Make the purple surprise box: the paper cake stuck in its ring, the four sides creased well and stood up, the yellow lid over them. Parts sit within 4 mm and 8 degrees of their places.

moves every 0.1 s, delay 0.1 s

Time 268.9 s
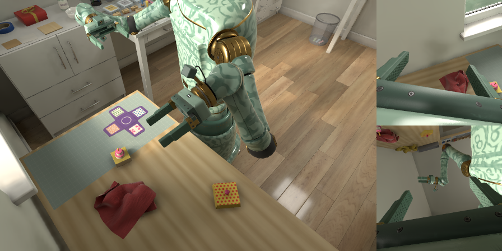C551 R426630465570516430571500571110e424660553 L479612335420531449462540584110e558658359

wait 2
Re502498501 Le500501503
R500501500e504495502 L500501500e499501506
Re505493502 Le499502508
Re506491503 Le498502510
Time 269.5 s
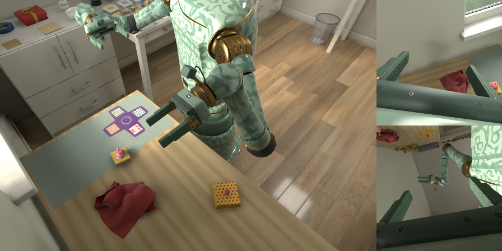C551 R426630465570516430571500571110e425659554 L479612334420531449462540584110e558658360

Re507488503 L500500501e498501513
Re509486503 Le498501516
Re509485503 Le498501518
R501501501e509484503 Le497501520
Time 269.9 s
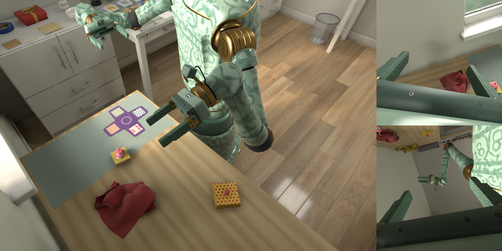C551 R426630465570515430571500571110e428654555 L479612335420531449462540584110e557659365

Re509483503 Le497500521
Re509482502 L500500501e497498522
Re508482502 Le498497523
R501500500e508482501 L500500501e498496523
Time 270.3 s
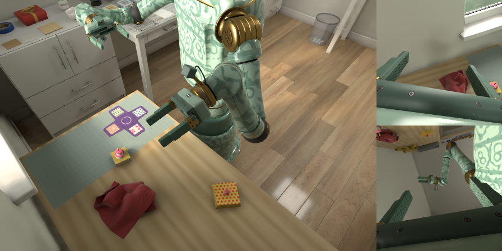C551 R426630465570515430571500571110e432647556 L479612335420531449462540584110e556659374

Re507482501 Le498495523
Re506483501 Le501493521
Re506484500 L501499501e515487514
Re505486500 Le527482506
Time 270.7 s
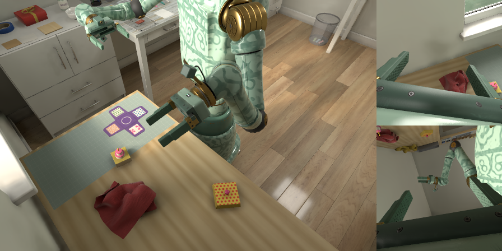C551 R426630465570515430571500571110e435639556 L479612335420531449462540584110e555657383

R501499500e504489500 Le528481502
Re503492500 Le522484500
hold
Re501496500 Le507494500
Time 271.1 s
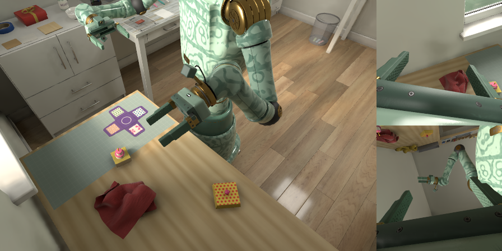C551 R426630465570515430571500571110e437634556 L479612335420532449462540584110e566649385

hold
hold
hold
hold
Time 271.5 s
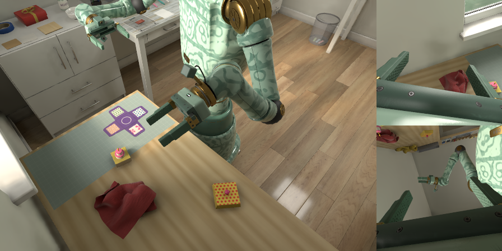C551 R426630465570515430571500571110e437633556 L479612335420532449462540584110e567648385

hold
B501500508
B502500523
B504499541
B505499554
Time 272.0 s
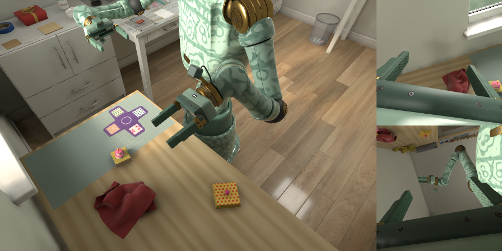C551 R427630460573515433568500574110e434633553 L485612332423532445458540582110e570648386

B506499563
B506499565
B506499563
B505499555
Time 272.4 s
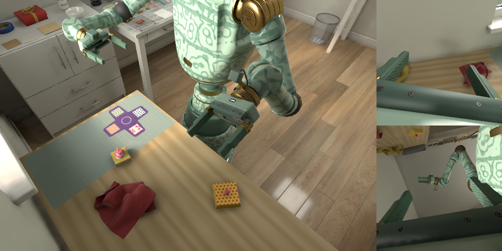C551 R431630440584516448553500585110e422633534 L512612326434532432444540573110e584648394

B503499542
R500499501 B502499525
hold
hold
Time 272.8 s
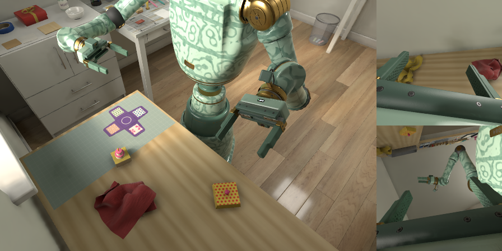C551 R435630430589516458543500590110e415633519 L528612325442531425436540566110e594648402

hold
hold
R501505493502503502497
R501511485505506504493
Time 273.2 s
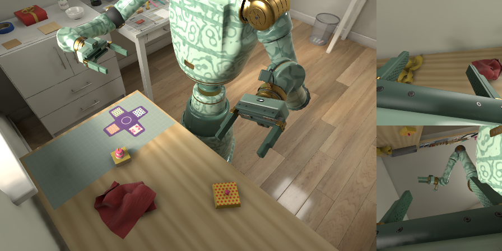C551 R435630430589516457544500590109e414633519 L528612325442532425437540566110e594648401

R501517478507509506500
R501521473509511507493
R501527466511514509500
R501532460513516511493
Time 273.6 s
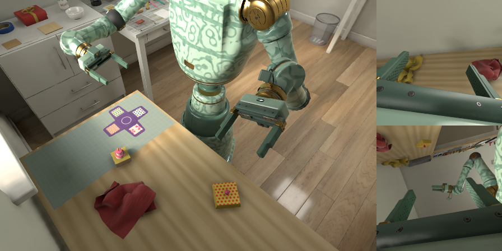C551 R435638419580529448556494583096e415634516 L528612325442532425437540566110e594648401

R501534458514518512500
R500534457514519513493
R500535457514519513500e509503470
R500535458514519513493e511501466
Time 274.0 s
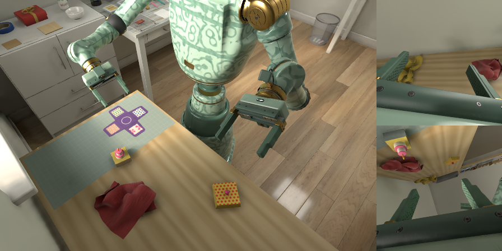C551 R435653401558553438577491564082e418635507 L528612325442532425437540566110e594648401

R500534459515519513500e512499462
R499532460514518513496
R499528466512516511500
R499523472510513509497
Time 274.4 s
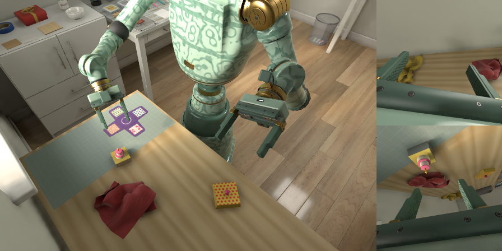C551 R435667383531573439591495540071e423635491 L528612324442532425437540566110e594648401

R500518479508510507500
R500513485506508506500
R499507492
Re499496497
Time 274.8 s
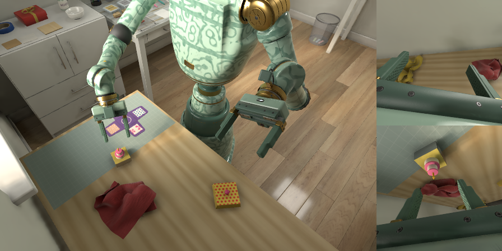C551 R435674375516582445596500527068e428632479 L528612324442532425437540566110e594648401

hold
hold
R500506499
R498514498
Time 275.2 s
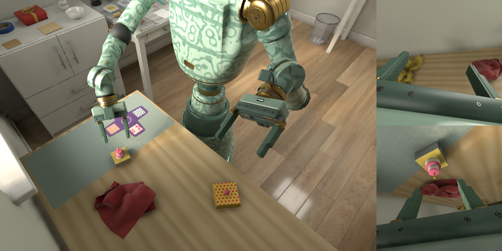C551 R435675375515582444596500526068e428631478 L528612325442532425437540566110e594648401

R497521497
R497525497500501500497
R498524496
R500520494
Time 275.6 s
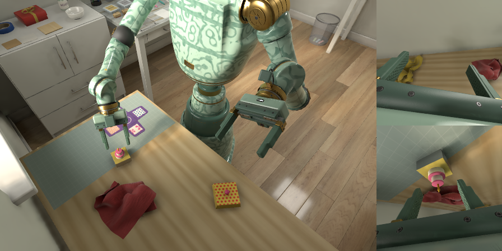C551 R434684373515582445597499526065e431633476 L528612325442532425437540566110e594648401

R501515494500500501497
R501512495
R501507497500500500497
hold
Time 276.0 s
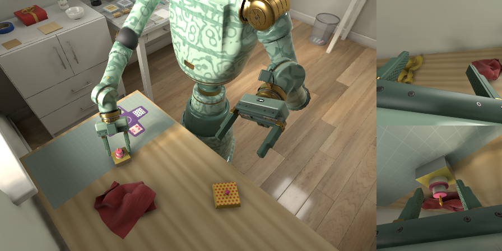C551 R434691371515582445597500526059e436633472 L528612324442532425437540566110e594648401

R500499500500500500497
hold
R500499500500500500497
hold
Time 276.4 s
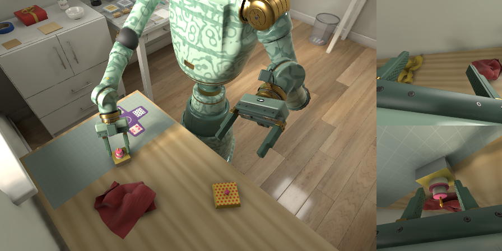C551 R434691371515582445597500526053e436633472 L528612325442532425437540566110e594648401

R500499500500500500497
hold
R500500500500500500497
hold
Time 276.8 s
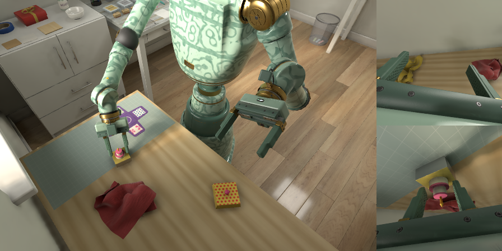C551 R434691371515582445597500526047e436633472 L528612325442532425437540566110e594648401

R501499501500500500497
R500499501
R500500501500500500497
hold
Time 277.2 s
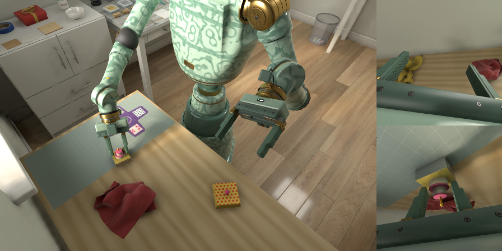C551 R434691371515582445597500526041e436633472 L528612325442532425437540566110e594648401

R501500500500500500497
hold
R500499500500500500497
hold
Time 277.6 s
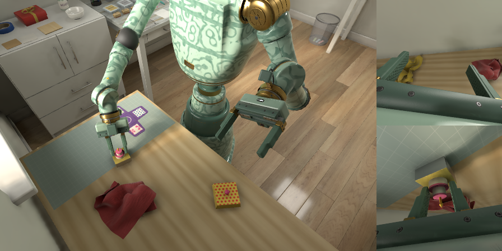C551 R434691371515582445597500526036e436633472 L528612324442532425437540566110e594648401

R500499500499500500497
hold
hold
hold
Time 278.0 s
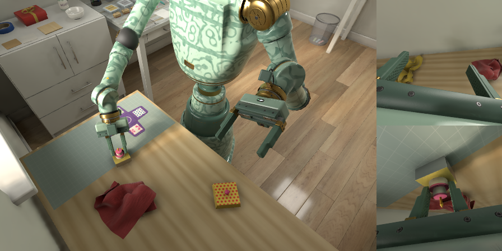C551 R434691370515582444597500526035e436633472 L528612324442532425437540566110e594648401

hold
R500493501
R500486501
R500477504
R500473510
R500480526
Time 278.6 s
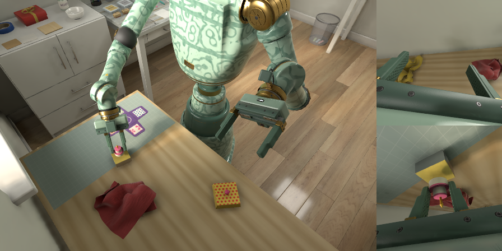C551 R434685371515582444597500526036e433632474 L528612324442532425437540566110e594648401

R499491541501499500496e480513541
R499498551501499500508e482515549
R499501552500499499500
R499503553500499499508
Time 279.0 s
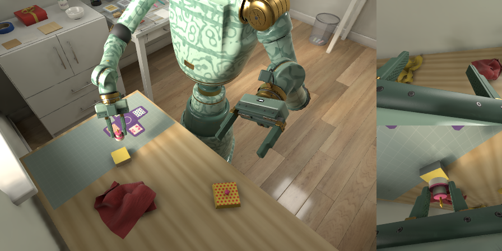C551 R433680386514582445596501526035e425636489 L528612325441532425437540566110e594648401

R500504552
R499505551501498500500
R499508548
R500516534
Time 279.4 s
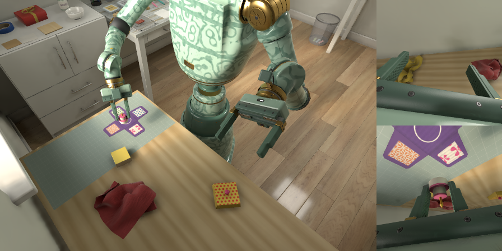C551 R433681408515582445596501528035e420639511 L528612325441532425437540566110e594648401

R500523520
R500523508
R500518503
R500509501
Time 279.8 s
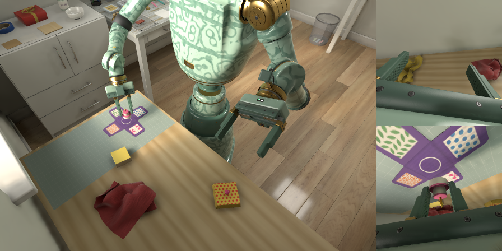C551 R433689418516582445596500528035e421640521 L528612325442532425437540566110e594648401

hold
hold
R497502501
R495505503
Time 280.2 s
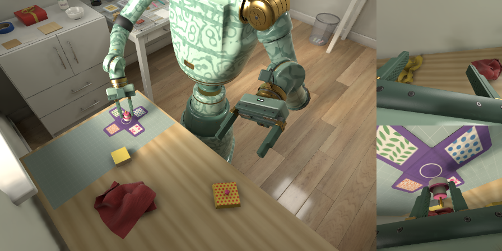C551 R433692418516582445596500528035e422641521 L528612325442532425437540566110e594648401

R493507504
R493506504
R496503502
hold
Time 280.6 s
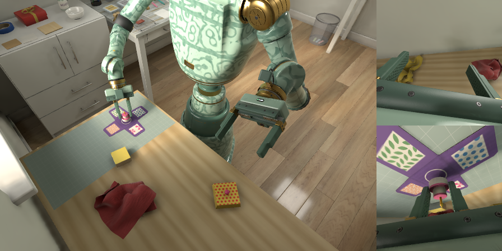C551 R430694420516582445596500529035e422641522 L528612325442532425437540566110e594648401

R500500500
hold
R500500500
R500502500
R500504500
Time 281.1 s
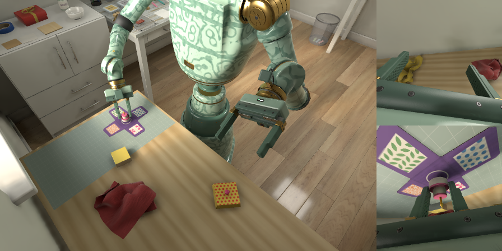C551 R430695420516582445596500528035e422641522 L528612325442532425437540566110e594648401

R500505501
R501504501
R501504500
R500503500
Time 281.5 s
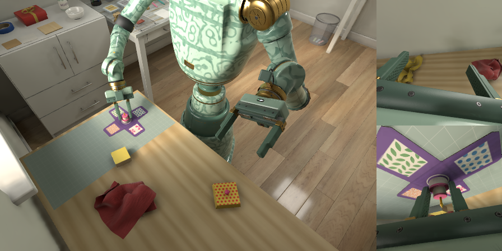C551 R430697420516582445596500528035e423642522 L528612325442532425437540566110e594648401

R500503500
R500504500
R500500500
hold
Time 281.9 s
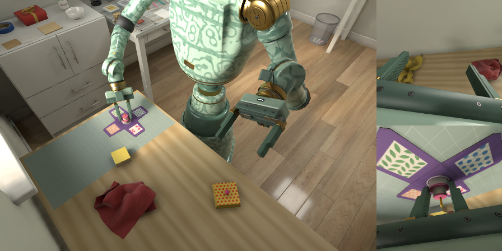C551 R430697420516582445596500529035e423642522 L528612325442531425437540566110e594648401

hold
hold
hold
hold
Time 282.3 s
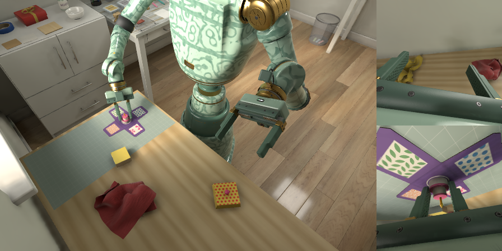C551 R430697420516582445596500528035e423642522 L528612325442532425437540566110e594648401

R500498500
R500497500
R500496500
R500497501
R500498501
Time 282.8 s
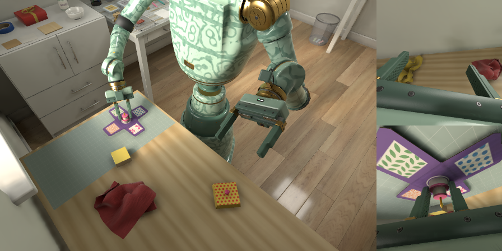C551 R430696420516582445596500528035e423642522 L528612325442532425437540566110e594648401

R500499500
hold
hold
R495500505
R490500510
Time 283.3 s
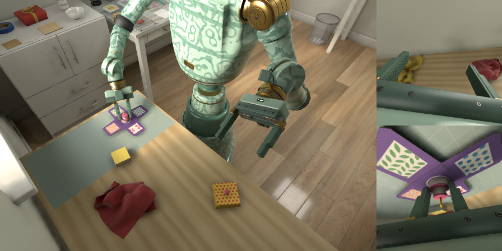C551 R430696420516582445596500528035e422642522 L528612325442532425437540566110e594648401

R487500515
R485500516
R484501517
R484501517
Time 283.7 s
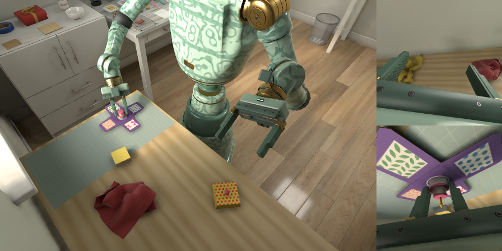C551 R424696426516582445596500528035e421639527 L528612325442532425437540566110e594648401

R486500515
R489500512
R493500507
hold
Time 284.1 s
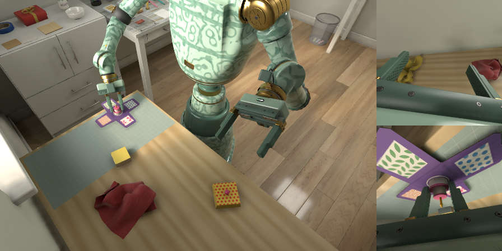C551 R418696432516582445596500528035e419637532 L528612325442532425437540566110e594648401

hold
hold
R500501500500500500490
R500502500500500500520
hold
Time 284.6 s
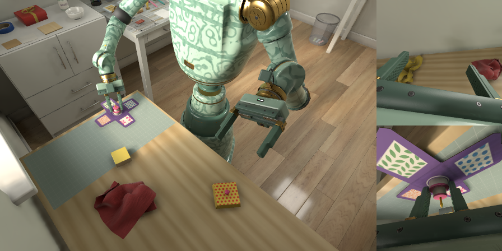C551 R418697432516582445596500528035e419637532 L528612325442532425437540566110e594648401

hold
hold
hold
hold
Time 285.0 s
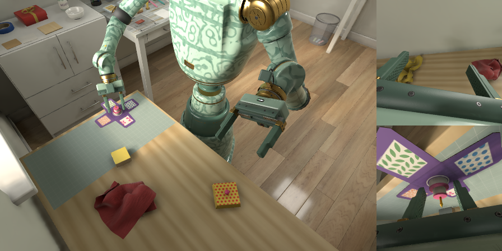C551 R418697432516582445596500528055e419637532 L528612325442532425437540566110e594648401

R500499501
R500493504
R498486507
R497477511
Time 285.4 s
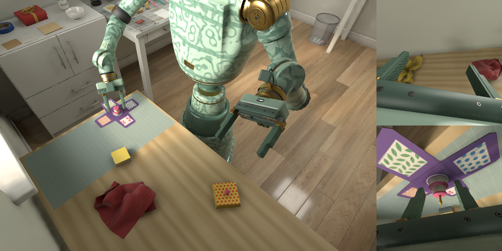C551 R418695433516582445596500528055e419636533 L528612324442532425437540566110e594648401

R496469513
R496463513
R496459511
R497459507
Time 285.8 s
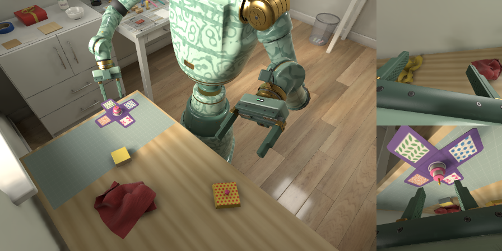C551 R416681438516582445596501528055e415629540 L528612325442531425437540566110e594648401

R499461504
R500469502
R500479501
R500489501
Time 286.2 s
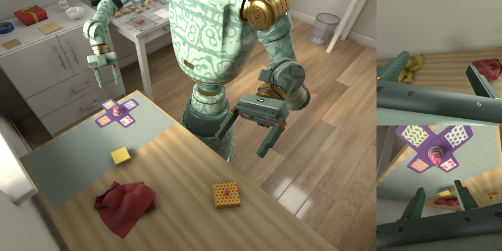C551 R416667440516582445596500528055e411622543 L528612325442532425437540566110e594648401

hold
hold
hold
R501500500499500499500
R502499499
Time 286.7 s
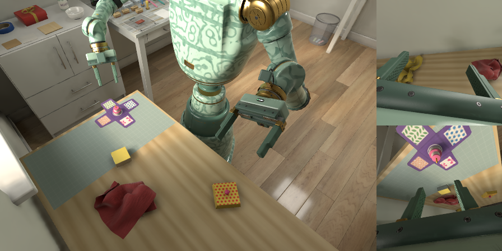C551 R416665440516582445596500529055e411621543 L528612325442532425437540566110e594648401

R504498498499501497500
R507496495498502494500
R510494493496503491500
R512491492495503489500e501502500
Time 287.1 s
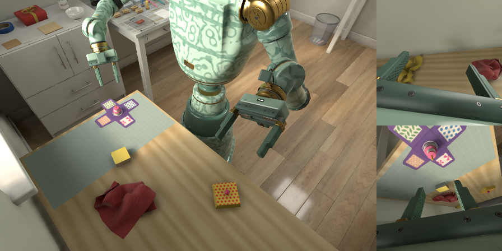C551 R418664439520579443596495527055e411622543 L528612325442532425437540566110e594648401

R514489490494504487500e501501500
R515485488493505485500e502503500
R516482487493506482500e503504500
R516479485492507479500e503505499
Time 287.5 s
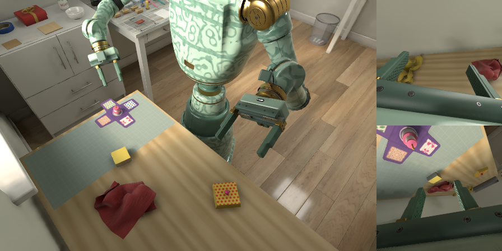C551 R424658434532568434595477522055e412623543 L528612325442532425437540566110e594648401

R515475484491508476500e503505500
R513472484491510474500e503506500
R509468484492511472500e504506500
R504465484492512469500e505507500
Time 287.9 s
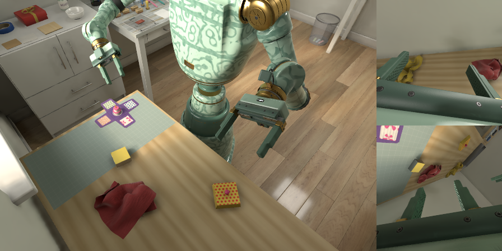C551 R430648427543546422583446514055e413625542 L528612325442532425437540566110e594648401

R498463484491514466500e505508500
R492463485492515464500e506508501
R484463487493516462500e506508500
R476466489494516460500e507509500
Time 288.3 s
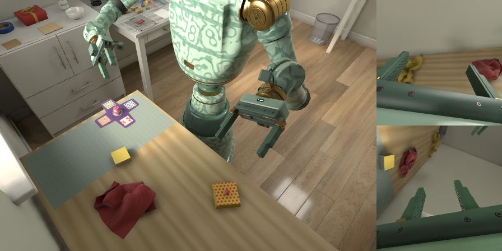C551 R428632421541514410549413509055e415628542 L528612325442532425437540566110e594648401

R470471491494517458500e507510500
R463477493495518455500e508509500
R458485496497518454500e508509500
R454495499498517453500e508510500
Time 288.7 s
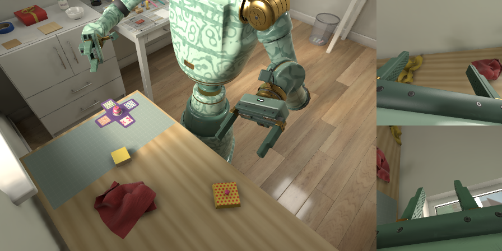C551 R414620417517487402489401511055e417631542 L528612325442532425437540566110e594648401

R453505502499517452500
R454516505501517451500
R457525508502517451500
R461535511503516451500e510509501
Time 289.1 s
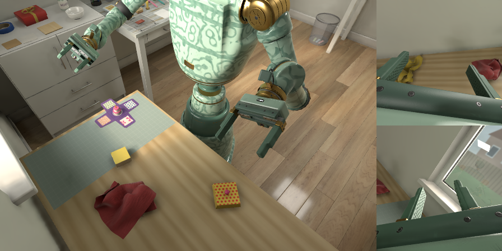C551 R394624418483488402429432521055e421635542 L528612325442532425437540566110e594648401

R464543513504516452500e510510500
R468550516507516454500e510510499
R471557520509516456500e509510498
R477559523510515459500e509509497
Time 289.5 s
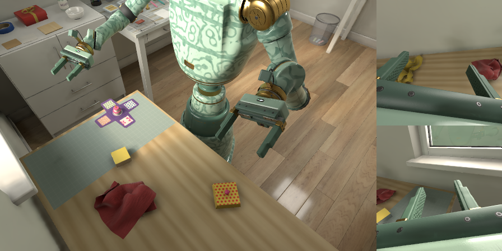C551 R379643424461516409408490538055e424638543 L528612325442532425437540566110e594648401

R483560527512514462500e509510496
R490559529513511463500e509510494
R498555530513508465500e509509493
R507550530511504466500e508509493
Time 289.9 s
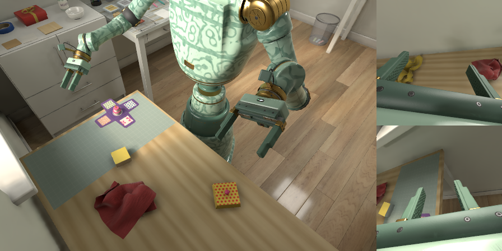C551 R372669436465553423423531556055e428642541 L528612325442532425437540566110e594648401

R514541527508500468500e508508493
R520534524505498470500e507508493
R524524520501496472500e507507493
R527517517498494474500e507507494
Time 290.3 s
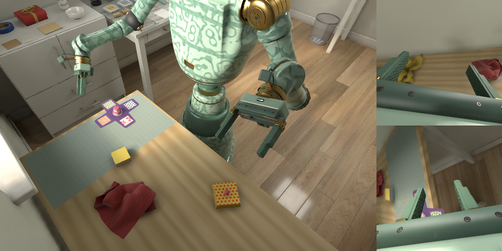C551 R378686447494570429444557560055e432646538 L528612325442532425437540566110e594648401

R526509514495493476500e506506494
R525503512493493479500e505505494
R523498510491493482500e506505494
R519495509490493485500e505504495
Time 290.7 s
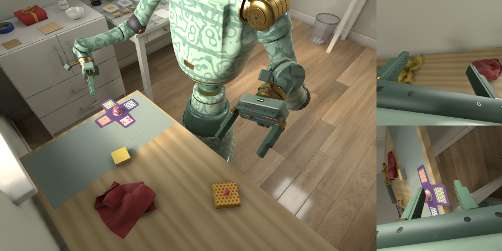C551 R389689453524561424461578550055e435649536 L528612325442532425437540566110e594648401

R517494509490494487500e504504496
R514493508490495490500e504503497
R512493507490496492500e504503496
R510494506491497494500e503503496
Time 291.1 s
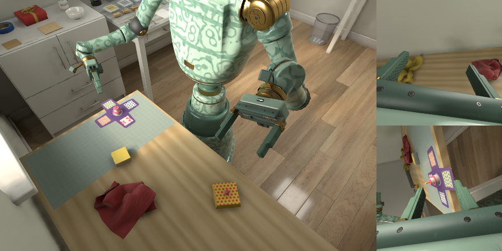C551 R396687456540543419472590534055e437651534 L528612325442532425437540566110e594648401

R507494505493498495500e502502498
R505495503494498496500e501501498
R504497502496498497500e501501498
R502498501498499499500
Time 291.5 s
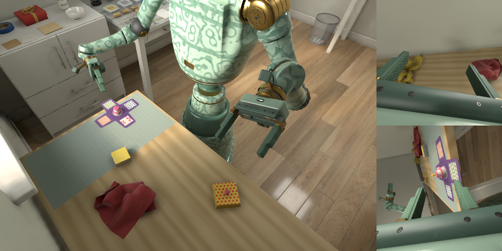C551 R399685458545531416478595523055e439652533 L528612325442532425437540566110e594648401

hold
hold
R501508500
R502518499
R504527497
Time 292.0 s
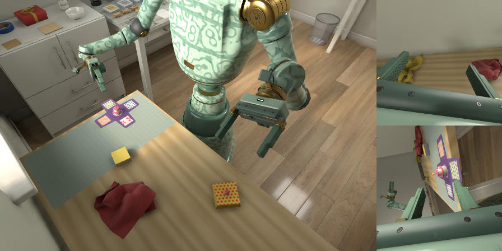C551 R399686458546530416478595522055e439652533 L528612325442532425437540566110e594648401

R506531495
R511524490500501500500
R514512486
R514504486500500500500
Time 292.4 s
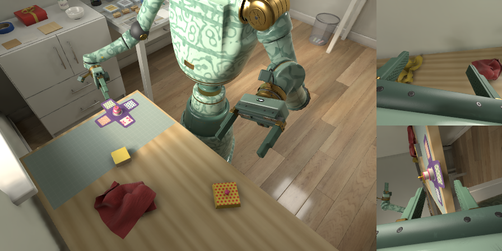C551 R402697456546529416479595522055e440653527 L527612325442532425437540566110e594648401

R513501487
R508499492
hold
hold
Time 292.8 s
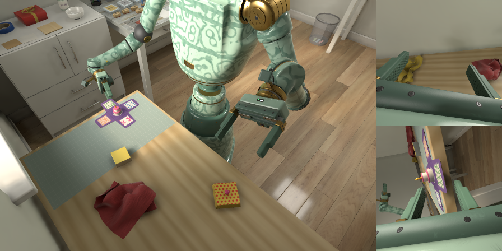C551 R407698451546530416479595522055e443655525 L528612325442532425437540566110e594648401

hold
R499498501500500500495
R499495500
R499494500500500500495
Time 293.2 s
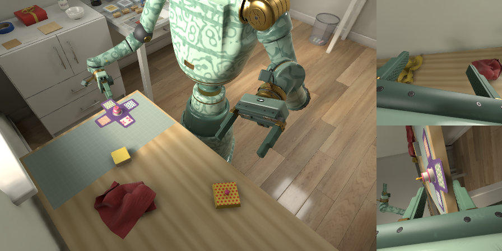C551 R407698451546530416479595522050e443655525 L528612325442532425437540566110e594648401

R499494500
R499496500500500500495
hold
R500499501500500500495
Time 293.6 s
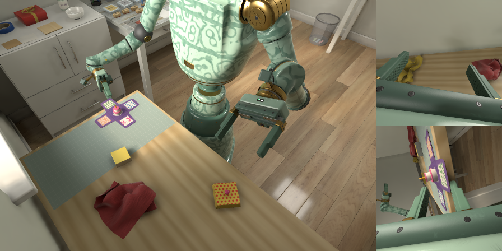C551 R406696451546530416479595522040e443655526 L528612325442532425437540566110e594648401

hold
R501500500500500500495
hold
R500500500500500500495
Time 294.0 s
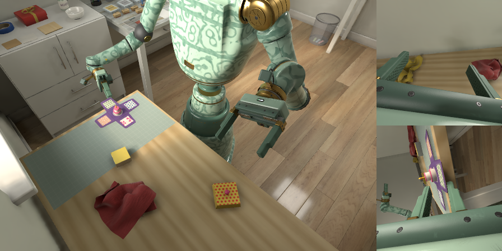C551 R407696451546530416479595522030e443655527 L528612325442532425437540566110e594648401

hold
R500499500500500500495
hold
R500500501500500500495
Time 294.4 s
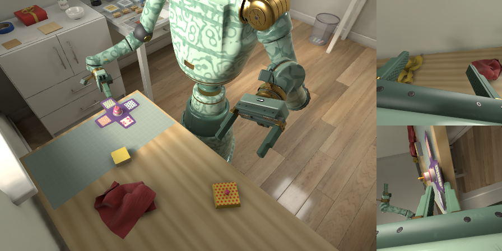C551 R407696451546530416479595522020e443655526 L528612325442532425437540566110e594648401

R500500501
R500500500500500500495
hold
R500499500500500500497
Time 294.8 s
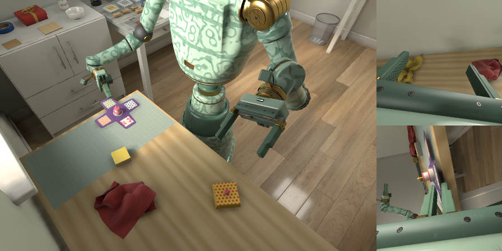C551 R407696451546530416479595522010e443655527 L528612325442532425437540566110e594648401

hold
R500500500500500500497
hold
hold
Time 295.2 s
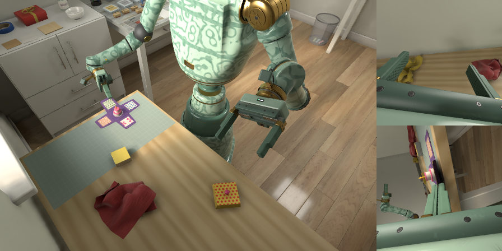C551 R406696451546530416479595522000e443655526 L528612325442532425437540566110e594648401

R500499500500500501500
R498498499501497502500
R496497496503492504500
R493496493506486507500
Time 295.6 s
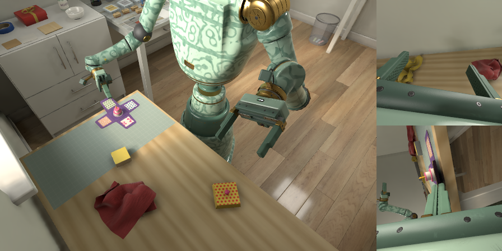C551 R406695450548531418476595522000e442655526 L528612325442532425437540566110e594648401

R491494490508481510500
R491493489508478512500
R491494488507477514500
R493494486507477515500
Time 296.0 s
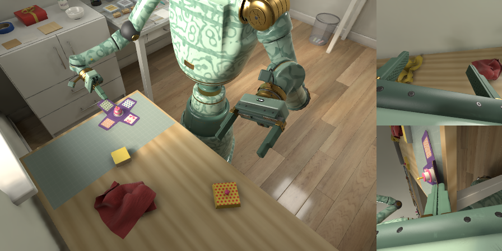C551 R402693446562548438456587522000e430648517 L528612325442532425437540566110e594648401

R495494485506476516500
R497494485504476516500
R498494486503477517500
R500495487501477518500
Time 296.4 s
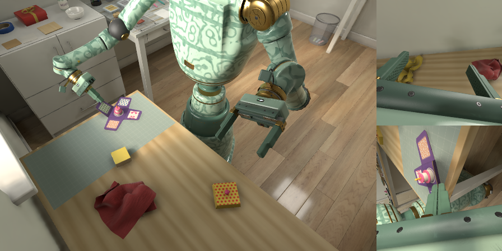C551 R401691439566567465431572508000e421638502 L528612325442532425437540566110e594648401

R502495487499477518500
R504496488498478518500
R505496489496479518500e509506494
R507497491495479518500
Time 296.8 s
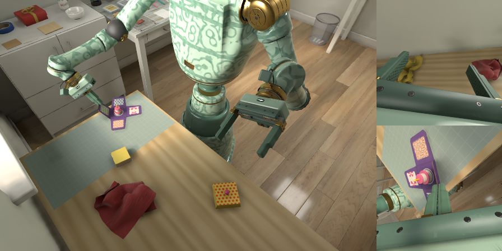C551 R401688434554583485416551481000e421636495 L528612325442532425437540566110e594648401

R508497492493480519500
R509498494491480519500
R509499496489481519500
R510501498487483520500
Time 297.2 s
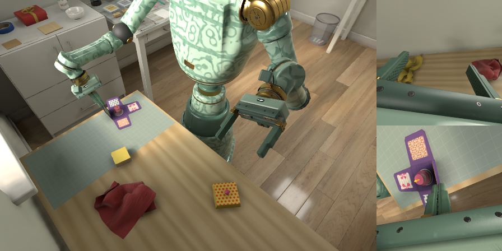C551 R405687431532594489416523452000e426640497 L528612325442532425437540566110e594648402

R510502500485485520500
R510503503483488519500
R511505505482491519500
R510507506482494519500e529521543
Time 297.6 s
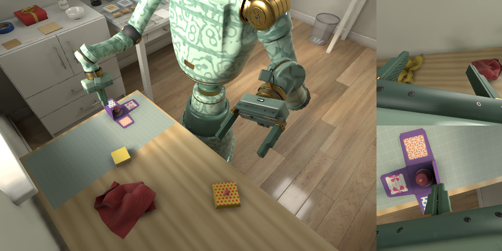C551 R408686431507596472426486434000e432648509 L528612325442532425437540566110e594648402

R509507507483497517500e530517541
R507507506486499513500
R505505504491499508500
R503504503496500503500
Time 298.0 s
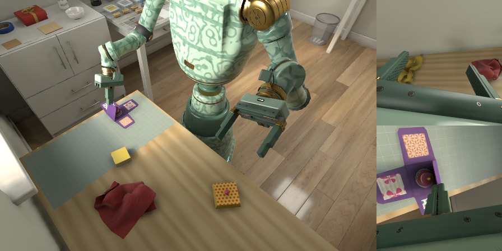C551 R412688433486586451436454438000e443655526 L528612325442532425437540566110e594648401

hold
R500502501500500499500
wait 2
R501503501499501500500
R502504502498501501500
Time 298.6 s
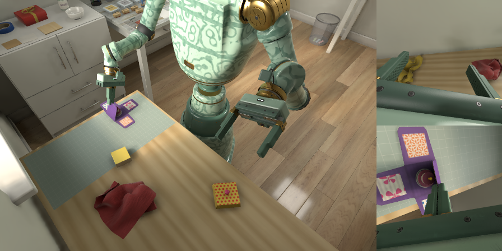C551 R412688434484584449438451439000e445656529 L528612325442532425437540566110e594648401

hold
hold
hold
hold
R500502501500500499500 L501498498499499501500
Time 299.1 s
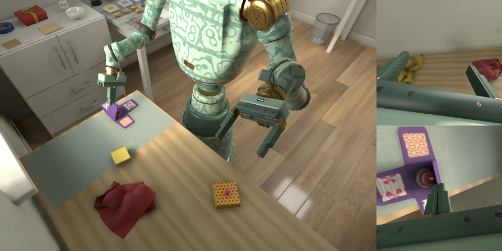C551 R412688434482583447439448440000e446656530 L528612325442532425437540566110e594648401

L501495495498498502500e501499499
L502492492497496503500e503497498
L504489490496494505500e504496497
L505485488495493506500e504496497
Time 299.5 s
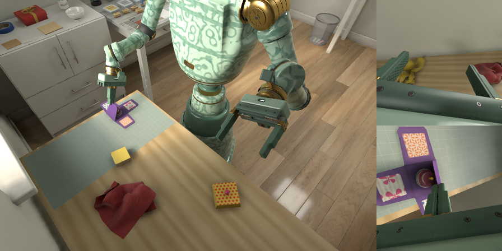C551 R412688434482583447439448440000e446656530 L528610323443528423433540563110e594647401

L505481486493493508500e504496496
L506477484490493509500e505495496
L506474485488493510500e506495496
L505471487487493511500e506493495
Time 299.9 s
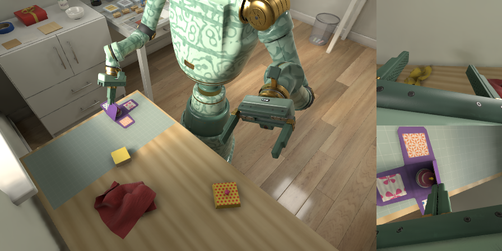C551 R412688434482583447439448440000e446656530 L530602317449514415423537552110e596645399

L504471489487494512500e506493496
L503471492486496513500e507493497
L501474496486499513500e508493498
L497477500487503513500e509493498
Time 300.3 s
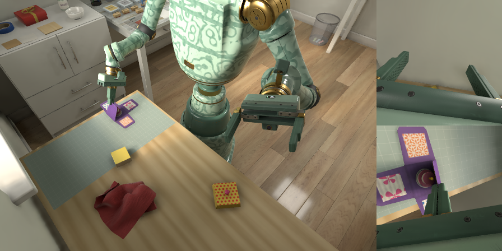C551 R412688434482583447439448440000e446656530 L532590312457488411413531538110e599642397

L492481504488507513500e509492499
L486487508489510511500e510492499
L480493513489514507500e510491499
L474500517491518504500e510491499
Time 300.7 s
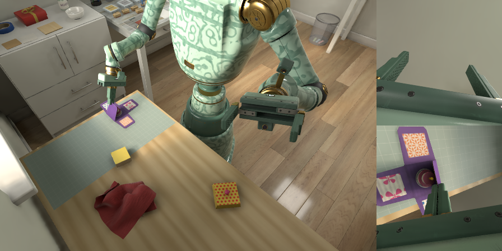C551 R412688434482583447439448440000e446656530 L529582313453465419412522542110e603638396

L469509521495521500500e510490499
L467520523499523495500e509490499
L466532524502525491500e509490498
L467543525506525487500e509490497
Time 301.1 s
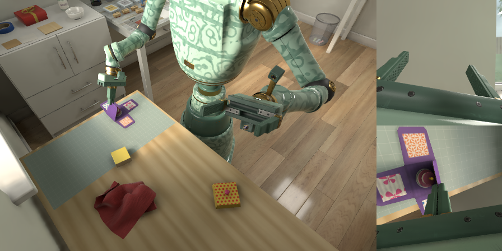C551 R412688434482583447439448440000e446656530 L516586321432459439427525564110e607634396

L471555523511522483500e509489497
L478563521515519480500e508488497
L486570519517516477500e508488497
L495574516519511475500e508487496
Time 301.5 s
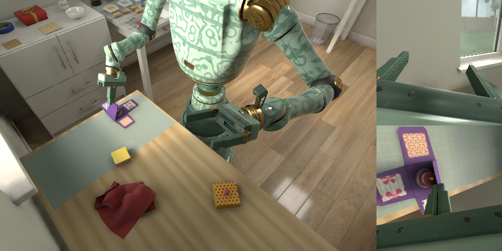C551 R412688434482583447439448440000e446656530 L504608331409485461458527587110e611630395

L504575513520507473500e507488496
L514573509520502473500e506489496
L522569505519498473500e506489496
L527564502517495474500e505490496
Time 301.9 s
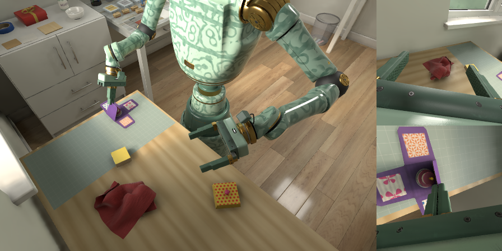C551 R412688434482583447439448440000e446656530 L505639336408529474476511596110e614626394

L530555500514493476500e504490496
L533547499512491478500e504490496
L533541498510490479500e504492497
L531533497508489482500e502495497
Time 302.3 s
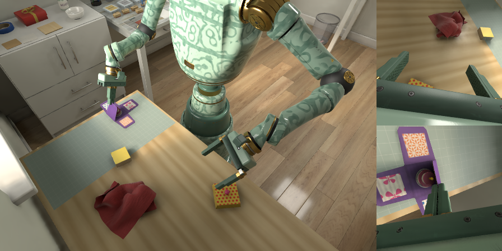C551 R412688434482583447439448440000e446656530 L517664337427564476468499595110e616622393

L528526496506490485500e502495498
L524520497504492488500
L518514498503493491500
L512509498502495494500
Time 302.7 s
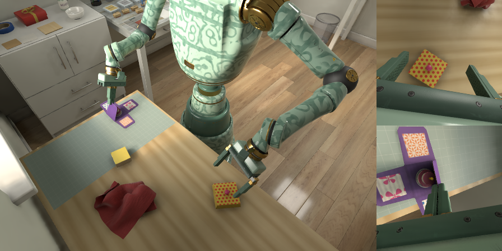C551 R412688434482583447439448440000e446656530 L529676335447581474455499589110e616620392

L507504499
hold
hold
hold
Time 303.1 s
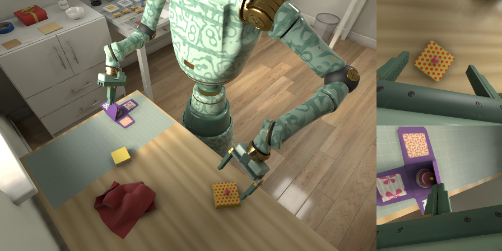C551 R412688434482583447439448440000e446656530 L533679335452584473451500587110e617620392

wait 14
R499502500503501496500
R498501498507501492500
R495499496512500487500
R493499494515500484500
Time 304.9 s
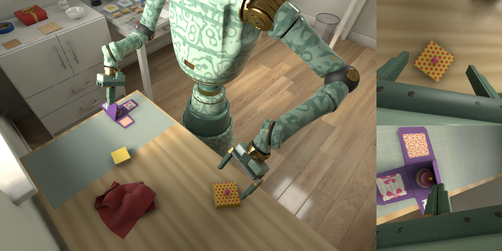C551 R412688433486586450437454438000e444655527 L533679335452584473451500587110e617620392

R492499493518501481500
R491499493520501480500
R491500493519500480500
R492500493517500482500e482477455
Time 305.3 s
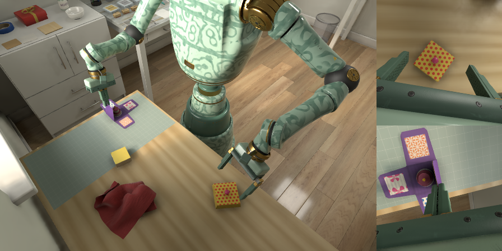C551 R409686430509596473429487431000e433649510 L533679335452584473451500587110e617620392

R495500496513501487500
R497500497509501491525
R498500499505500495500
hold
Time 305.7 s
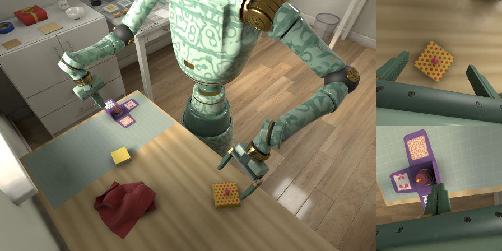C551 R406686428529595492429516431001e427641495 L533679335452584473451500587110e617620392

L500500500
R500498500
R499492499
R498485499500502499504
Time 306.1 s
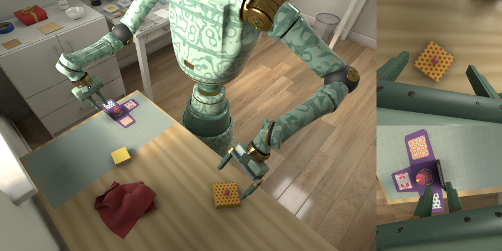C551 R406686428530595494430518431025e426639493 L533679335452584473451500587110e616620391

R497484506500509493500
R497488514499516487505
R497496521499521482500
R498502524500523480505
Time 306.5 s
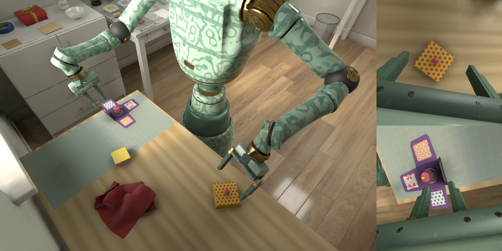C551 R405680430538592489424525440034e423638497 L533679335452584473451500587110e616620391

R498505525500524479500
R497504523500524480505
R497504524500524480500e504508526
R496504524500524479504
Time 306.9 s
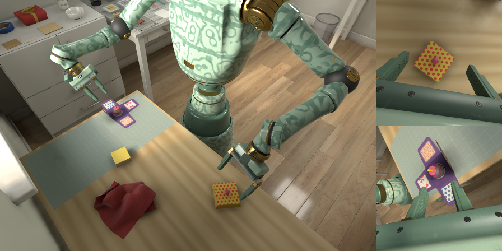C551 R403682440557577472419548468044e422640509 L533679335452584473451500587110e616620391

R496504523500524479500
R495504523500524480505
R495505521500524480500
R495507520500524480500
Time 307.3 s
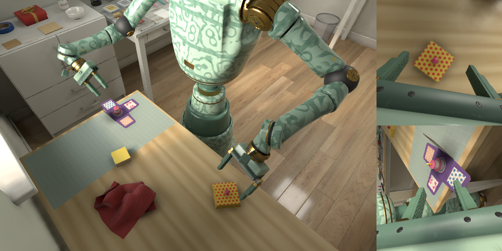C551 R401683450564558449431572495053e425644521 L533679335452584473451500587110e616620391

R497513515500524480500
R498519509499524480500
R501525501499522481500
R503528495500520483503
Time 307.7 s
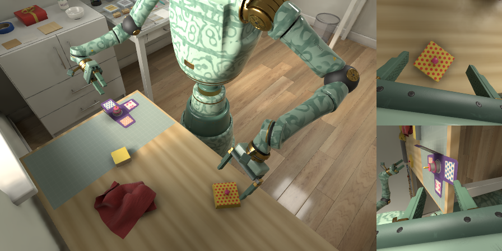C551 R400689456556539427458589515053e431648529 L533679335452584473451500587110e616620391

R509521489500513489500
R513510485500507495500
R514502485
R513501488e512507497
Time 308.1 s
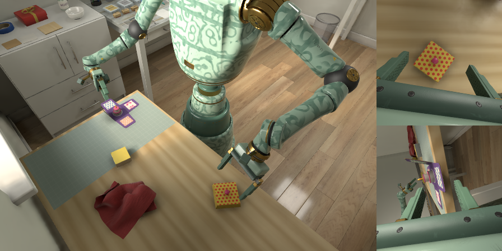C551 R403697452546529416478595521056e438652527 L533679335452584473451500587110e616620391

R508500492e507505496
hold
hold
hold
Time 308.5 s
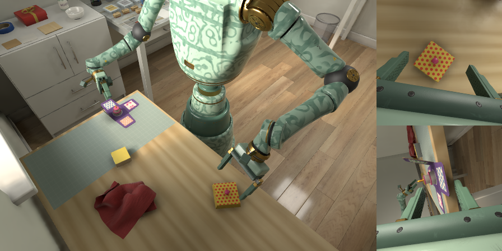C551 R406698449546529416478595522056e441654526 L533679335452584473451500587110e616620391

R500498502500500500495
R501496502
R501496502
R501496502500500500495
hold
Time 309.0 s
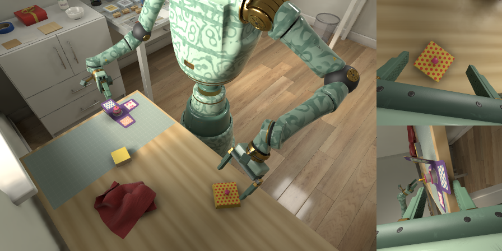C551 R407697449546529416478595522051e441654527 L533679335452584473451500587110e616620391

R500499501500500500495
hold
R500499500500500500495
hold
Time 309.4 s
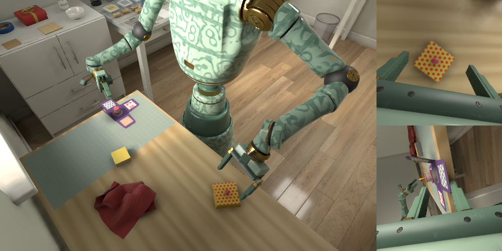C551 R407696450546530416478595522041e442654528 L533679335452584473451500587110e616620391

R500500500500500500495
hold
R500500500500500500495
hold
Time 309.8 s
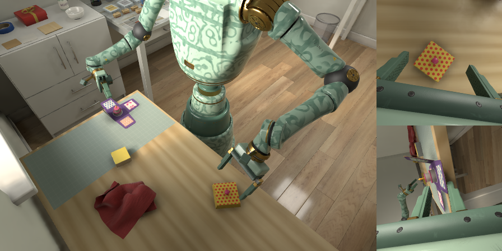C551 R407696450546530416478595522031e442654528 L533679335452584473451500587110e616620391

R501499500500500500495
hold
R500500501500500500495
hold
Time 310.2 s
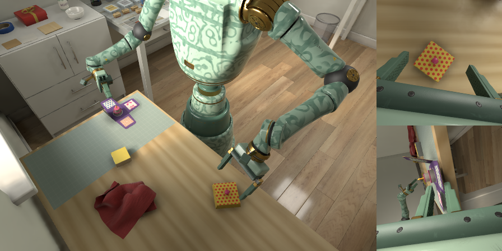C551 R407696450546530416478595522021e442654528 L533679335452584473451500587110e616620391

R500500500500500500495
R500499500
R500499500500500500497
hold
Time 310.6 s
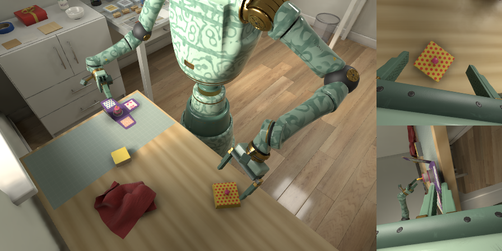C551 R407696450546530416479595522011e442654528 L533679335452584473451500587110e616620391

R500500500500500500497
hold
hold
R498498499501496502500
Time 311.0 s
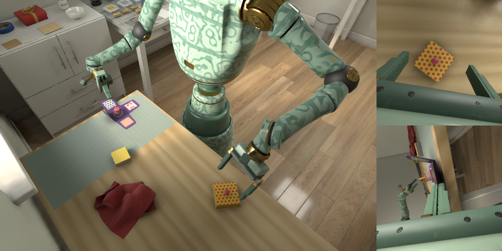C551 R407696450546530416479595522000e442654528 L533679335452584473451500587110e616620391

R496497496503492504500
R493495493506486507500
R492495491508482510500
R490494489508479512500
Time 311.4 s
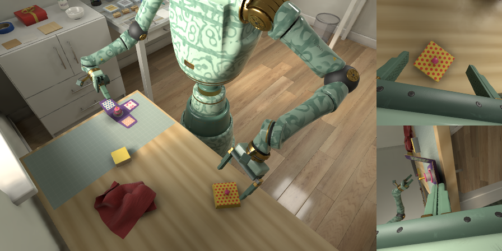C551 R405695448553536423471593523000e436651524 L533679335452584473451500587110e616620391

R490493487508477514500
R492493486507476515500
R494493486506476516500
R497494486504476517500
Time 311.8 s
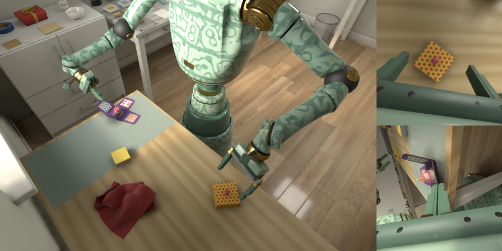C551 R401692443566555448446582519000e423642510 L533679335452584473451500587110e616620391

R499494486502476517500
R500494487501477517500
R502495487500478518500
R504495488498478519500
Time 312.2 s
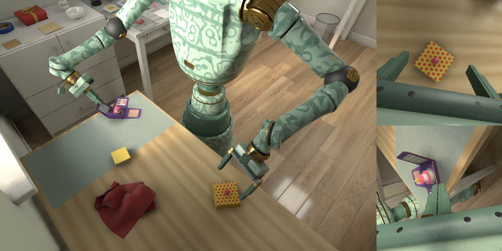C551 R400690437563573474424565499000e419635498 L533679335452584473451500587110e616620391

R505495489496479518500
R506496491495479518500
R507497493493479518500
R509497495491480519500
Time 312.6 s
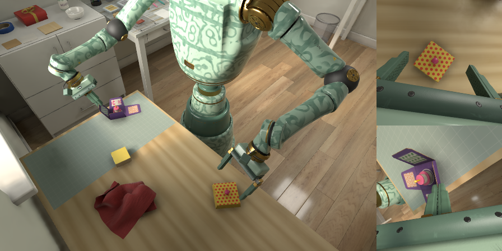C551 R402688432546588488414541470000e421636496 L533679335452584473451500587110e616620391

R509498497489482519500e513518518
R509499499488484519500e515520523
R509500500486485520500
R510501502484488520500
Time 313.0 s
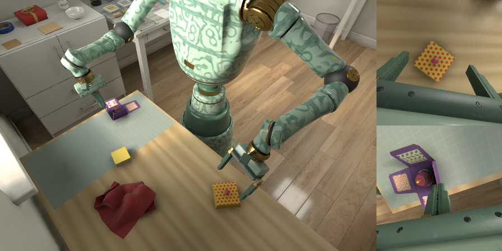C551 R406687430523596484419510443000e426643503 L533679335452584473451500587110e616620391

R509502505482491519500
R509504506482494519500
R508505507483497517500
R506504506487499513500
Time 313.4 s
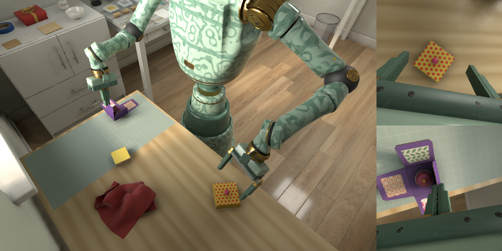C551 R410687432498593462431471434000e435651520 L533679335452584473451500587110e616620391

R504503504491500509500e517507521
R501502502495500504500e511504510
hold
hold
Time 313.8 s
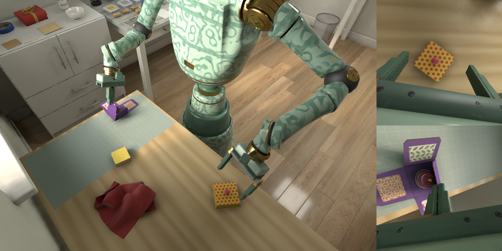C551 R412688433485585449437452439000e442654530 L533679335452584473451500587110e616620391

hold
R501501501499500501500
R501502501498500503500
R501501501498500502500
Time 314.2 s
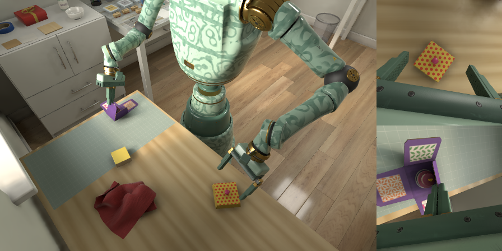C551 R412688434484584448438450439000e442654530 L533679335452584473451500587110e616620391

hold
hold
hold
hold
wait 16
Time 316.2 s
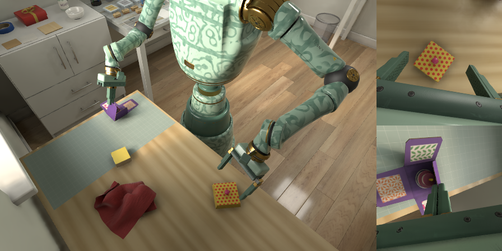C551 R412688434483583447438449440000e443654531 L533679335452584473451500587110e616620391

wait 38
R499500499503500497500
R497499498507500493500
R495498495511501488500
R493497493515501485500
R492497492518500482500
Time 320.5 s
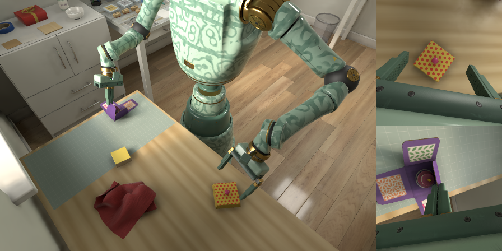C551 R411687433491589455434461436000e439653525 L533679335452584473451500587110e616620391

R492498492519499481500
R492499492518500482500
R492499493516500484500
R494499494512500487500
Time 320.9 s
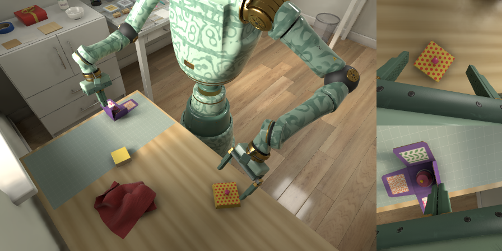C551 R407686429516597480428498430000e428645506 L533679335452584473451500587110e616620391

R496499496508500491525
R498499498504500496500
hold
hold
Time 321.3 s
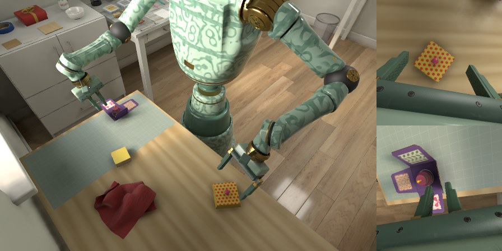C551 R406686427530595493430517431025e424638495 L533679335452584473451500587110e616620391

R500498500
R499492499
R497485500500502499504
R497484506500508493500
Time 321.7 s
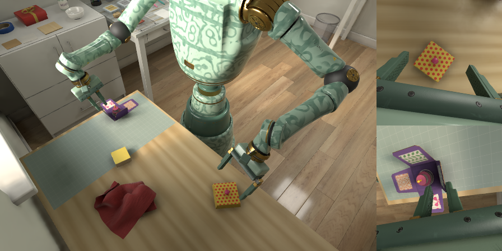C551 R405685427530595493429517431025e423637495 L533679335452584473451500587110e616620391

R497488514500515487505
R497496521500521482500
R498502524500523480504e498507525
R498505525500524479500e501509527
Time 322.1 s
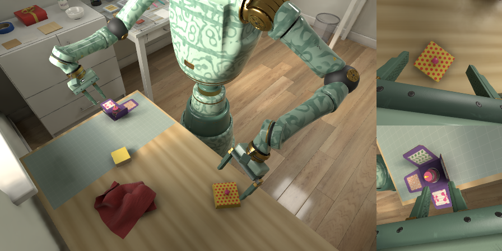C551 R404680432543589486421530446034e420636501 L533679335452584473451500587110e616620391

R498505524500524479505e502508528
R497504524500524480500
R496504524500524480505
R496504524500524480500
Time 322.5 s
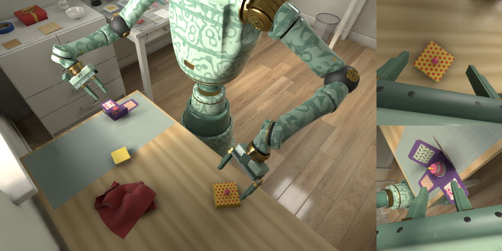C551 R403682443560573467420555475043e421640513 L533679335452584473451500587110e617620391

R495504523499524479504
R495505522499524480500
R495507520500524480503
R497513515500524480500
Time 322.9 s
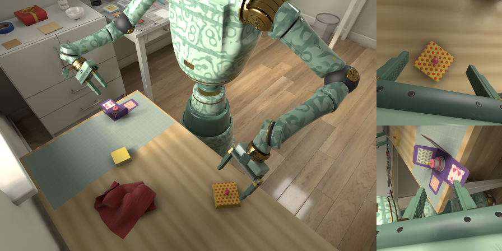C551 R401684452563553443436577501052e424643525 L533679335452584473451500587110e616620391

R498519509500524480500
R500525502500522481500
R503527495500519483500
R509521489500513489500
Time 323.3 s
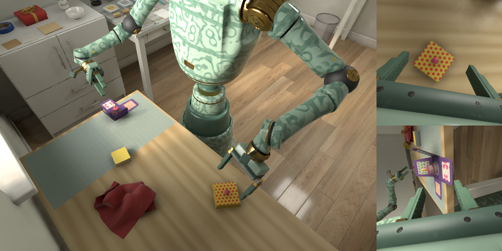C551 R399692457553535423465592518055e431647531 L533679335452584473451500587110e616620391

R513510485500507495500
R514503485
R513500487
R508500493
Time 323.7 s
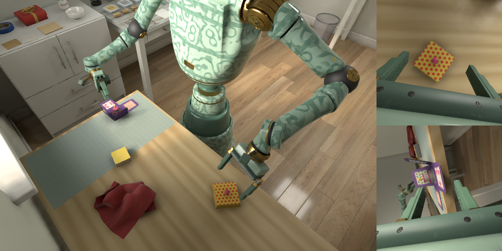C551 R404698451546530416479595522055e437652529 L533679335452584473451500587110e616620391

hold
hold
hold
R500498501500501500495
R500496501
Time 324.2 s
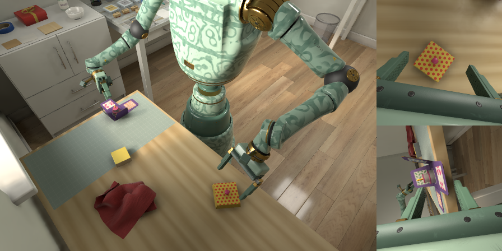C551 R406698449546530417478595522055e438652529 L533679335452584473451500587110e616620391

R501495502500501500495e504502502
R501496502
R501498501500500500495
hold
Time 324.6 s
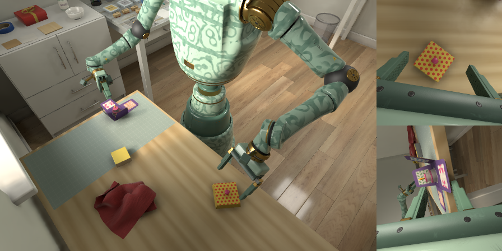C551 R406696450545530416479595522045e440653530 L533679335452584473451500587110e616620391

R500500500500500500495
hold
R500499500499500500495
hold
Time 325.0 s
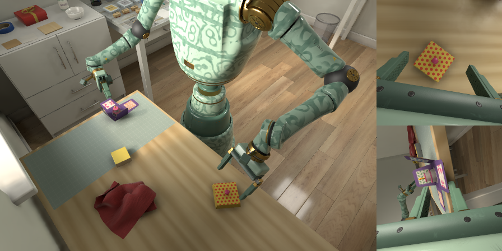C551 R406696450545530416479595522035e440653530 L533679335452584473451500587110e616620391

R500500500500500500495
hold
R500499501500500500495
R500499501
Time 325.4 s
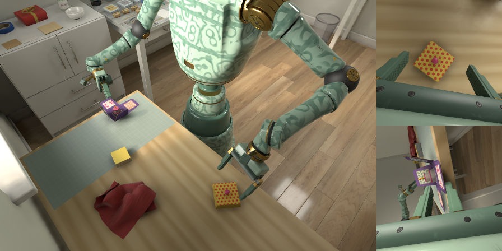C551 R406696450545530416479595522025e440653530 L533679335452584473451500587110e616620391

R500500500500500500495
hold
R500500500500500500495
hold
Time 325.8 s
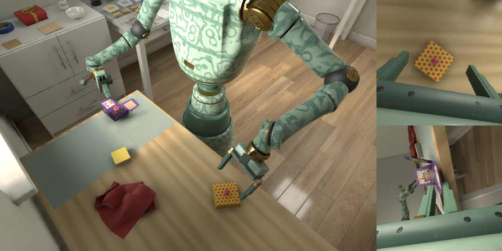C551 R406696450545529416479595522015e440653530 L533679335452584473451500587110e616620391

R500499500500500500497
hold
R500500500500500500497
hold
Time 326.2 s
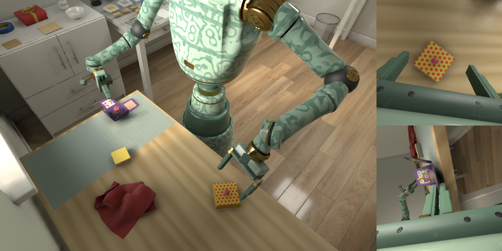C551 R406696450545529416479595522004e440653530 L533679335452584473451500587110e616620391

hold
R500499500
R498498499502496502500
R496497497504492504500
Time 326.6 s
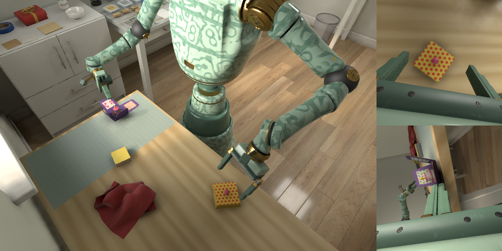C551 R406696450545529416479595522000e440653530 L533679335452584473451500587110e616620391

R493495493506486507500
R491494490507481510500
R490493488508478512500
R491494488508477514500
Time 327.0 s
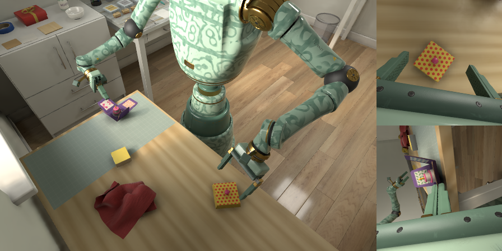C551 R403694447557540428465591523000e430648523 L533679335452584473451500587110e616620391

R493493487507477515500
R495493486506476516500
R497494485504476516500
R498494485502476517500
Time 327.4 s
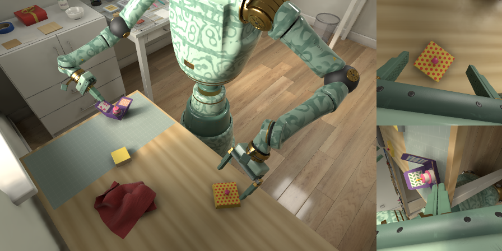C551 R400692441566560455440578516000e420638508 L533679335452584473451500587110e616620391

R500494486501477518500
R502495488500478518500
R504495488498478518500
R505495489497478518500
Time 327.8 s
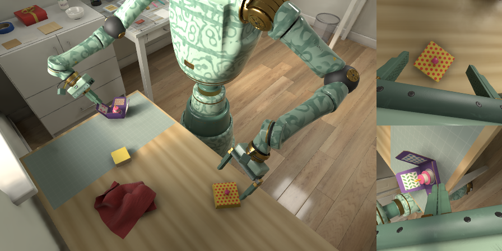C551 R400689435559577479420559493000e419633497 L533679335452584473451500587110e616620391

R507496491495479518500
R508496492493479519500
R508497495491481519500
R509498496490482519500
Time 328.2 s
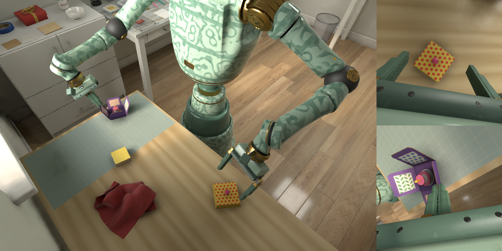C551 R403687431540591489414534462000e420636498 L533679335452584473451500587110e616620391

R509498499488483519500
R510499500486485519500e514520529
R510500503484488520500e518522535
R510501505483490520500e521520540
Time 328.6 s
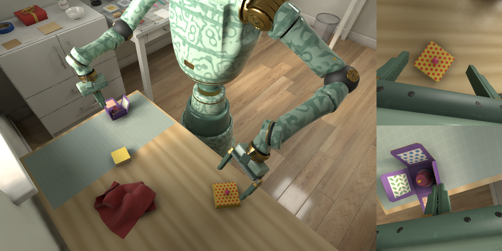C551 R407687430516597480421500438000e425643508 L533679335452584473451500587110e616620391

R508502506482494519500
R508503506483497517500
R506502505487499513500
R504502503491499509500
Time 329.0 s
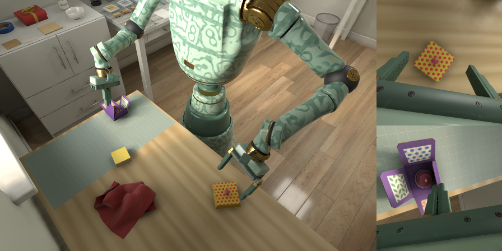C551 R410687432493590457433463436000e434650525 L533679335452584473451500587110e616620391

R502501501495500505500
hold
hold
hold
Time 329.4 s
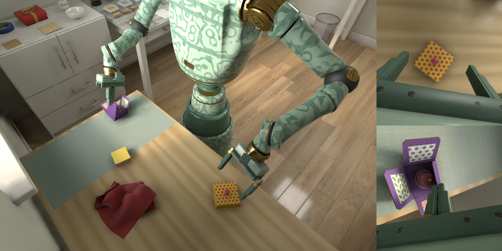C551 R412688433485585449437452439000e438652531 L533679335452584473451500587110e616620391

R500502501498500502500
R501503502497500503500
R501502502498500502500
hold
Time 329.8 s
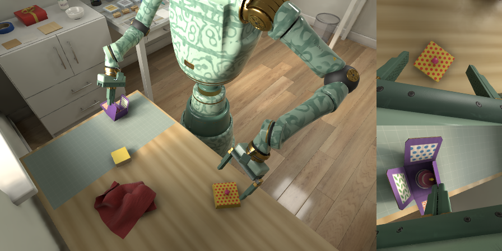C551 R412689433483583447438449440000e439652533 L533679335452584473451500587110e616620391

R500500500
hold
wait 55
R499499499503500497500
R497499498507500493500
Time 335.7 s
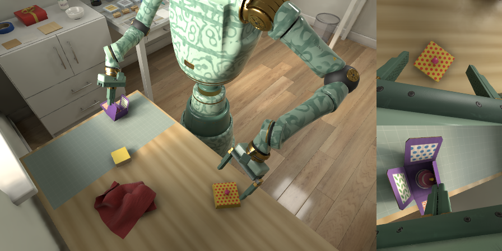C551 R412689433483583447438449440000e439652533 L533679335452584473451500587110e616620391

R495498496511500489500
R494497494515500485500
R492497493518500482500
R492498492519500481500
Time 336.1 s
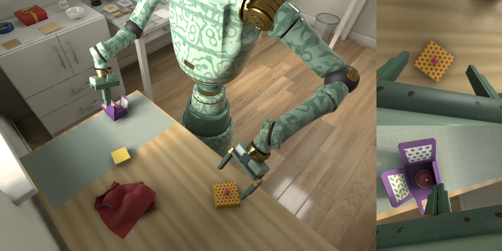C551 R410687431499593463431473433000e432649523 L533679335452584473451500587110e616620391

R492498492518500482500
R493499493516500483500
R494499495512500488500
R496499496508500492525
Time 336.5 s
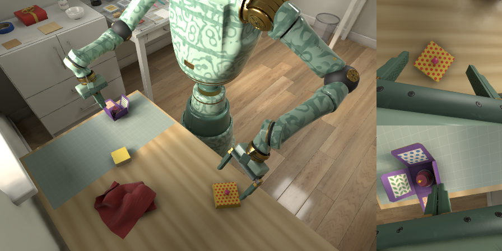C551 R406687428525596487429509431000e423640503 L533679335452584473451500587110e616620391

R498499498504500496500
hold
hold
R499498501
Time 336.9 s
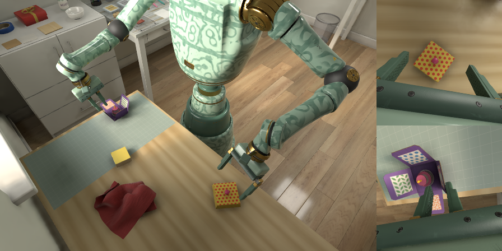C551 R406686427530595493429517431025e422636496 L533679335452584473451500587110e616620391

R498491499
R497485499500502499504
R497485506500508493500
R498489514500515487509e495500514
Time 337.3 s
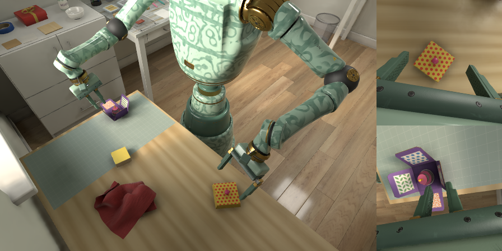C551 R405682427531595492428518433029e421635496 L533679335452584473451500587110e616620391

R498496521500521482500e497504521
R498502524500523480505e498506526
R498504525500524479500
R498504524500524479504
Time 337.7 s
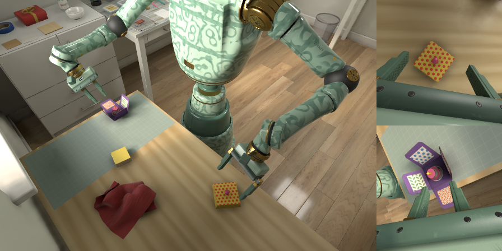C551 R404681436551584479418538457039e419636505 L533679335452584473451500587110e616620391

R497504524500524479500
R496504524500524480505
R496503523499524480500
R496504523499524480504
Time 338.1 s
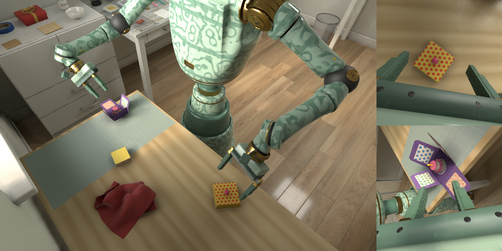C551 R402683446562566458424563486048e420639518 L533679335452584473451500587110e616620391

R495505522500524480500
R495507520500524479503
R497512515500523479500
R498519509500523480500
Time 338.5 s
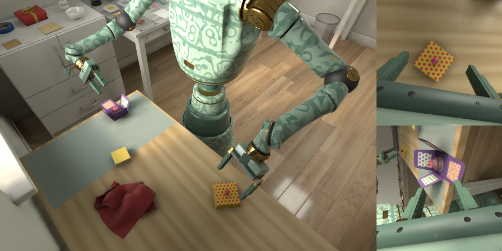C551 R400686455560546435446584509055e424642530 L533679335452584473451500587110e616620391

R500525501500522481500
R503528495500520483500
R509521489500514489500
R513510485500507495500
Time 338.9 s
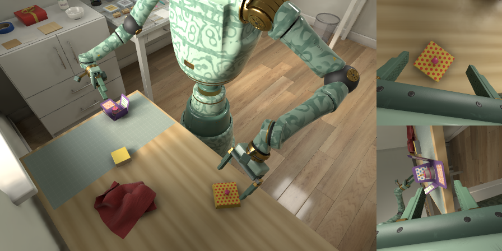C551 R400696455548531418476595521055e431647531 L533679335452584473451500587110e616620391

R514503485
R513500488500501500500
R508500493
hold
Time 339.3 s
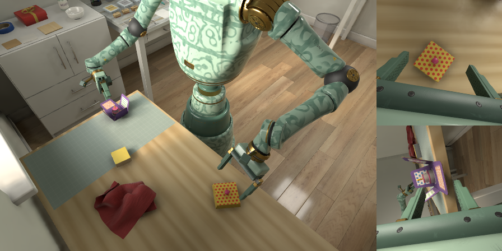C551 R406698449545530416479595522055e436651531 L533679335452584473451500587110e616620391

hold
R500499500
hold
R500499500500500500495
R500498501
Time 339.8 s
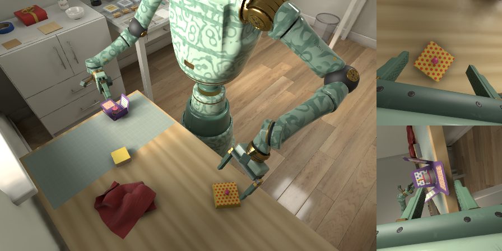C551 R406698449545530416479595522055e437651531 L533679335452584473451500587110e616620391

R500497502500500500495
R499496502
R499496501500500500495
hold
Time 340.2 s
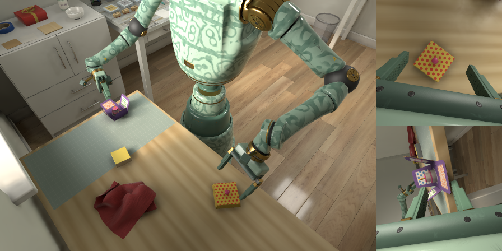C551 R406696449545530416479595522039e437651532 L533679335452584473451500587110e616620391

R500499501500500500495
hold
R500499500500500500495
hold
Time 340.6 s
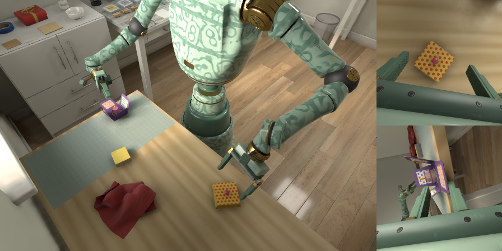C551 R406696450545530416479595522029e437651532 L533679335452584473451500587110e616620391

R501500500500500500495
hold
R500500500500500500495
hold
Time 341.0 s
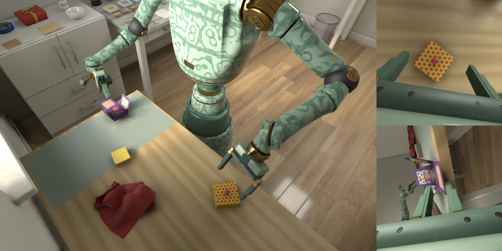C551 R406696450545530416479595522019e437651532 L533679335452584473451500587110e616620391

R500499500500500500495
hold
R500500500500500500495
R500500500
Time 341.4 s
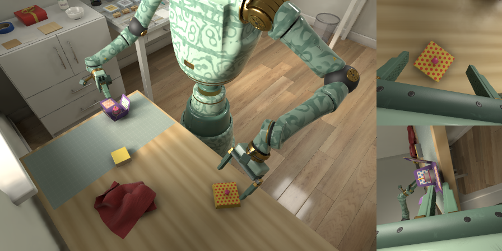C551 R406696450545530416479595522009e437651532 L533679335452584473451500587110e616620391

R500500500499500500497
hold
R500499500500499500497
R500498498503497503500
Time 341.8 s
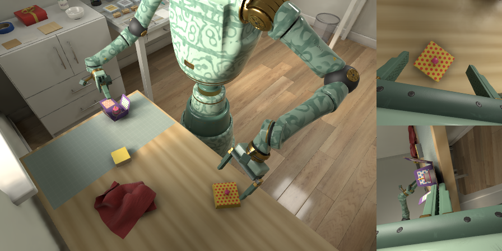C551 R406696449545529416479595521000e437651532 L533679335452584473451500587110e616620391

R498496496505494506500
R497494492508489509500e486493490
R496492489511485513500
R497491486512482516500
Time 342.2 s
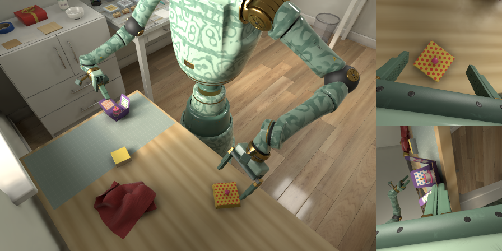C551 R405694447552541425466590527000e433649530 L533679335452584473451500587110e616620391

R498492485511481518500
R500492485510481519500
R501492485509481520500
R503493485508482522500
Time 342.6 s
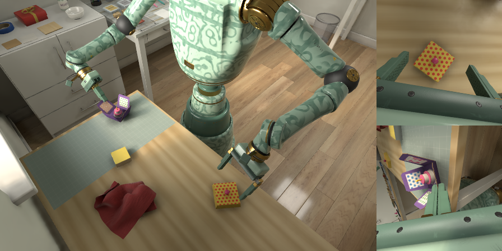C551 R404691440554566449436572526000e424643522 L533679335452584473451500587110e616620391

R505493486506482522500
R507493487505483523500
R508494487504484524500
R510496489502485524500
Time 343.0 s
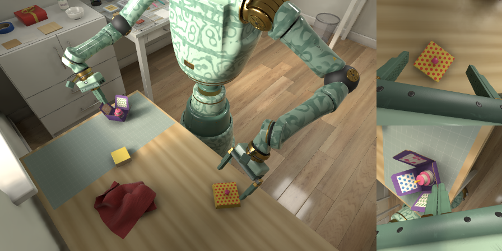C551 R407688434538587468411544512000e421640516 L533679335452584473451500587110e616620391

R511497491501486525500
R511498493500488526500e508508502
R512498495499489526500e511510504
R513500497498491527500
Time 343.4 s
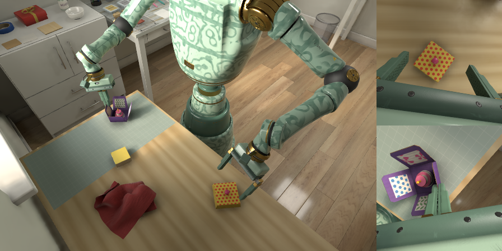C551 R411687431509596474400508494000e423642515 L533679335452584473451500587110e616620391

R512501499497493528500
R511502500496496527500
R510502500496498525500
R508502500497499519500
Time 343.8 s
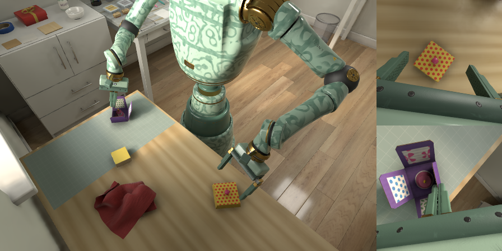C551 R416687430473591469406468486000e428646518 L533679335452584473451500587110e616620391

R505502501498500513500
R502501501499500507500
hold
hold
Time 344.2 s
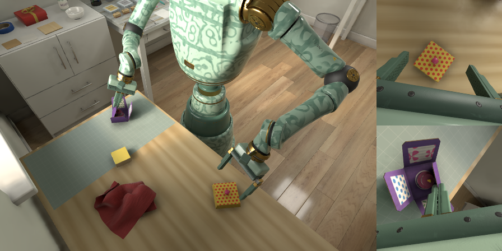C551 R418688430459585467413452487000e432649520 L533679335452584473451500587110e616620391

R501502500500500502500
R502503501499500504500
R502503501499500503500
hold
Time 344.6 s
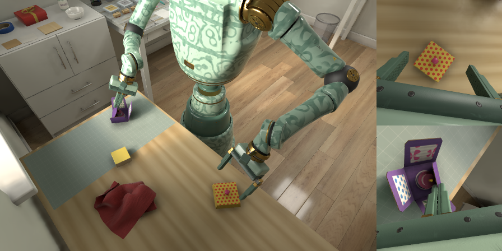C551 R419689430456583466415449487000e433650520 L533679335452584473451500587110e616620391

hold
hold
L500505499500500500496
L499510498
L498515498500499500500
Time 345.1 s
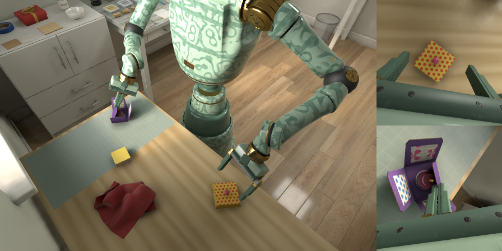C551 R419689430455583466415449487000e433650521 L533681334452584473451500587106e616620391

L498518497499499499496
L497518497
L496517497500500500496
L496514497
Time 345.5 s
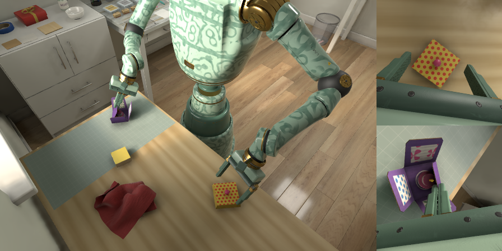C551 R419689430455583466415449487000e433650521 L532688333453584472450501587098e613624391

L496511498500500500496
L498506499
L499502500500500500496
hold
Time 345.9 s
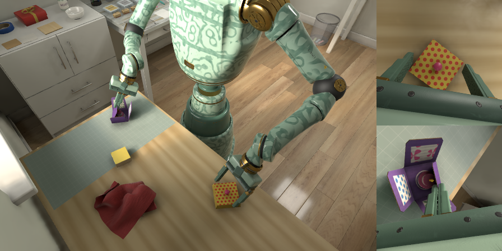C551 R419689430455583466415449487000e433650521 L530692332453584473450500587090e610628391

L500499501500500500496
hold
L500499500500500500496
hold
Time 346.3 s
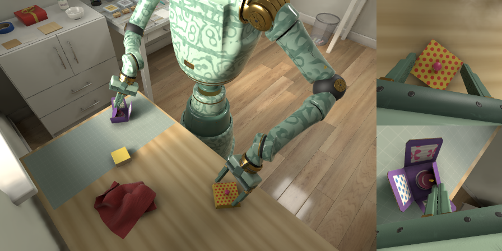C551 R419689430455583466415449487000e433650521 L530692332453584473450500587082e610628391

L500500500500500500496
hold
L500500500500500500496
hold
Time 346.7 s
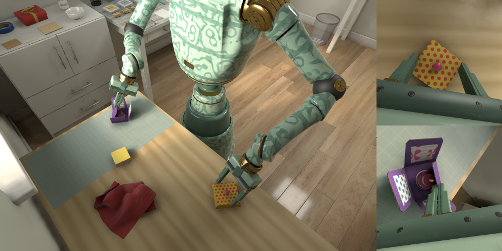C551 R419689430455583466415449487000e433650521 L530692332453584473450500587074e610628391

L500499501500500500496
hold
L501499500500500500496
hold
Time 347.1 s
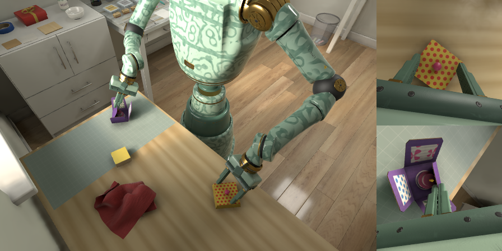C551 R419689430455583466415449487000e433650521 L530692332453584473450500587066e610628391

L500500500500500500496
hold
L500500500500500500496
hold
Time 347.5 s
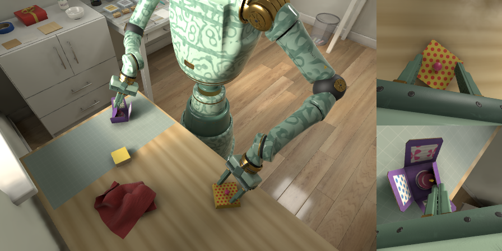C551 R419689430455583466415449487000e433650521 L530692332453584473450500587058e610627391

L500499501500500500496
hold
L500500500500500500496
hold
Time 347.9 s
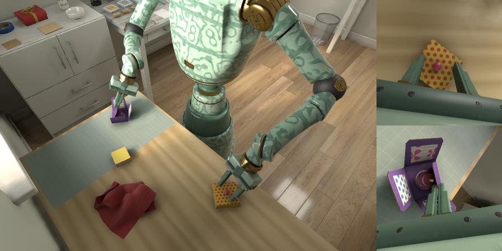C551 R419689430455583466415449487000e433650521 L530692332453584473450500587050e611627391

L500500500500500500496
hold
L500499501500500500496
hold
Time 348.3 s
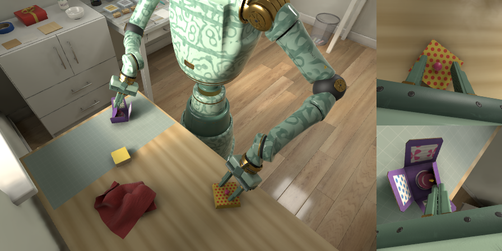C551 R419689430455583466415449487000e433650521 L530692332453584473450500587042e610628391

L500500500500500500496
hold
L500499500500500500496
hold
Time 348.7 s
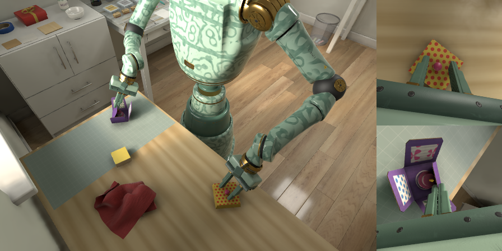C551 R419689430455583466415449487000e433650521 L530692332453584473450500587034e610628391

L500500500500500500496
hold
L500500500500500500496
hold
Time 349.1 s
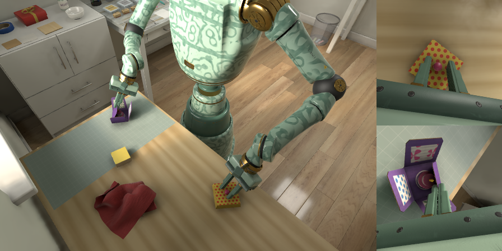C551 R419689430455583466415449487000e433650521 L530692332453584473450500587026e610628391

L500499501499500500496
hold
L500500500500500500496
hold
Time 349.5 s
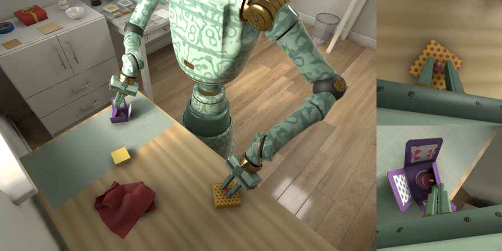C551 R419689430455583466415449487000e433650521 L530692332453584472450501587018e611628391

L500499500500500500496
hold
L500500501500500500496
L500500500
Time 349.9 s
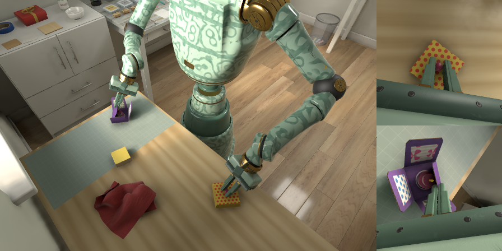C551 R419689430455583466415449487000e433650521 L530692332453584472450501587015e610628391

hold
hold
hold
R498499500501500496500
R496498500502500491500
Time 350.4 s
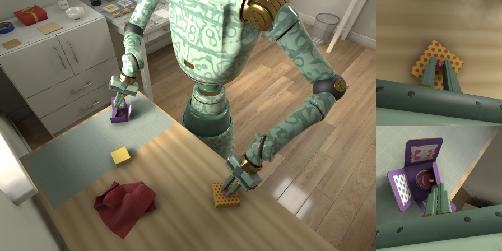C551 R419689430456583466415449487000e433650521 L530692332453584473450500587015e610628391

R493497499503501485500
R491497499504501480500
R489497499504500475500
R488498499504500473500
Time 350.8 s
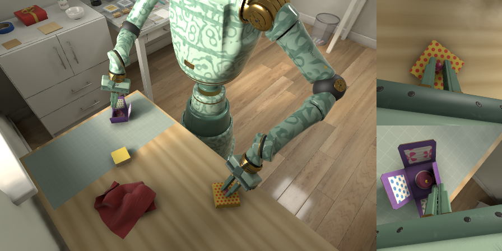C551 R416688430477593470405472486000e429647518 L530692332453584472450500587015e610628391

R489499499504500474500
R490499498504500477500
R493499498503500483500
R495499499502500488525
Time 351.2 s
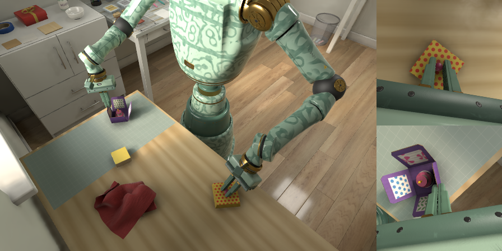C551 R411687429513596476402509485000e423642513 L530692332453584473450500586015e610628391

R497499500501500494500
hold
hold
R500498500
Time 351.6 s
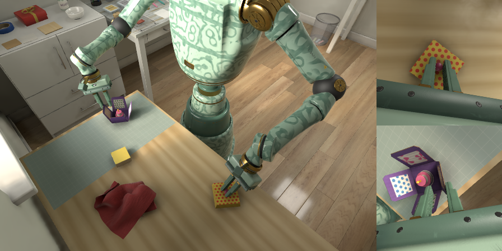C551 R410687429520595477403517485025e422640510 L530692332453584473450500587015e610628391

R499492500
R497486500501501499504 L501498501
R496484502504507496500 L501492500
R495486505507513491509 L500485500
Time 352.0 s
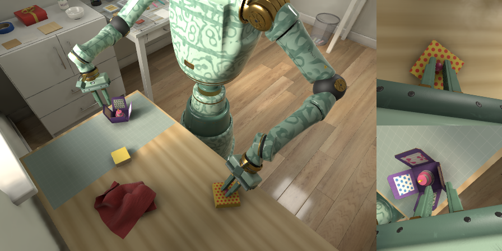C551 R409683429521595478403519487025e420639510 L531691332453584473450500587015e611627391

R496490507509517488500 L499476501
R497495507510519487514 L496468504500502501500
R498497508511520486500 L484470514500508504500
R498498508512521485508 L470476525500515506500
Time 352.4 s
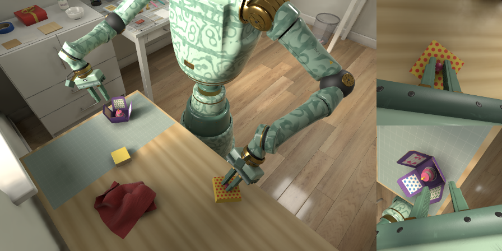C551 R408679431533593483408535515039e416634508 L529681333452583474452500588015e613622389

R497499508512522484500 L460484533499520508500
R497499507512522484506 L456491538499522509500
R498498507512522485500 L455494539499522509500
R498498507513522485505 L455494540499522509500
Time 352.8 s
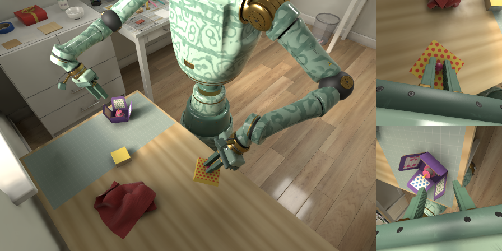C551 R407679435549586486429549550050e414631507 L512675348438577488479498598015e611622386

R497499507513523484500 L455493541499523510500e478519495
R497499506512523484506 L456493540499523509500e475521495
R498499506512523484500 L456494540499523509500
R497500506512522484504 L457494540499523509500
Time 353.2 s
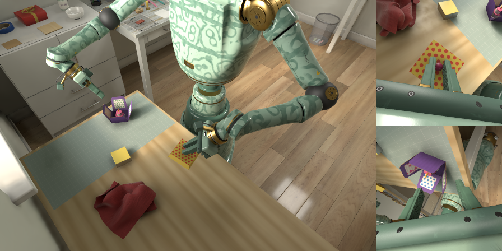C551 R405679437564575482463550578061e412628506 L493672365428569510512499599015e602629384

R497500505512522484500 L457493541500523509500
R497501504512522485504 L457493541499523509500
R498502504512522485500 L458494540499522509500
R498503504512523484503 L459494540499523509500
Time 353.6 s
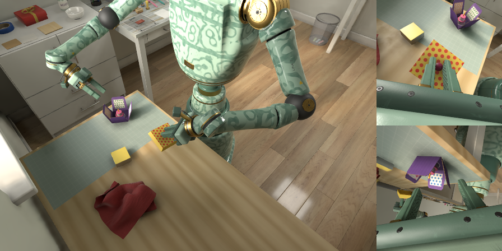C551 R404679439572563472503538592069e411628507 L475670381427559533544504590015e588637381

R498506502512523484500 L460494540499522509500
R499509500512522484500 L462494538499521508500e453511501
R500512499512520486500 L469495531499518507500
R501514498510518487500 L475496525499514506500
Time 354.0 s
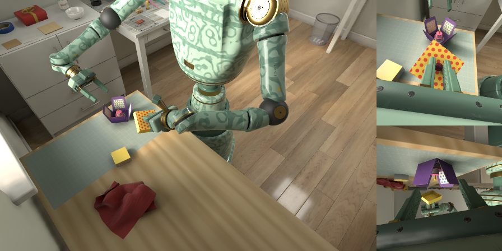C551 R403682440574551457541516590072e412630510 L458668398434551555569512572015e568642380

R502512498508515490500 L480497521499512505500
R501508498505510494500 L484497517499509503500
R501504499502505497500 L491498509500505502500
L497499503
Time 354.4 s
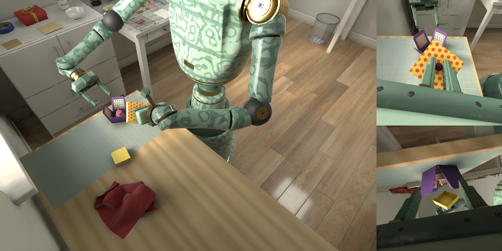C551 R403687439572547448558501581072e414632511 L450667406440548564578517560015e555643380

hold
hold
hold
hold
L495501504
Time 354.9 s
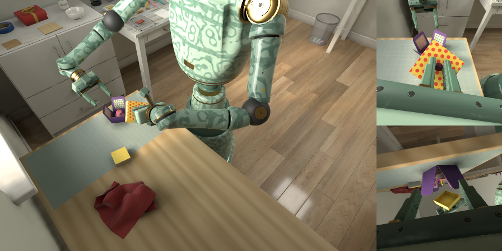C551 R404687439572546448559500581072e415633511 L450667406440547565579517559015e554643380

L488502509501500501500
L480504515501500503500
R500501500 L475506519502500504500
R504505498 L471507521502499504500
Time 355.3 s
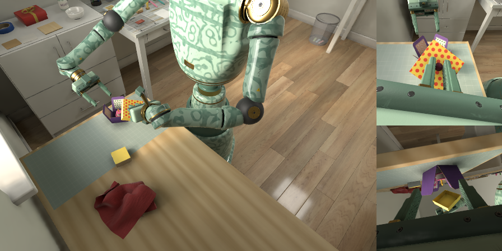C551 R404687439572546448559500581072e415633511 L443668411439545566578519559015e549644383

R508509495 L472507521502499504500
R512511494 L479511516501499503500
R513510493 L489514509501499502500
R513506492 L496515504
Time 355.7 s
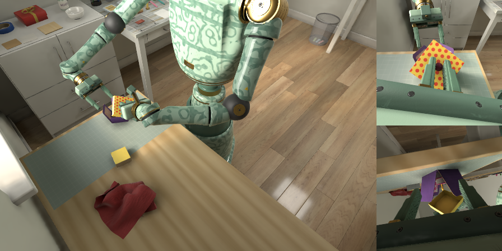C551 R407691437572546448559500581072e416634510 L433673418437540566577520561015e540647389

R511501492500500500497 L500513500
R507500495 L500507501
R504500498 L498501502e497502504
R503499498 L497498502
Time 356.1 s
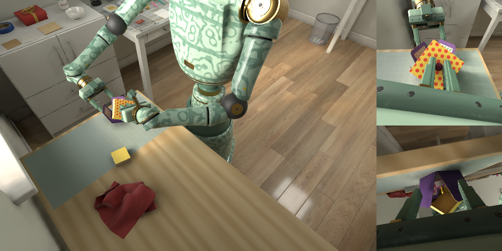C551 R411692434572546448559500581069e418636510 L432677419436539566576521561015e539648392

R503499498500500500496 L497497503
R503498498 L496497503499500499500
R503498499500500500496 L496498503498500498500
L495498504498500498500
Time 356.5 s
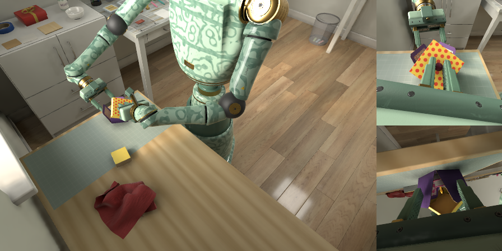C551 R412692433572546448559500581061e418637510 L431676420437540566577520561015e537648393

R501499499500500500496 L495497504498500498500
R502499499 L495497504498500497500
R503498498500500500495 L494498504497500497500
R503499499 L494498504497500496500
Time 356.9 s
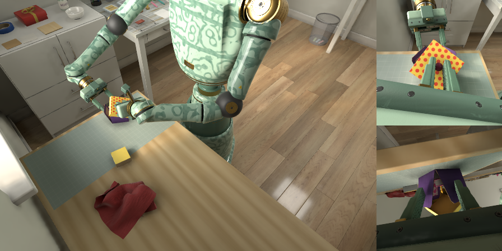C551 R413691432572546448559500581052e418637510 L428675422439545565578519560015e534647392

R503499499500500500495 L494498504497500496500
R502499499 L494499505497500496500
R502499499500500500497 L493499505497500496500
R502499499 L493500505496500495500
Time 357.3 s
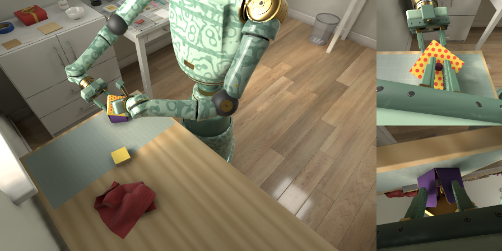C551 R414691432572546448559500581044e418637511 L425675424441551563579517559015e530645392

R502500499500500500497 L494500504496500494500
L495500505496500494500
L495501504495500494500
R501499500 L496502503494500493500
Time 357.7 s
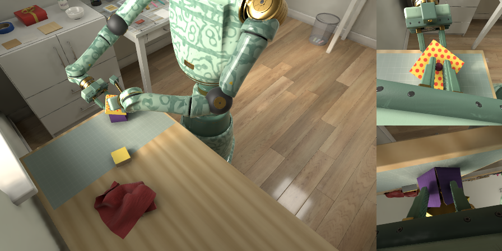C551 R414691431572546448559500581041e418637511 L423675426446560560580513558015e525642391

L496502503494500492500
L497502502495500492500
R501500500 L497503501495499493500
L498503501494499492500
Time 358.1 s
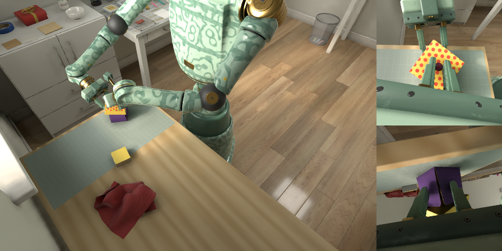C551 R414691431572546448559500581041e418637511 L421677427454570555581509557015e519637391

L500504500493500491500
L500504499493500492500
L501504499494500492500
L501503500495500493500
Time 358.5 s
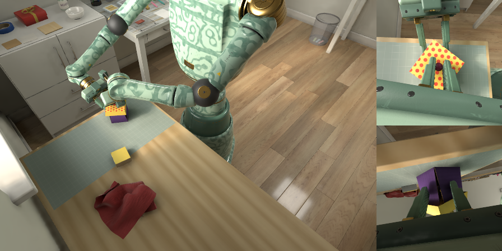C551 R415691431572546448559500581041e418637511 L420679427463580548582504557015e513633391

L501502500495500493500
L501501499
L501500499
hold
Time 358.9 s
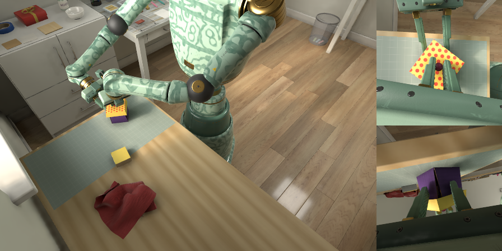C551 R415691431572546448559500581041e418637511 L421680427470585543582500557015e509629392

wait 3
L500499501
hold
L501499501
hold
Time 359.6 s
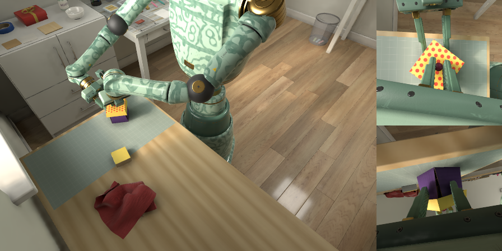C551 R415691431572546448559500581041e418637511 L421679427469585543582500557015e509629392

hold
hold
L501500501
L502500502
L502499503
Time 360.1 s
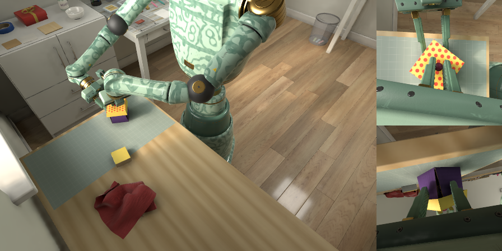C551 R415691431572546448559500581041e418637511 L421680427469585543582500557015e509629392

L502499503
hold
hold
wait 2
L501500500
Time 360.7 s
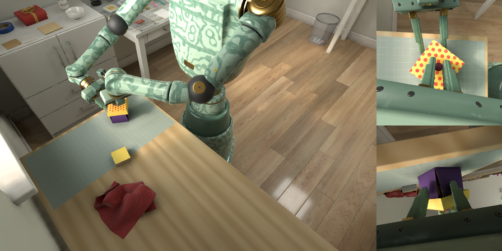C551 R415691431572546448559500581041e418637511 L422679428469585543582500557015e509629392

L502500501
hold
R499499501500500500505 L501499500
R497499502
R496499503500500500503
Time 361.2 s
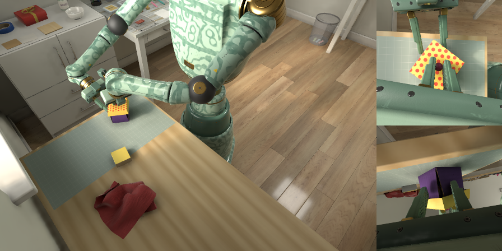C551 R415691431572546448558500581046e418637511 L422680428469585543582500557015e510630392

R496500503
R496500504500500501503
R496499503 L501501500
R496499503500500500500
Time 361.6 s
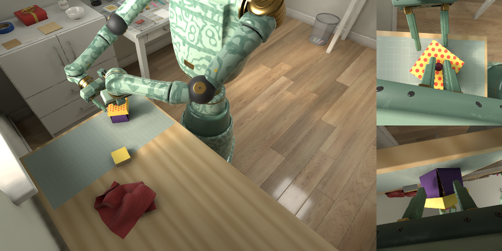C551 R413691433572547448559500581052e418637511 L422679428469585543582500557015e510630392

R496500503 L500502500
R496500503 L500502500
R496499503 L500502501
R496499504 L501502501
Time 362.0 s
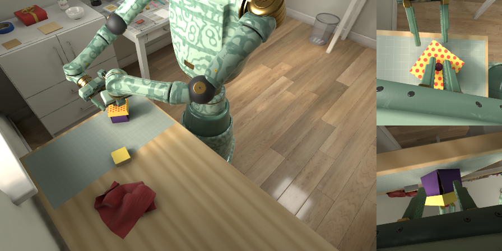C551 R411691434572547448559500581052e417636510 L422680428469585543582500557015e510630392

R496500504 L501502500
R496500503 L501502500
R502499498 L500500500
hold
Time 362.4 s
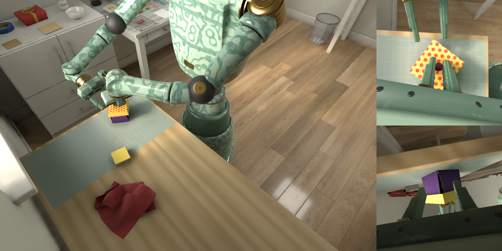C551 R409691435572547448559500581052e417635510 L422681428469585544582500557015e510630392

hold
R500500501
hold
hold
L501499500500500500490
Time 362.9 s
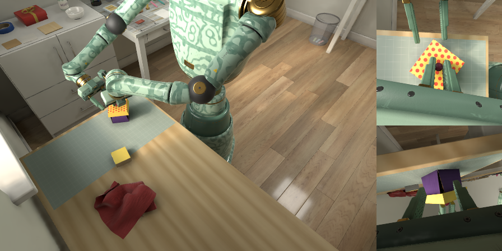C551 R410691435572547448559500581052e417636510 L422681428469585544582500557015e510630392

L501499500500500500524
hold
hold
hold
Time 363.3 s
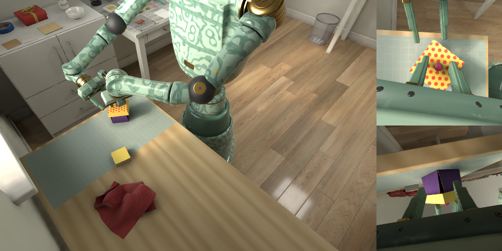C551 R410691435572547448559500581052e417636510 L422681428469585544582500557039e510630392

R500499501500500500505 L500498500
R497497503 L502491498
R492494506500500500507 L505483495500500500504
R487490510 L509475488
R484487512500500500508 L513470482500500500515
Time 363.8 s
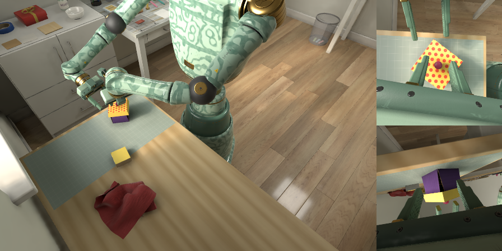C551 R408690436572547448559500581064e416635511 L423677427469585543582501557043e511629390

R482486513 L520471472
R482486513500500500505e496495502 L525475465500500499513
R486489511 L527477462
R491492508 L525480466500500499506
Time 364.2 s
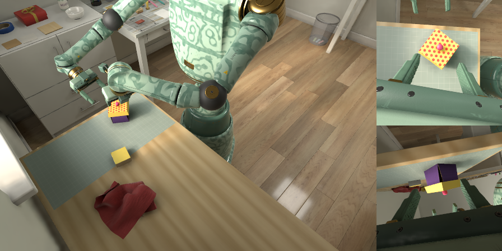C551 R400684442572547448559500581077e414632513 L431665416469585543582501557071e518624378

R494495504 L519484474
L513489482
L507495490
hold
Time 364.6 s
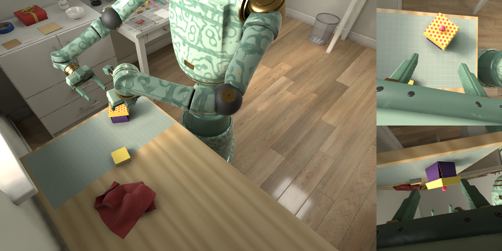C551 R397682444572547448559500581077e413631512 L439658404469585543582501557077e527620370

hold
hold
hold
hold
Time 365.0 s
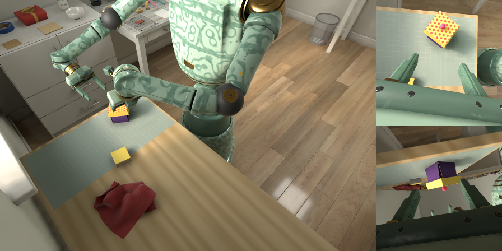C551 R398682444572547448559500581077e413631512 L440658403470585543582500557077e527620370

hold
hold
hold
hold
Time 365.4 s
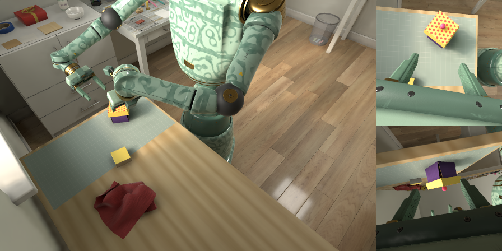C551 R398682444572547448559500581077e413631512 L440658403470585543582500557077e527620370

hold
hold
hold
hold
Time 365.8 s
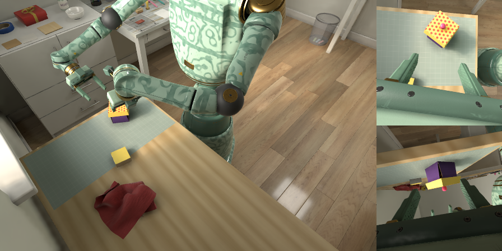C551 R398682444572547448559500581077e413631512 L440658403470585543582500557077e527620370

done
